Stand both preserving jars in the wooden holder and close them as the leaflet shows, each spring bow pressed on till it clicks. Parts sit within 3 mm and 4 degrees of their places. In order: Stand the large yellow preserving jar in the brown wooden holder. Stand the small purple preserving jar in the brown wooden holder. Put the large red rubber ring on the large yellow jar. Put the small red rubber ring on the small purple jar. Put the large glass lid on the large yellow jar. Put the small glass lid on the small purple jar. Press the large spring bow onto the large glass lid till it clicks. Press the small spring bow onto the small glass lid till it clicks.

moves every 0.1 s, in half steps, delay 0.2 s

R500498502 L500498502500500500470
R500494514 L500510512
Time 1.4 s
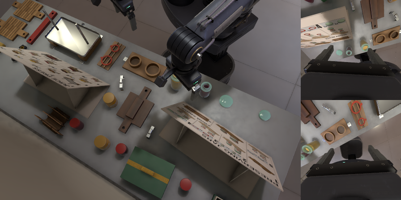C569 R459682408500600500441500581110e483612481 L512675327500600500441500581110e569614381

R498488535 L499526529500502500500
R494480562 L498544549500504500500
R491474583 L497562565500506500500
R491470591 L496570574500508500500
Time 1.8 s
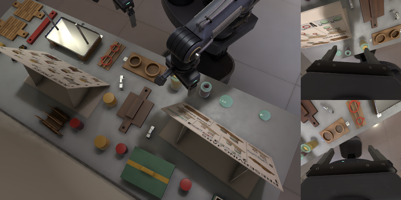C569 R458680415500600500441500581110e484610488 L512681333500600500442500582080e571613383

R489470593 L496574574498506500500
R489470593 L496572572498506500500
R491468595 L496572572500506502500
R493468590 L498558559502506502500
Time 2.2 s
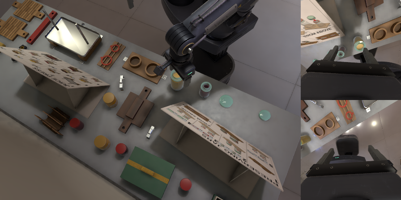C569 R456674435500600500441500581110e488609506 L511697349501600499447501585080e574612386

R490470589 L499544545
R492476576 L500526526500502500500
R495482558
R499490533 L500500502
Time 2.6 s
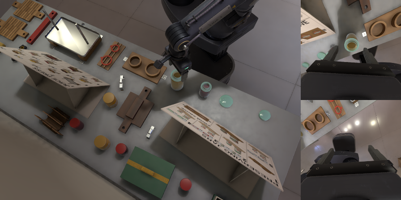C569 R454667455500600500441500581110e493610521 L510708359500600500450500586080e573612386

R500494514
hold
hold
hold
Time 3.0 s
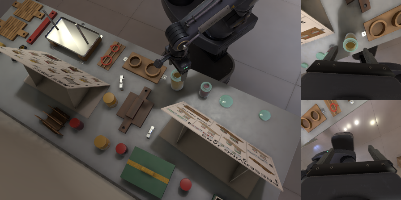C569 R453666458500600500441500581110e495610524 L510708359500600500450500586080e573612386

hold
L502498502
R502498502
L503496504
R502498502
L502498502
hold
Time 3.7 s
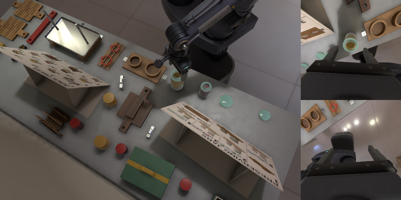C569 R454666458500600500441500581110e495610524 L510708359500600500449500586080e574612386

hold
L502512500
L500532500
L500550500
L502564500
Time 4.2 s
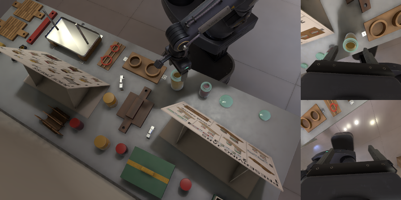C569 R454666458500600500441500581110e495610524 L510711359500600500450500586080e572612385

L502558500
L502540502
L502522502
hold
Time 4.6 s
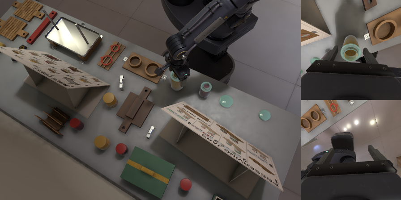C569 R454666458500600500441500581110e495610524 L510723358500600500450500586080e566614380

hold
L500498500500500500460
L500498502500500500460
L502500502500500500460
hold
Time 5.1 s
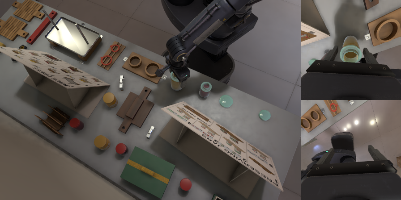C569 R454666458500600500441500581110e495610524 L510724358500600500449500586080e565614380

L502498500498500500460
L500498500498500500460
L500498500500500500490
L500498502500500500490
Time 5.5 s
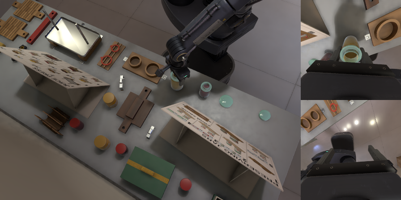C569 R454666458500600500441500581110e495610524 L510724358500600500449500586057e565614380

L500498502500500502490
hold
hold
hold
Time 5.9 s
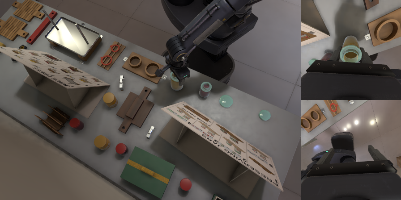C569 R454666458500600500441500581110e495610524 L510724358500600500450500586057e565614380

hold
L500474502
L495448505
L475432518
L451430535
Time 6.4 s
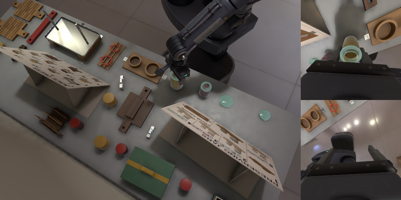C569 R454666458500600500441500581110e495610524 L509719359500600500449500586057e568613382

L431448548
L420476556
L415498559
L420510556498500500500
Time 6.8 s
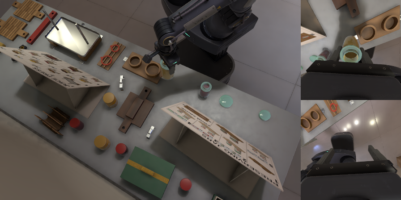C569 R454666458500600500441500581110e495610524 L495709368500600500449500586057e563613383

L444522542
L471526523
L489516510
hold
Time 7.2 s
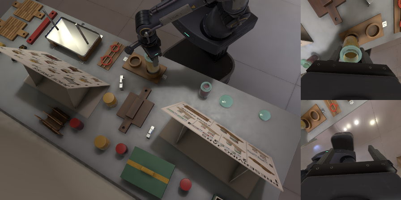C569 R453666458500600500441500581110e495610524 L482714377500600499449501586057e550616383

L502498500
hold
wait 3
L504498501
L506500501
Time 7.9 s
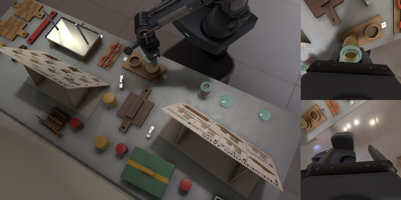C569 R454666458500600500441500581110e495610524 L481714377500600499449500586057e549616382

L504504499
L502506500
L502508500
L502508502
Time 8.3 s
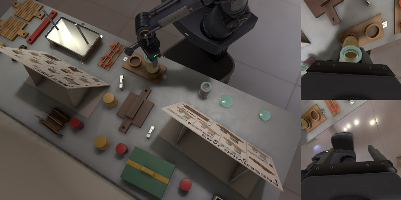C569 R454666458500600500441500581110e495610524 L482716377500600499449501586057e549616382

L502508502
L502508500
L502508500
L502508502
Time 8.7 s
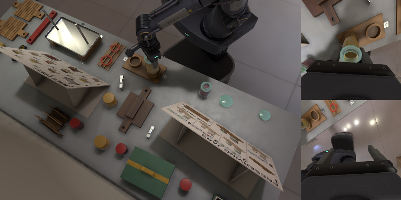C569 R454666458500600500441500581110e495610524 L482719377500600499449500586057e548617382

L502508502
L502508500
L502508500
hold
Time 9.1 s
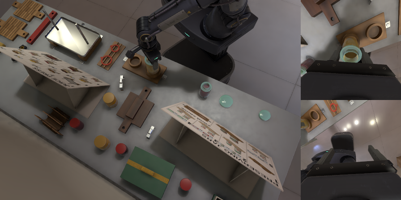C569 R454666458500600500441500581110e495610524 L482721377500600499449501586057e547617381

L500500502
hold
hold
L502496500
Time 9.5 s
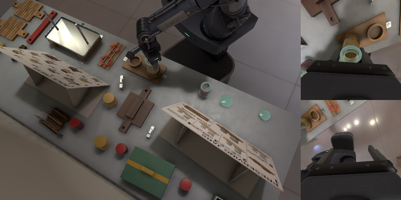C569 R454666458500600500441500581110e495610524 L482721377500600499449501586057e546618381

hold
hold
hold
L500498502500500500517
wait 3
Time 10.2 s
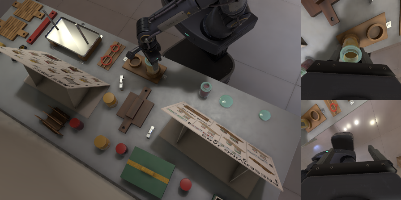C569 R454666458500600500441500581110e495610524 L482721377500600499449501586058e546618381

hold
hold
L502496500
L502476502
L504452501500500500494
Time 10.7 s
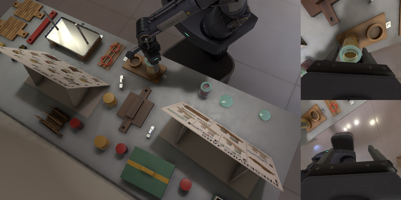C569 R454666458500600500441500581110e495610524 L482721377500600499449500586074e546618381

L515432493
L530424485
L560446470
L586476457
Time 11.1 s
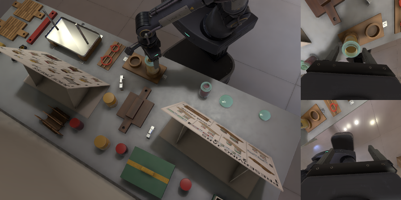C569 R454666458500600500441500581110e495610524 L485708375500600499449500586068e555614384

L595496452
L595504452
L595508452502500500500
L596510454
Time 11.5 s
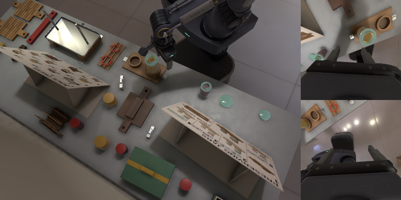C569 R454666458500600500441500581110e495610524 L502705367500600500450500586068e572611386

L597512451
L595516452
L594522454
L584526458
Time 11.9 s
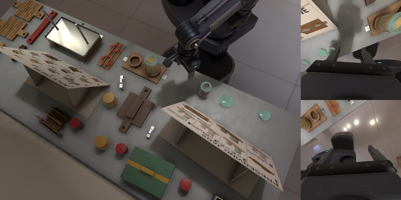C569 R454666458500600500441500581110e495610524 L523708356499600501450499586068e583611391

L564530469
L538528484
L517518493
hold
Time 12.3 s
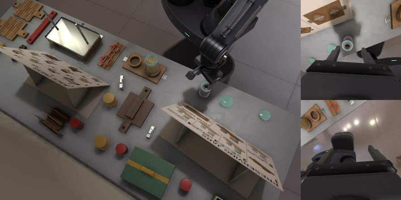C569 R454666458500600500441500581110e495610524 L539714348500600501450499586068e585611392

hold
hold
hold
L502518502
L502540500
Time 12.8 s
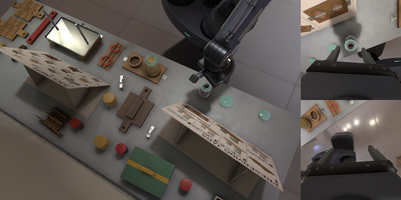C569 R454666458500600500441500581110e495610524 L540716347500600500449500586068e584611392

L502556500
L502558500
L502550500
L500534502
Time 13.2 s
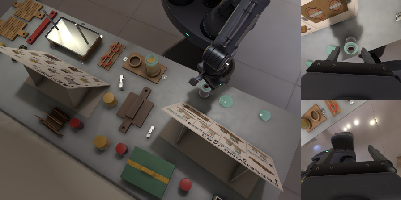C569 R454666458500600500441500581110e495610524 L540725347500600501450499586068e579612386

L500514502
L502502502
L502498502498500500500
L500498502498500500460
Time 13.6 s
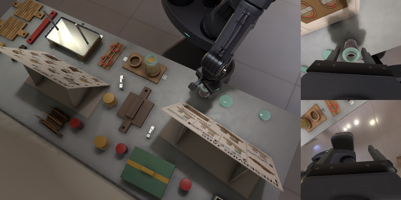C569 R454666458500600500441500581110e495610524 L540732347500600501450500586068e576613383

L500498502500500500460
L500500502500500500460
hold
L502498500500500500460
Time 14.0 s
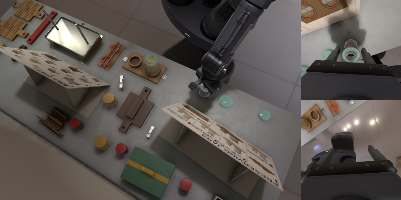C569 R454666458500600500441500581110e495610524 L540732347500600500450500586061e576613383

L502498500500500500490
L500498502500500500490
L500498502500500500490
hold
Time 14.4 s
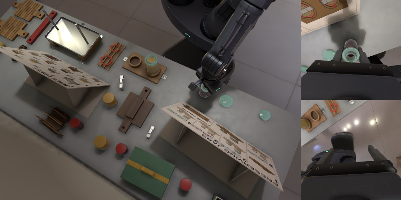C569 R454666458500600500441500581110e495610524 L540732347500600500450500586045e576613383

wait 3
L497474505
L490448512500502500500
L472434529500504500500
L453428544500506500500
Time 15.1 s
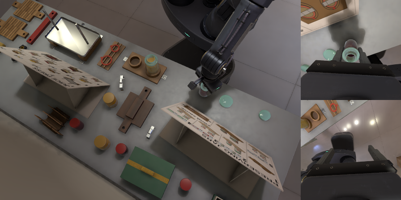C569 R454666458500600500441500581110e495610524 L539726348500600500450500587045e579612386

L440430555500506500500
L437434559500506500500
L437440557500506502500
L433440560500506502500
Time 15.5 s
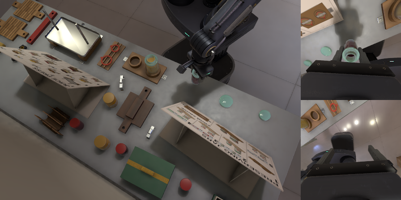C569 R454666458500600500441500581110e495610524 L527712358500600500454501589045e584610392

L433444560502504500500
L433446562502504500500
L433444562500506500500
L431446562500506502500
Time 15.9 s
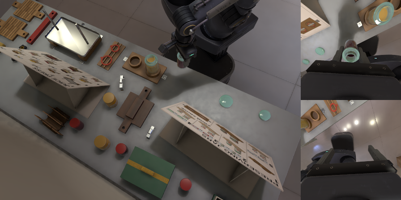C569 R454666458500600500441500581110e495610524 L512699371500600500457500590045e581610392

L427454561500506502500
L422464558500508500500
L416484553500508500500
L410506545500508502500
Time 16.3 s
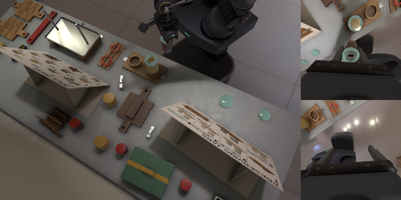C569 R454666458500600500441500581110e495610524 L495689385500600500462500592045e571610389

L414532533500508502500
L420556519500508502500
L430574506500508502500
L440584496500506502500
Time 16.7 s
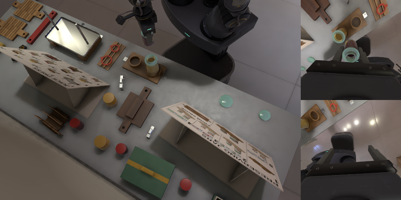C569 R453666458500600500441500581110e495610524 L474698392500600500468500595045e551614387

L449586488500506502500
L455588485500506500500
L465568488
L476548492498502502500
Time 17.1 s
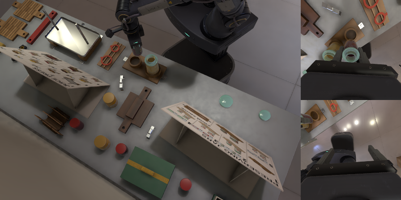C569 R453666458500600500441500581110e495610524 L464715391500600500472500596045e534622384

L491522495498502502500
L500506498
hold
hold
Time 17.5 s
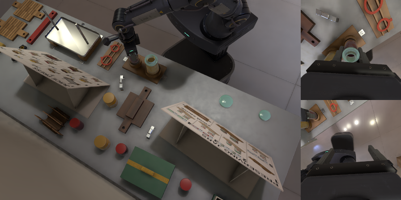C569 R454666458500600500441500581110e495610524 L460722390500600500473500596045e529625383

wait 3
L502498500
L504502499
L504506499
L502508500
L502508500
L502508500
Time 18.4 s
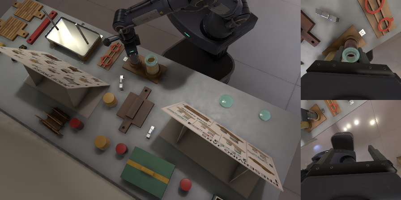C569 R454666458500600500441500581110e495610524 L460723389500600500473500596045e528625383

L502508500
L502508502
L502508502
L502508500
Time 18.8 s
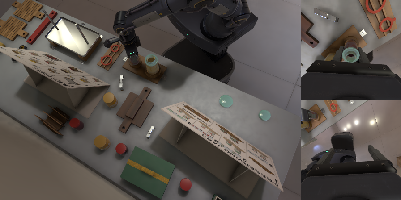C569 R453666458500600500441500581110e495610524 L460725389500600500473500596045e527626383

L502510500
L502510500
L502508502
L502506502
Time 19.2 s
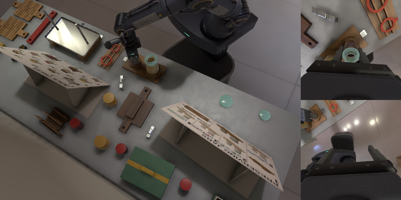C569 R453666458500600500441500581110e495610524 L460728389500600500473500596045e526627383

L502504500
hold
hold
L502498500
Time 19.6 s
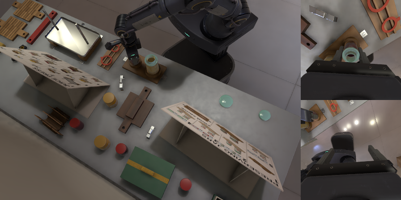C569 R454666458500600500441500581110e495610524 L460729389500600500473500596045e526627382

hold
hold
hold
L502498500500500500517
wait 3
L502496502
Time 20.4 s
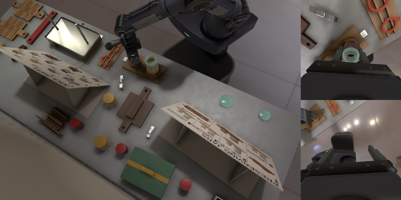C569 R453666458500600500441500581110e495610524 L460729389500600500473500596058e526627382

L500476502
L500450502500500500521
L494432501500492500500
L482424503500484500500
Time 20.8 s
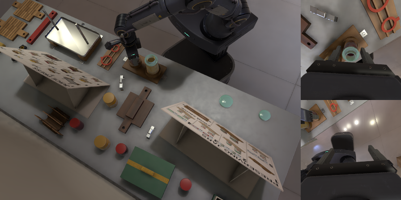C569 R453666458500600500441500581110e495610524 L460725389500600500473500596069e528625383

L457446509500474500500
L431478512500464500500
L413504514500462500500
L405514516500462500500
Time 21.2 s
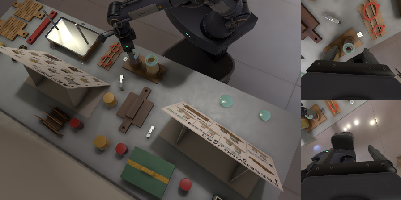C569 R454666458500600500441500581110e495610524 L451712391500600500455500589083e524626387

L410522517500462502500
L417530514498462502500
L429542512498462502500
L445554509500462502500
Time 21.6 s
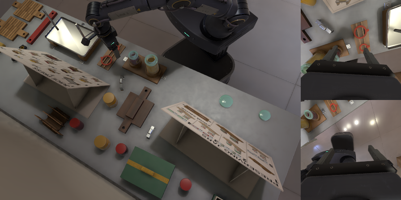C569 R453666458500600500441500581110e495610524 L433716394500600500434500575083e507640394

L466554506500468502500
L486544502500478502500
L498526500
L502508498500496500500
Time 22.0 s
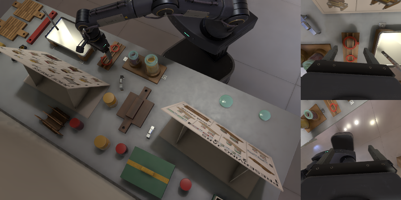C569 R453666458500600500441500581110e495610524 L422727396500600500417500556083e498651398

hold
L502500500
hold
hold
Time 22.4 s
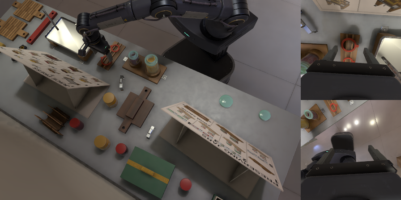C569 R453666458500600500441500581110e495610524 L422730396500600500415500553083e498652398

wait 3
L504498499
hold
hold
L506516497
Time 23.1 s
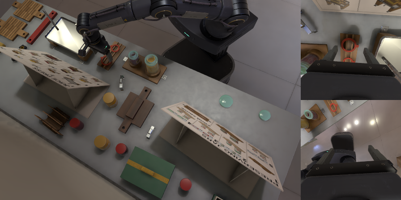C569 R453666458500600500441500581110e495610524 L422730395500600500415500553083e498651398

L510534496
L508538497
L504530499
L502516500
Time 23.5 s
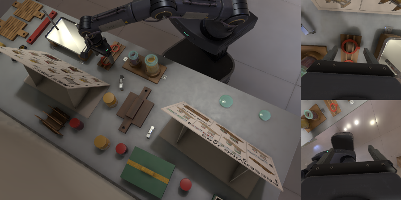C569 R453666458500600500441500581110e495610524 L423736395500600500415500553083e497653397

hold
hold
L502498500500500502460
L502498500500500502460
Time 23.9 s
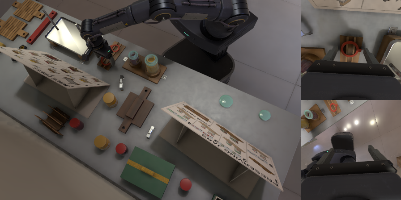C569 R453666458500600500441500581110e495610524 L423738395500600500415500553083e497654397

L502498500500500500460
hold
hold
L502498500500500500460
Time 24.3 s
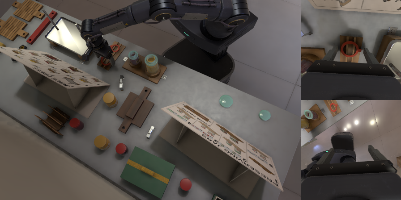C569 R453666458500600500441500581110e495610524 L423738395500600500415500553067e497654397

L502498500500500500490
L502498500500500502490
L502498502500500502490
hold
hold
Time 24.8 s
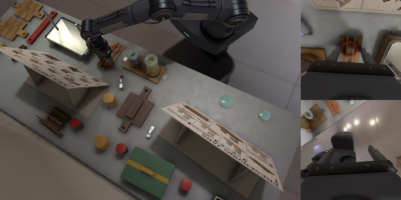C569 R453666458500600500441500581110e495610524 L423738395499600500415499553066e497653397

hold
hold
L510478500500504500500
L518454501500512500500
L537432504500530500500
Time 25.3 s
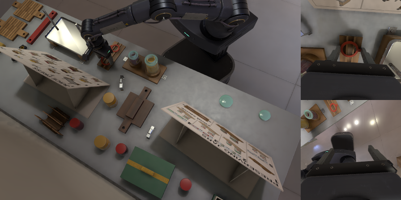C569 R453666458500600500441500581110e495610524 L423736395499600500416499554066e498652397

L556418507500546500500
L568410505500554500500
L575412502500558498500
L582420494500562498500e576440469
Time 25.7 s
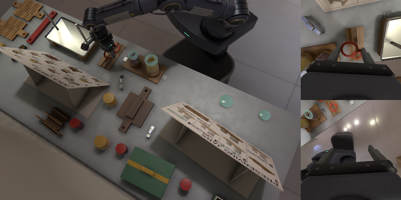C569 R453666458500600500441500581110e495610524 L434719396499600500437499577066e509636394

L589424487500566498500e585444463
L594440478500564498500
L600456467500564498500
L600478455500562498500
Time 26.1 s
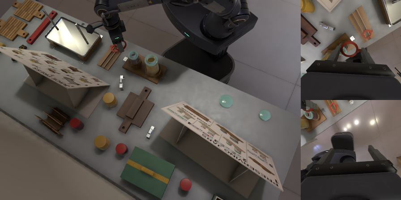C569 R453666458500600500441500581110e495610524 L453703394499600500480500598066e528623387

L601498447500560498500
L595516448500558498500
L585524451500556498500
L561530465500546500500
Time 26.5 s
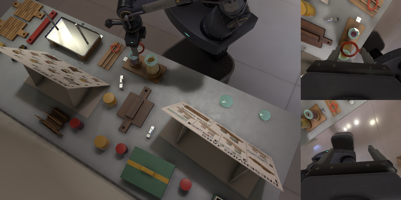C569 R454666458500600500441500581110e495610524 L474702383499600500526500596066e548617381

L532530483500530500500
L513518494500516500500
hold
hold
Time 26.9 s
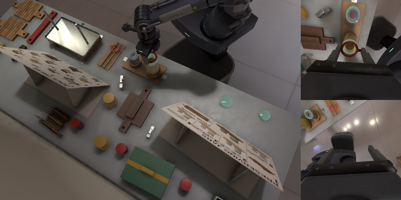C569 R453666458500600500441500581110e495610524 L483708378499600500550500587066e554617378

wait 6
L500500502
hold
hold
hold
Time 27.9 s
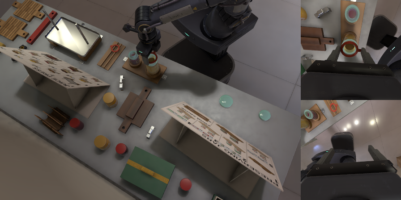C569 R454666458500600500441500581110e495610524 L482708378499600500550500587066e554617378

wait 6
L500502502
L500506502
L502510502
L502510500
L502510500
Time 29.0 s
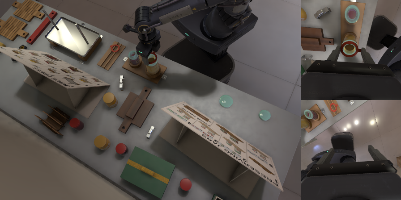C569 R454666458500600500441500581110e495610524 L482710378499600500550500587066e554617378

L502510502
L502510502
L502508500
L502498502
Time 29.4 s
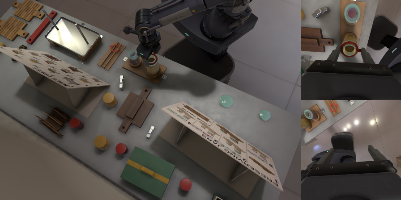C569 R454666458500600500441500581110e495610524 L482712378499600500550500587066e553618377

hold
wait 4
L502500500500500500517
hold
hold
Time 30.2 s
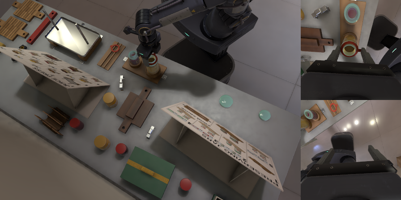C569 R454666458500600500441500581110e495610524 L482712378499600500550500587066e553618377

hold
L502496502500500500488
L499478504500494500500
L493456509500486500500
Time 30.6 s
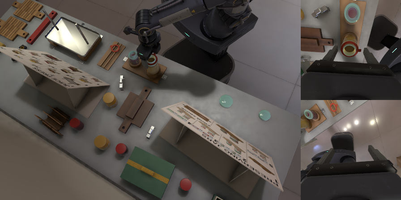C569 R454666458500600500441500581110e495610524 L482712378500600500550500587083e553618377

L476452538500464500500
L451462573500442500500
L435480594500432500500
L429496597500432500500
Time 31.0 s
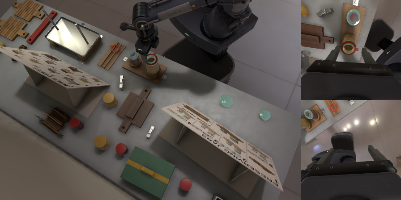C569 R454666458500600500441500581110e495610524 L478704384499600500531500595071e550616382

L420514592500430500500
L416532577500426500500
L409554562500424500500
L410568541500426502500
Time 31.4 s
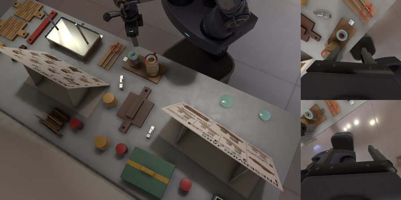C569 R454666458500600500441500581110e495610524 L461705404500600500478500598071e530620392

L411578525500428502500
L415580512500432502500
L432570505500446502500
L455548499500464502500
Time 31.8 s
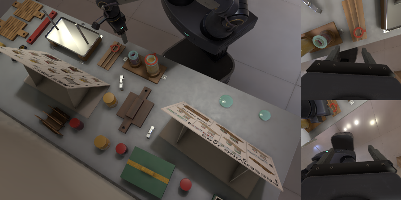C569 R453666458500600500441500581110e495610524 L441720413501600500430501571071e509634402

L479524495500480502500
L495508497
L502500498
hold
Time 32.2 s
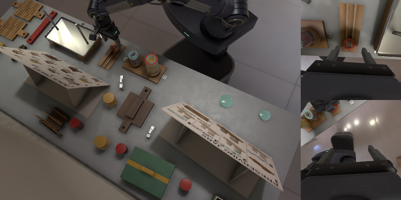C569 R453666458500600500441500581110e495610524 L432729413501600500415501552071e503640404

hold
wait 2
L504498497
hold
hold
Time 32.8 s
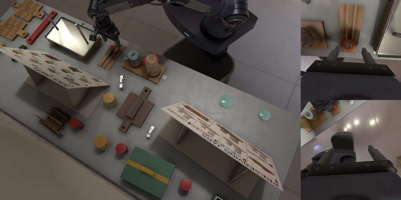C569 R453666458500600500441500581110e495610524 L432729413501600500415501553071e504640404

hold
L504518497500500502500
L505536495
L505540495
L504532499
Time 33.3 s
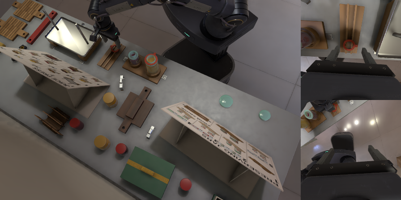C569 R453666458500600500441500581110e495610524 L432732412500600500415500553071e503641403

L502518500
hold
L502498500
L502498500500500502460
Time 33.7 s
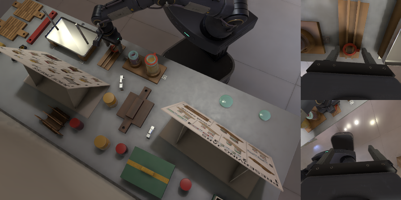C569 R453666458500600500441500581110e495610524 L433738412500600500415500553071e502643403

L502498500500500502460
L502498500500500500460
hold
L502498500500500500460
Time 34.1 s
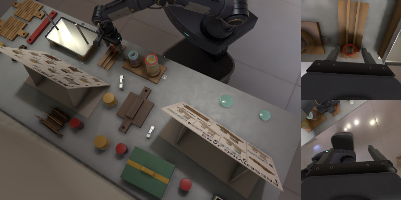C569 R453666458500600500441500581110e495610524 L433738412499600500415499553070e502643403

L504498499500500500490
L504498499500500500490
L502498500500500500490
hold
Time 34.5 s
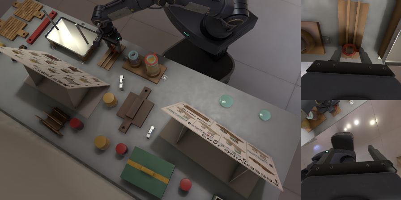C569 R453666458500600500441500581110e495610524 L433738412500600500415500553054e502643403

hold
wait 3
L502476500500508502500
L504452499500518502500
L510432496500538500500
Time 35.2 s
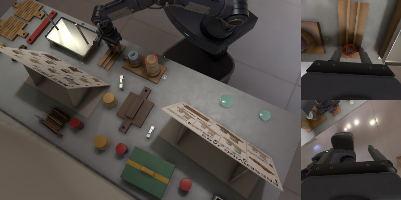C569 R453666458500600500441500581110e495611524 L433735412499600500417499556054e502642403

L516426489500558498500
L525428482500568500500
L536436474500572500500
L549448463500572500500e547470452
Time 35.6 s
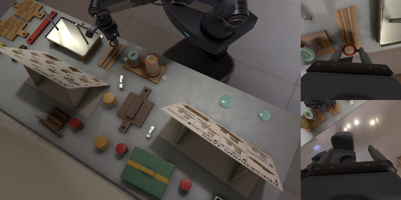C569 R453666458500600500441500581110e495610524 L437719409499600501450499587054e509635399

L561460455500572498500
L570474448500572498500
L572486445500572500500
L567498450500570500500
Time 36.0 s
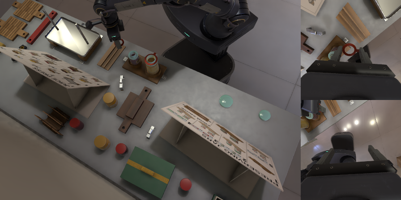C569 R453666458500600500441500581110e495610524 L448712400500600500496500600054e521628388

L556508460500564498500
L536518474500550498500
L520522487500536500500
L509514494500518500500
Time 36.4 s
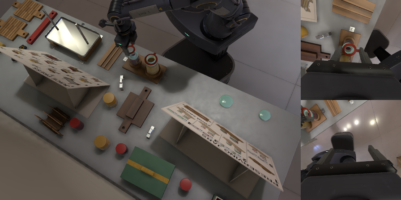C569 R454666458500600500441500581110e495610524 L460714391500600501542499591054e531625380

hold
hold
hold
hold
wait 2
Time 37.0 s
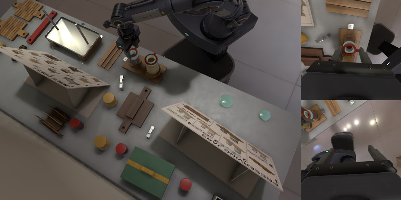C569 R454666458500600500441500581110e495610524 L461716391500600501549499587054e532626379

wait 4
L500500502
L500504502
L502506500
L502508500
L502510500
L502510500
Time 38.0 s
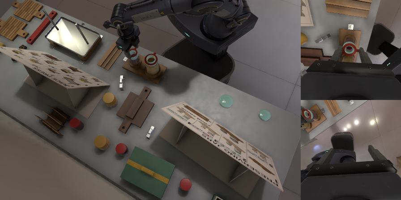C569 R453666458500600500441500581110e495610524 L461717391500600501549499587054e531626378

L502510500
L502510500
L502506500
L502498502
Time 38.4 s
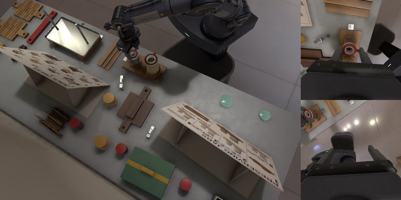C569 R454666458500600500441500581110e495610524 L460719391500600501549499587054e530627378

hold
hold
hold
hold
hold
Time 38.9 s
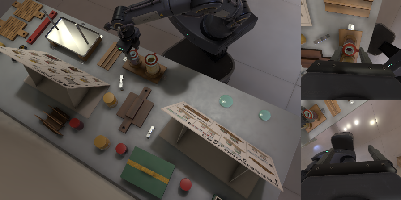C569 R454666458500600500441500581110e495610524 L460719391500600501549499587054e530627378

L502498500500500500517
hold
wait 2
L502494502500500500509
L504472499500498502500
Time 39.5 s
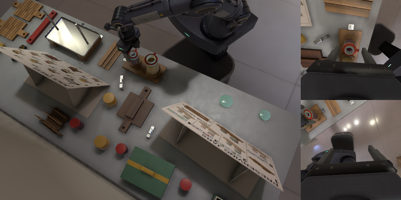C569 R454666458500600500441500581110e495610524 L460719391501600501549499587071e530627378

L508446497500494502500
L528428487500486500500
L551428475500478500500
L575452461500474500500
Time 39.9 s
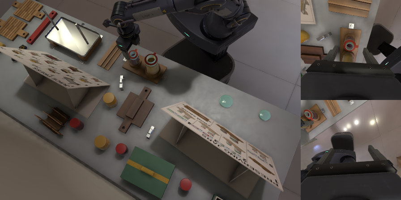C569 R453666458500600500441500581110e495610524 L463709389500600501544499590080e536623379

L591480452500476500500
L595504450500478500500
L597516449500480498500
L593524452500482498500
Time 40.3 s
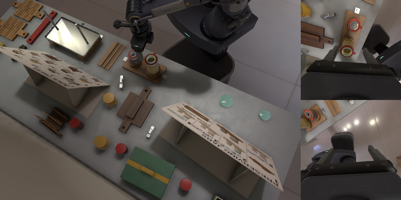C569 R454666458500600500441500581110e495610524 L481703379499600500527500596080e555616380

L591528452500482500500
L593530452500482500500
L593528452500484498500
L593530452500484498500
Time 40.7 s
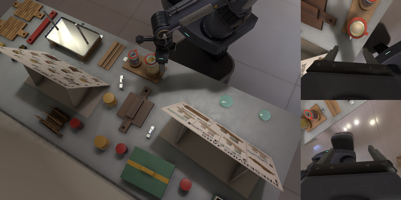C569 R454666458500600500441500581110e495610524 L502710369499600501513500599080e569613382

L591530452500484500500
L591528452498484500500
L593530452498482498500
L591528452500482498500
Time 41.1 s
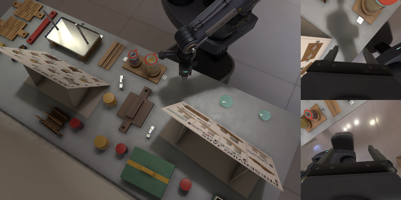C569 R454666458500600500441500581110e495610524 L525717356499600500499500600080e579612386

L591528452500482500500
L593530452498482500500
L591530452498484500500
L591528452500484500500
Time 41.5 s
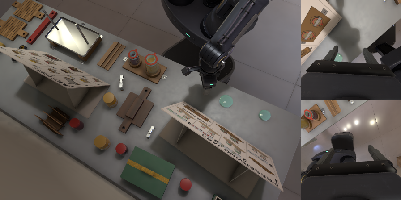C569 R454666458500600500441500581110e495610524 L543723347499600500487500599080e583612388

L584526456500484498500
L567520464498488498500
L547514478498492498500
L525506490
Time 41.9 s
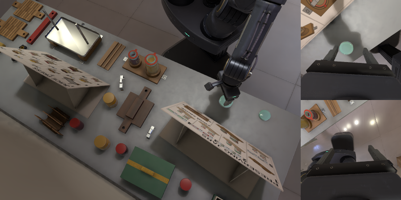C569 R454666458500600500441500581110e495610524 L561730337500600500476500597080e583613385

L508500499500498500500
hold
hold
hold
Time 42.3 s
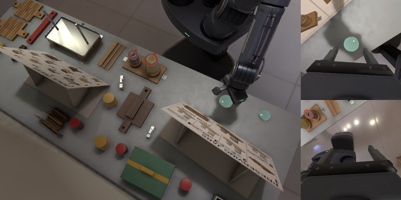C569 R454666458500600500441500581110e495610524 L564730335500600500474500596080e583613384

L500500502
hold
L498514502
L496534503
L496544503
L498542502
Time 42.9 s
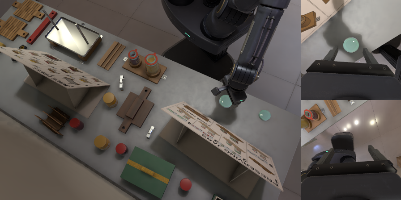C569 R454666458500600500441500581110e495610524 L563734336500600500474500596080e582614381

L500526502500500500500
L502510502
hold
L500498500500500500460
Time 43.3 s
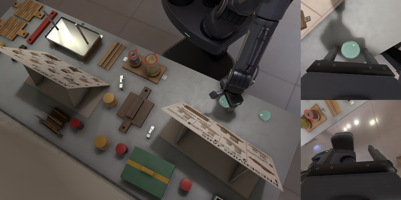C569 R454666458500600500441500581110e495610524 L563741336500600500474500597080e580617376

L500498500500500500460
L500498502500500500460
L502498502500500500460
L500498502500500500460
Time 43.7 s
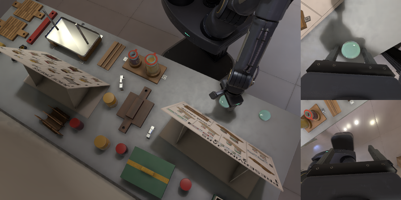C569 R454666458500600500441500581110e495610524 L563741336500600500474500597059e579617376

L500498502500500500490
L500498502500500500490
L502498502500500500490
hold
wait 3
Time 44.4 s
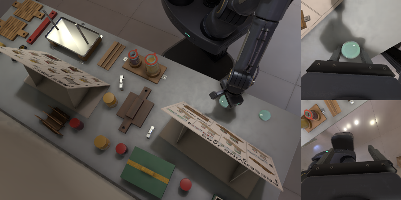C569 R454666458500600500441500581110e495610524 L563741336500600500474500597057e579617376

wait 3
L500498502
L498498502
hold
hold
L500494502
L497474505
L486452511
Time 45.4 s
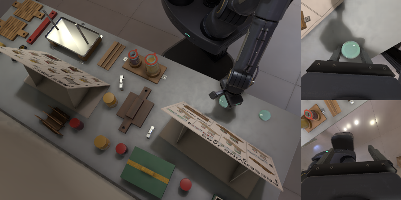C569 R454666458500600500441500581110e495610524 L563741336500600501474500597057e580617376

L459442523
L433440536
L422444543
L415448547
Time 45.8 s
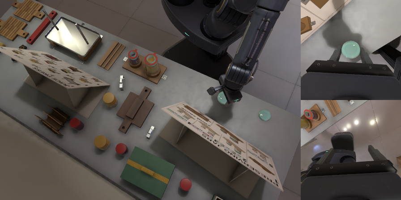C569 R454666458500600500441500581110e495610524 L556730339500600500474500597057e582613385

L413454547
L414458545
L414458545
L415460547
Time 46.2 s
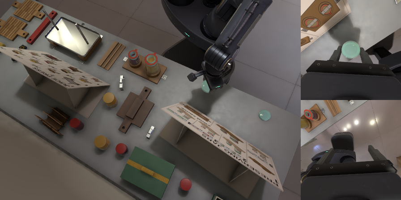C569 R454666458500600500441500581110e495610524 L535718350501600500474500596057e582611389

L413458547
L411458547
L413460547
L413462547
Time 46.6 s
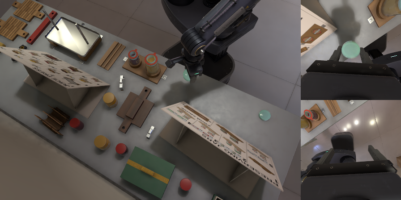C569 R454666458500600500441500581110e495610524 L518710359500600500474500597057e577612387

L413464547
L409470548
L411484547498498502500
L416500544
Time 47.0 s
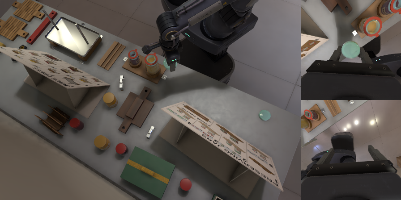C569 R454666458500600500441500581110e495610524 L495702370501600500474500596057e566613383

L442520532e444516483
L470532517
L493524505
hold
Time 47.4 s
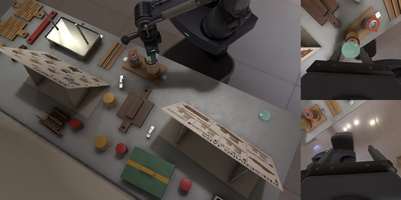C569 R453666458500600500441500581110e495610524 L482706377500600500473500596057e554616380

hold
hold
hold
hold
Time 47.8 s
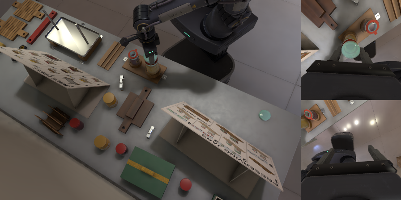C569 R454666458500600500441500581110e495610524 L482707377500600500473500596057e553616380

hold
L500500500
L500502498
L502506498
L502508500
L502510502
L502510502
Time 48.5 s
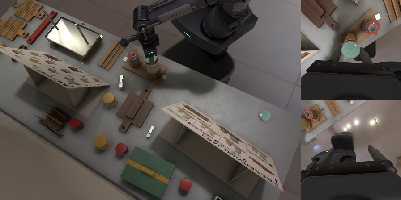C569 R454666458500600500441500581110e495610524 L481708377500600500473500596057e553616380

L502510500
L502510500
L502508500
hold
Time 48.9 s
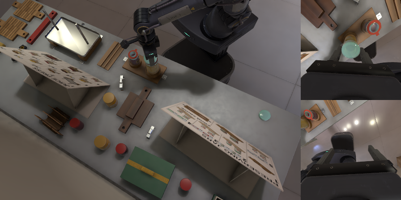C569 R454666458500600500441500581110e495610524 L482711377500600500473500596057e552617379

L500498500
hold
hold
L502498502
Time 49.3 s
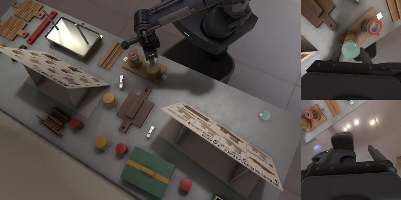C569 R454666458500600500441500581110e495610524 L481711377500600500473500596057e552617379

hold
hold
L500498500500500500517
hold
hold
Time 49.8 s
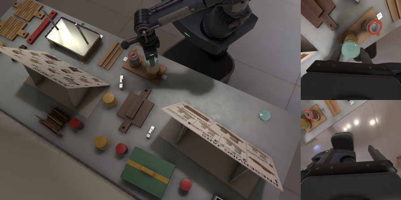C569 R454666458500600500441500581110e495610524 L482711377500600500473500596057e552617379

hold
L502500502
hold
L502486502500500500494
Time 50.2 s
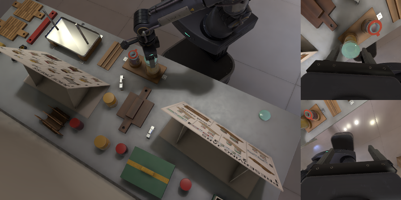C569 R454666458500600500441500581110e495610524 L481711377500600500473500596074e552617379

L504462499
L521448490500498500500
L553450477500496500500
L579466462500494500500
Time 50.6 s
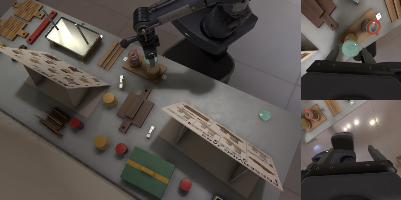C569 R453666458500600500441500581110e495610524 L482706376500600500473500596068e556615381

L594490456500492500500
L600508453500492500500
L598518453500494498500
L596524454500496498500
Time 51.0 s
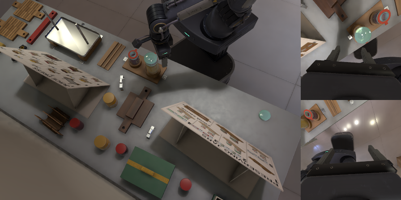C569 R454666458500600500441500581110e495610524 L500700368499600500468500595068e573612385

L594526456500496500500
L596526456500494500500
L596528456500494500500
L594528456500494498500
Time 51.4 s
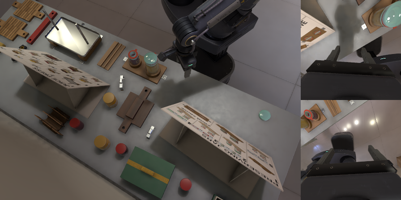C569 R454666458500600500441500581110e495610524 L521706358499600500464500593068e583611391

L596528456500494498500
L596526454500494500500
L596528454
L596526454498496498500
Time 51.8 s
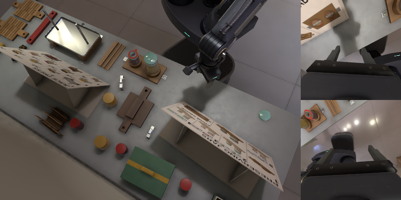C569 R454666458500600500441500581110e495610524 L542712347500600500460499592068e587610394

L598528455498494498500
L596528456500494500500
L592526454500494500500
L594526454500494498500
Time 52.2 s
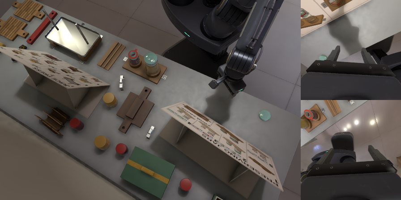C569 R454666458500600500441500581110e495610524 L563719337499600500457500590068e586611392

L594528456500494498500
L596528456
L592526456498496500500
L583524460498494500500
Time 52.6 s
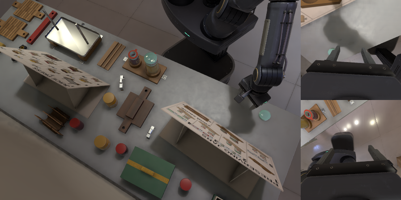C569 R454666458500600500441500581110e495610524 L584725327500600501453499588068e584614382

L564518469
L542510483500498498500
hold
L504500499
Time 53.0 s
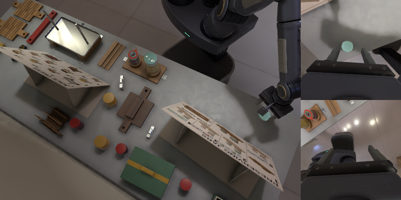C569 R454666458500600500441500581110e495610524 L600730319499600501450499587068e584619374

hold
L500498502
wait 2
L498520502498500500500
L498542502
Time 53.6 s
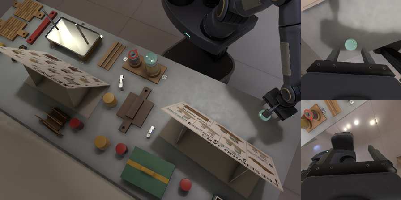C569 R454666458500600500441500581110e495610524 L601731318500600501450500587068e584619373

L500544502
L500536502
L498520502
hold
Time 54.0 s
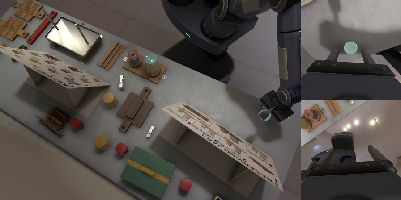C569 R454666458500600500441500581110e495610524 L601739318500600500450500586068e584623368

hold
L500498502500500500460
L500498502500500500460
L500498502498500500460
hold
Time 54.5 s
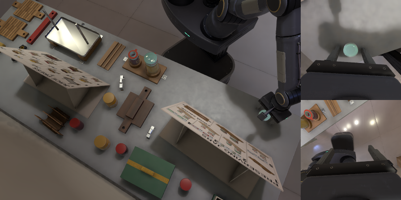C569 R454666458500600500441500581110e495610524 L601740318500600500450500586068e584623368

hold
L502498502500500500460
L502498502500500500490
L500498502500498500490
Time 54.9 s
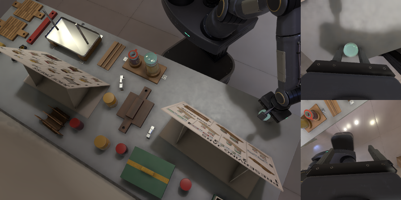C569 R454666458500600500441500581110e495610524 L601740318500600499450501587045e584623368

L500498502500498500490
hold
L500498502
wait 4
L498474502
L491448506
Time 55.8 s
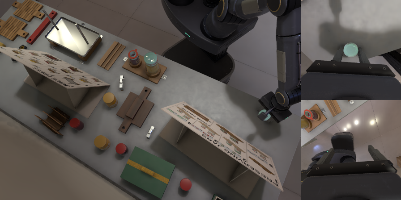C569 R454666458500600500441500581110e495610524 L601740318500600499449500586045e584623368

L467432520
L443430534
L424440541
L412452545
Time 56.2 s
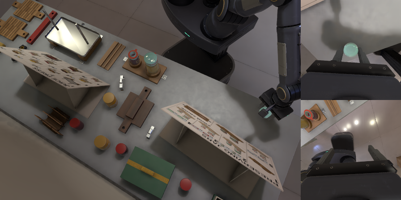C569 R454666458500600500441500581110e495610524 L596729321500600499449501586045e584616379

L411464547
L407470550
L407476550
L409478548502502502500
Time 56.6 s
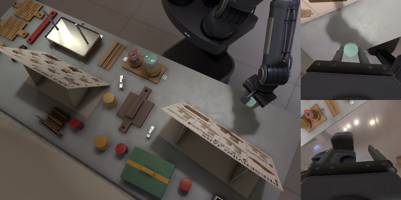C569 R454666458500600500441500581110e495610524 L577720331500600499449501586045e586611392

L405478550
L407478550
L409478548
L407480548
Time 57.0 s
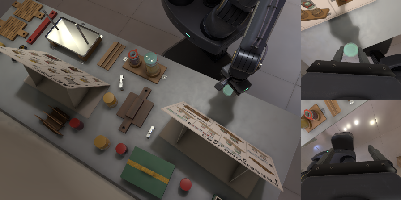C569 R454666458500600500441500581110e495610524 L556715341500600500450500587045e588610396

L407480548
L407478550
L407478548
L407478548
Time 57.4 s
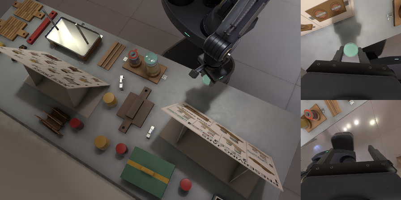C569 R454666458500600500441500581110e495610524 L535710352500600500450500587045e586610393

L407478550
L407478550
L407478548
L409478548
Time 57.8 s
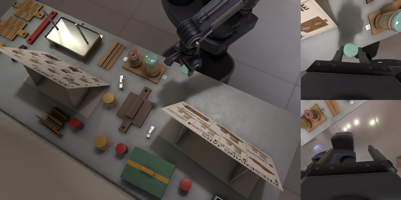C569 R454666458500600500441500581110e495610524 L514706362500600500450500586045e577611387

L409480548
L409480550
L409482550
L409486548e423520487
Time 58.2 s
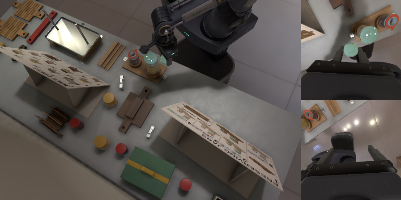C569 R453666458500600500441500581110e495610524 L490701374500600500450500586045e563613383

L407498548
L407512548
L420538544
L437558535
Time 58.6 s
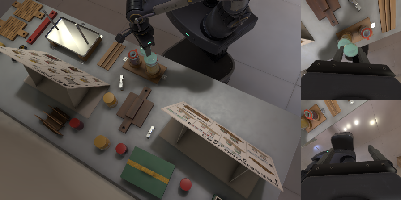C569 R454666458500600500441500581110e495610524 L472700383500600500450500586045e544618382

L464558518
L487550506
L500528502
hold
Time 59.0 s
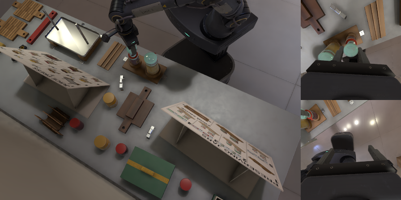C569 R453666458500600500441500581110e495610524 L460711390500600500450500586045e532624382

L502498500
hold
hold
hold
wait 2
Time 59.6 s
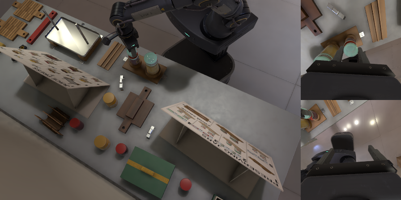C569 R453666458500600500441500581110e495610524 L460714390500600500450500587045e531624382

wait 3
L504500497
L504504497
L504506497
L504508499
L502510500
L502510500
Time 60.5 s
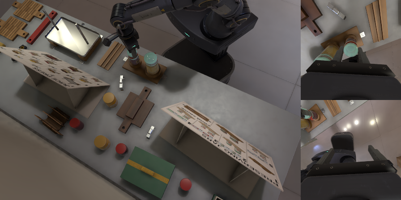C569 R453666458500600500441500581110e495610524 L460715389500600500450500587045e531624381

L502510500
L502510500
L502508500
hold
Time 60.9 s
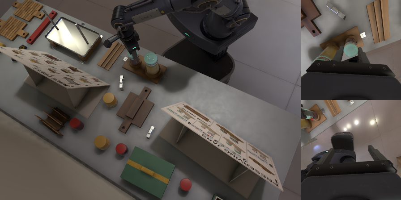C569 R453666458500600500441500581110e495610524 L460718389500600500450500587045e530625381

L502498500
hold
hold
hold
hold
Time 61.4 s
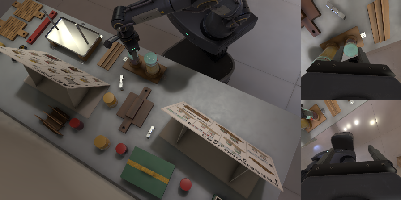C569 R453666458500600500441500581110e495610524 L460718389500600500450500587045e530625381

hold
L502500502500500500517
hold
hold
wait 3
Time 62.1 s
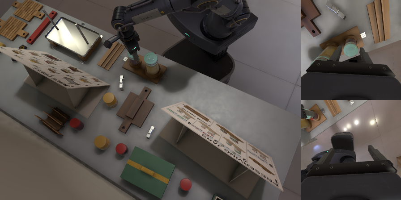C569 R453666458500600500441500581110e495610524 L460718389500600500450500587062e530625381

L502496500500500500483
L500480498500502500500
L497456496500506500500
L486454474500518500500
L468470444500530500500
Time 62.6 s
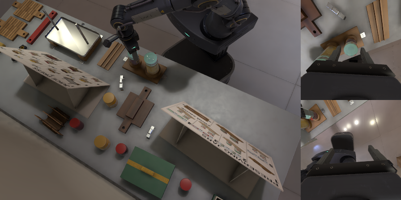C569 R453666458500600500441500581110e495610524 L460714388500600500452500588048e532624382

L455494422500536500500
L447512414500536500500
L453534423500536500500
L463554437500538500500
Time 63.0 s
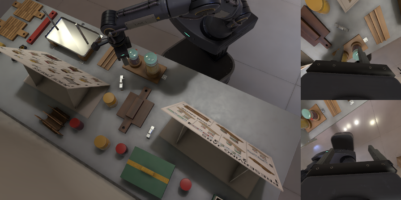C569 R453666458500600500441500581110e495610524 L449712371500600501478500598045e526631376

L477560457498532500500
L488554480498522502500
L497534494498514502500
L502512500
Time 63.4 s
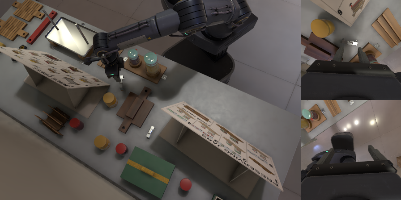C569 R453666458500600500441500581110e495610524 L444723363500600500498500600045e519642371

hold
hold
hold
L504518501
L504536499500502500500
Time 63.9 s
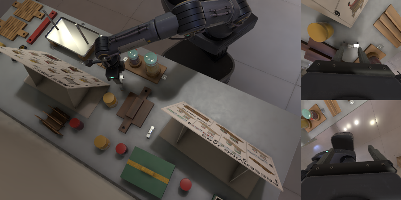C569 R454666458500600500441500581110e495610524 L444725363500600500501500600045e519642371

L504540499
L502532500
L502518500
hold
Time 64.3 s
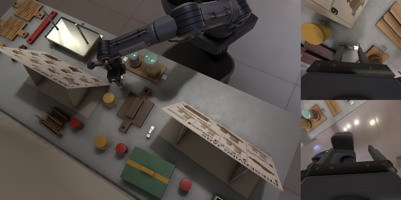C569 R453666458500600500441500581110e495610524 L445732363500600500502500600045e517645370

L502498502
L502498502500500500460
L502498502500500500460
L502498500500500500460
hold
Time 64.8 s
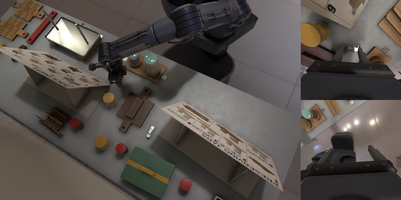C569 R454666458500600500441500581110e495610524 L445734363500600500502500600045e517645370

L502498500500500500460
L502498502500500500472
hold
hold
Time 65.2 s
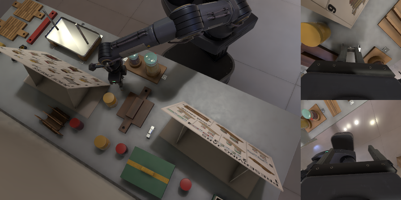C569 R454666458500600500441500581110e495610524 L445734363500600500502500600023e517646370

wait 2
L507480503500496500500
L513460506500490500500
L526444510500478500500
L535440516500468500500
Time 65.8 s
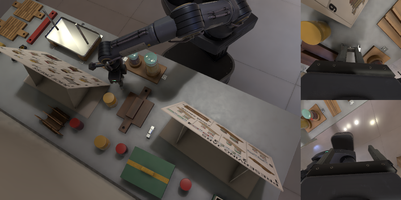C569 R453666458500600500441500581110e495610524 L446729363500600500498500600023e519643370

L539436518500466500500e544454509
L544434519500464500500
L545438517502464500500
L543438517502464500500
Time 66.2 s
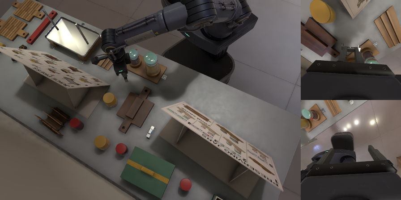C569 R454666458500600500441500581110e495610524 L454716367500600500472500596023e528632373

L544440519500464500500
L546440521500464500500
L548444518500464500500
L550448518500464498500
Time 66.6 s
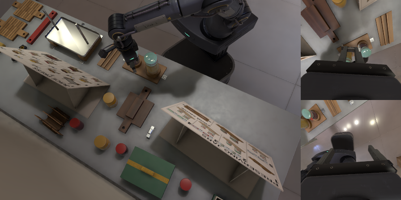C569 R454666458500600500441500581110e495610524 L463703371499600500447500585023e539622378

L556456519500464498500
L558468521500466500500
L556488517502466500500
L547508512502466500500
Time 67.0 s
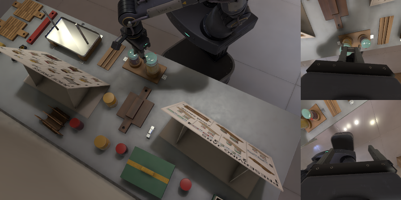C569 R454666458500600500441500581110e495610524 L477693376499600500424500565023e551615383

L530520509500472500500
L515522506500482500500
L505514503500490500500
L502504500
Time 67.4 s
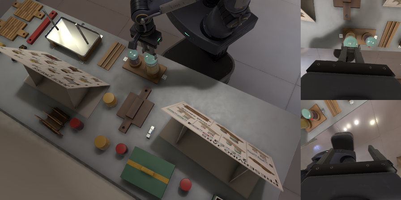C569 R454666458500600500441500581110e495610524 L482697377500600500414500551023e556614384

hold
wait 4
L502500502
L502504502
L502506502
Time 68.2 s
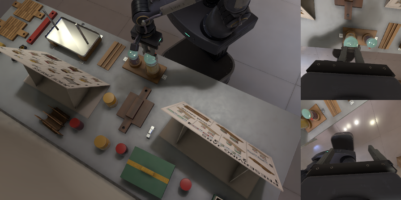C569 R454666458500600500441500581110e495610524 L482698377500600500413500549023e556614384

L502508502
L502510502
L502510502
L502510502
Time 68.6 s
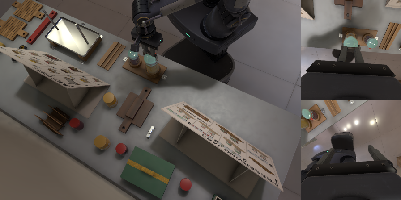C569 R454666458500600500441500581110e495610524 L482700377500600500413500549023e555614384

L502510500
L502510500
L502510500
L502510502
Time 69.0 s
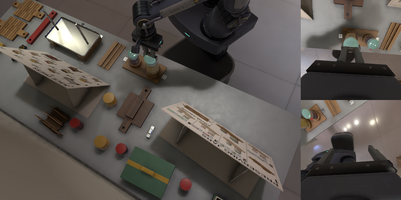C569 R454666458500600500441500581110e495610524 L482702377500600500413500549023e555614383

L502510502
L502508502
L502508500
L500510500
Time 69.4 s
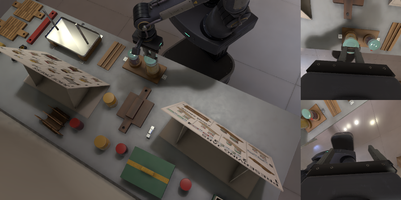C569 R454666458500600500441500581110e495610524 L482705377500600500413500549023e554614383

L500512500
L502510502
L502508502
hold
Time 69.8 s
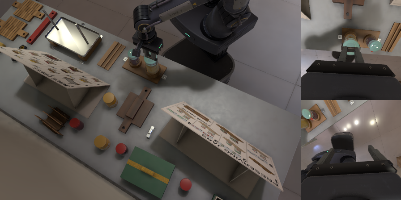C569 R454666458500600500441500581110e495610524 L482707377500600500413500549023e553615383

hold
L502498500
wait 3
L500498502500500500516
hold
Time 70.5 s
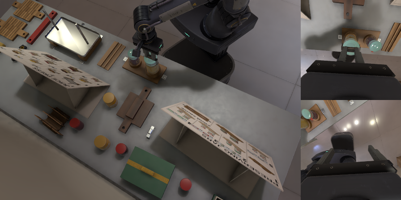C569 R454666458500600500441500581110e495610524 L482707377500600500413500549023e553615383

hold
hold
hold
L502500500
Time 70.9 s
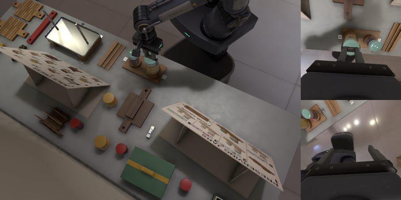C569 R454666458500600500441500581110e495610524 L482707377500600500413500549039e553615383

L504494499500500500506
L506474499500502500500
L511454490502510500500
L534444462506528497500
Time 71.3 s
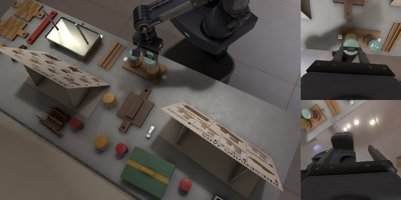C569 R454666458500600500441500581110e495610524 L482703377500600500414500551045e554614383

L555442430509546492500
L560452409509560490500
L547462395510568488500
L524468387510570484500
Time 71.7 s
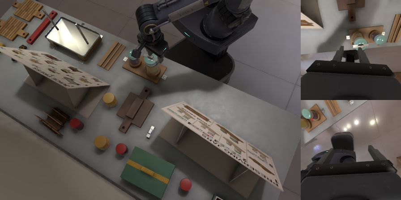C569 R454666458500600500441500581110e495610524 L492693363505600505433500575045e562614381

L499472383506570485500
L478476380504568485500
L466482384501564484500
L461492389499562484500
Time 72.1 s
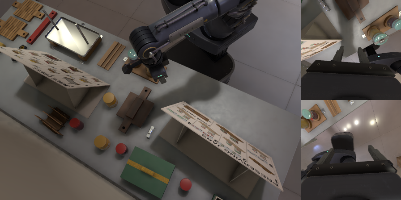C569 R454666458500600500441500581110e495610524 L493686337518598505480499598045e551622371

L457502390498560486500
L459532401496554487500
L462562409494550489500
L470590430494538491500
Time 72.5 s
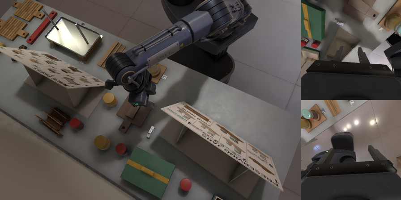C569 R454666458500600500441500581110e495610524 L484688313529596494524498597045e530640363

L480610453495526495500
L488620476495514497500
L494616491496506499500
L498596498
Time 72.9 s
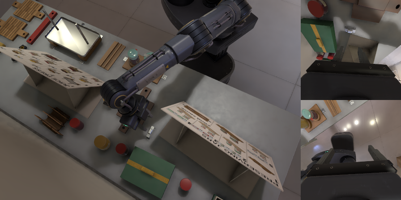C569 R454666458500600500441500581110e495610524 L479710302531594486544499590045e523653358

L500566500
L500534502
hold
L500498502500500502500
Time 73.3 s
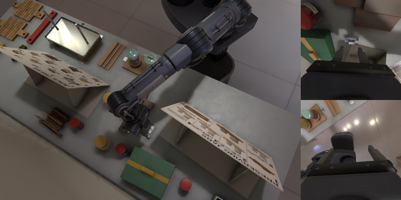C569 R454666458500600500441500581110e495610524 L479725301531594485544499590045e523657356

hold
hold
L502514502500502500500
L505532503
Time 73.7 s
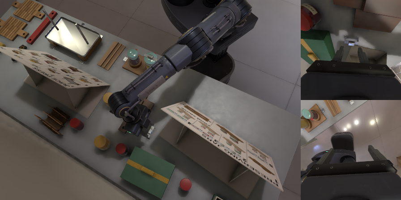C569 R454666458500600500441500581110e495610524 L479725301531594485544500590045e523657356

L505536503
L502526502
L500514502
hold
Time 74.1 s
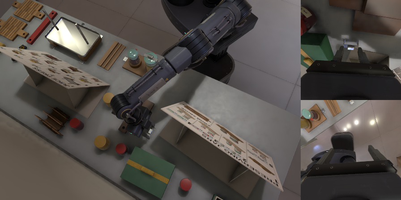C569 R454666458500600500441500581110e495610524 L479733302531594485545499589045e523659355

hold
L502498502498500500460
L502498502498500500460
L502498500500500502460
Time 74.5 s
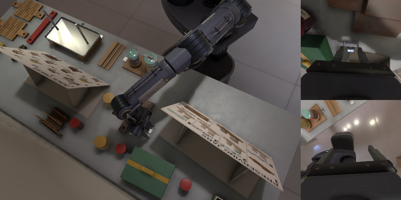C569 R454666458500600500441500581110e495610524 L479733302531594484545500589045e523659355

hold
L502498502500500500460
L500498502
hold
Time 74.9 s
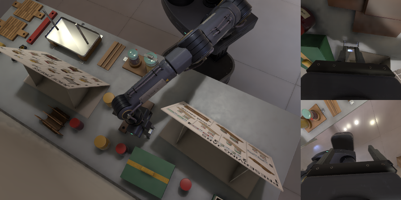C569 R454666458500600500441500581110e495610524 L479733302530594485545500589023e523658355

hold
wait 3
L502470502
L502440502
L501412504
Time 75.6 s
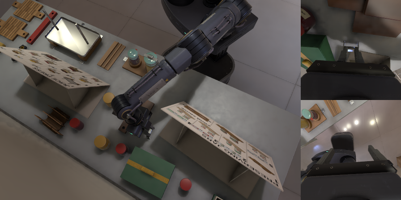C569 R454666458500600500441500581110e495610524 L479733302531594485545500589023e523658356

L501396506
L504386512500496500500
L507390519500492500500
L510396535500484500500
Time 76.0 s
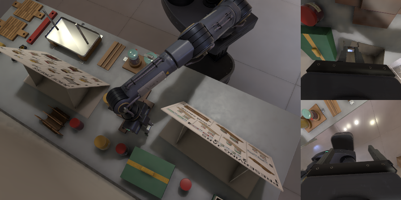C569 R454666458500600500441500581110e495610524 L479712302530594485545500589023e524651359

L513402551500478500500e505466517
L519418566500470498500
L521438580502464498500
L520462586502462500500
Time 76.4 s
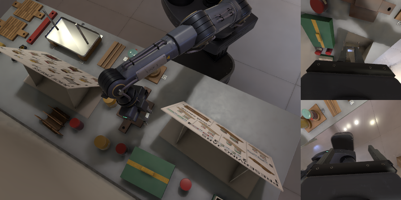C569 R454666458500600500441500581110e495610524 L481690311532594489532501595023e527642364

L521478588500462500500
L516488584500462500500
L510492585502460500500
L504494583502460500500
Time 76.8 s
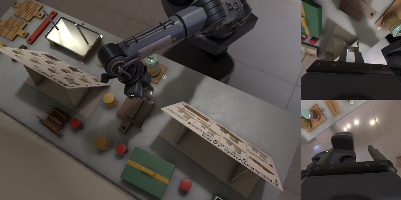C569 R454666458500600500441500581110e495610524 L485682329534594497504501600023e535631369

L498494584502460500500
L489494581502460500500
L483492580500460502500
L477492579500462502500
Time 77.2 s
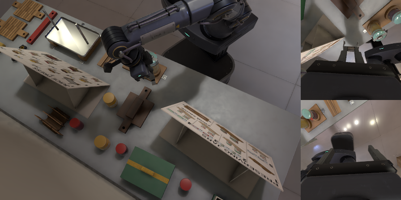C569 R454666458500600500441500581110e495610524 L485681349533594510471501596023e538625374

L470492576502462500500
L462494573502460500500
L455494570500462500500
L453498571500462502500
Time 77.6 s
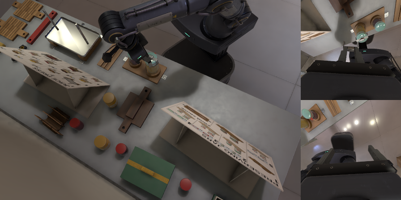C569 R454666458500600500441500581110e495610524 L479679364529594518447500585023e536624378

L449510573500460502500
L452532567500462500500
L454556564500464500500
L465578548500474502500
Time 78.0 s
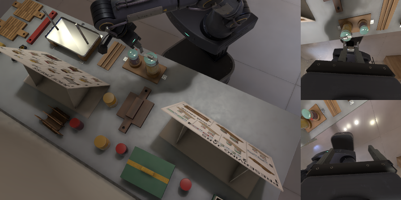C569 R454666458500600500441500581110e495610524 L468681380523594525424500565023e530624382

L477592532500482502500
L489582518500490502500
L497558507500496502500
L502530500
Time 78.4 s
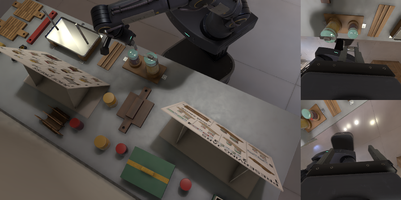C569 R453666458500600500441500581110e495610524 L461699389518594529414501551023e526627383

Le498506490
hold
hold
hold
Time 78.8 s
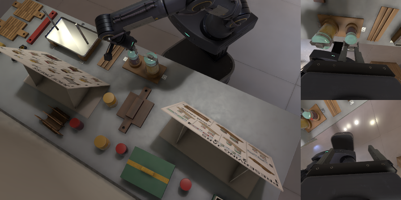C569 R454666458500600500441500581110e495610524 L460704389517594530413500550023e525628381

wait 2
L502500500
L502504500
L504506499
L504508499
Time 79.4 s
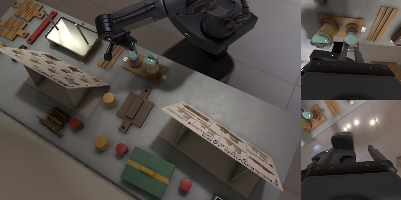C569 R454666458500600500441500581110e495610524 L460705389517594530413500550023e525628381

L502510500500498500500
L502510500
L502510502500500500500
L502510502
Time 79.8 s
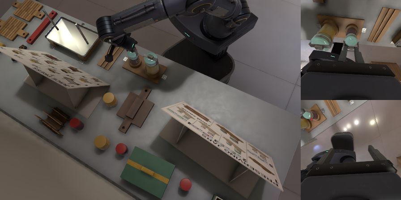C569 R453666458500600500441500581110e495610524 L461707389517594530413500549023e525629381

L502510500
L502510500
L502510500
L502510500
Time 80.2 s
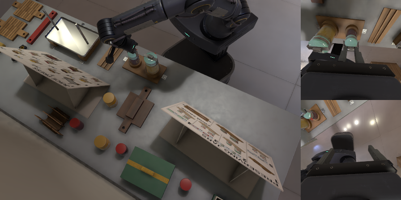C569 R454666458500600500441500581110e495610524 L461710389517594530413500550023e524629381

L502508502
L502508502
L502510502
L502510500
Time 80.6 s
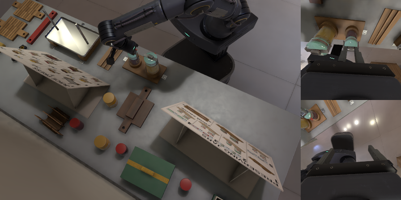C569 R454666458500600500441500581110e495610524 L461712389517594530413500550023e524630381

L502510500
L502508500
hold
hold
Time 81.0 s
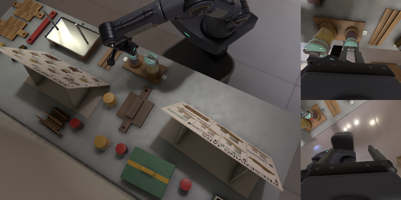C569 R454666458500600500441500581110e495610524 L461713389517594530413500550023e523630380

L502498500
hold
hold
hold
L502500502500500500516
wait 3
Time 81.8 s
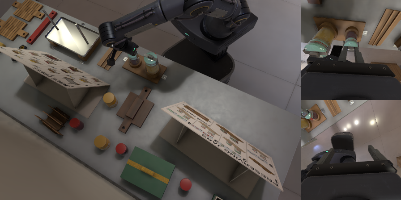C569 R454666458500600500441500581110e495610524 L461713389517594530413500550023e523630380

hold
hold
L502490500500500500540
L502470502500500500540
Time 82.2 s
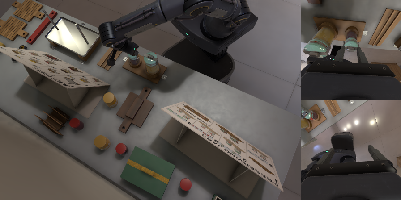C569 R454666458500600500441500581110e495610524 L461714389517594530413500550039e523630380

L511446504500500500540
L532424509500500500540
L553414513500500500531
L568420519
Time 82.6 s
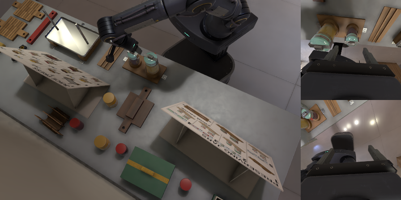C569 R453666458500600500441500581110e495610524 L463703390517594530413500549079e528626382

L570436519
L561454516
L542472511
L521488507
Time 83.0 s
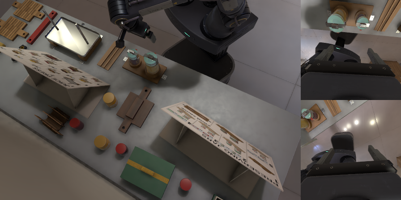C569 R454666458500600500441500581110e495610524 L479688394517594530413500549110e544617385

hold
hold
L502498500
hold
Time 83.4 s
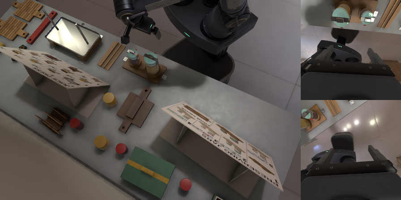C569 R453666458500600500441500581110e495610524 L480687395517594530413500550110e546616385

hold
hold
hold
hold
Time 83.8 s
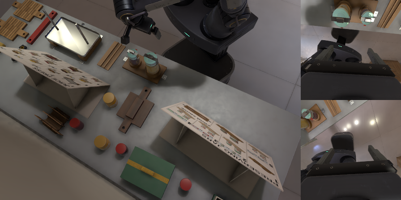C569 R454666458500600500441500581110e495610524 L480687395517594530413500550110e546616385

hold
hold
hold
hold
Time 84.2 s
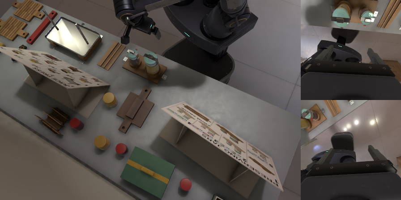C569 R454666458500600500441500581110e495610524 L480687395517594530413500550110e546616385

done
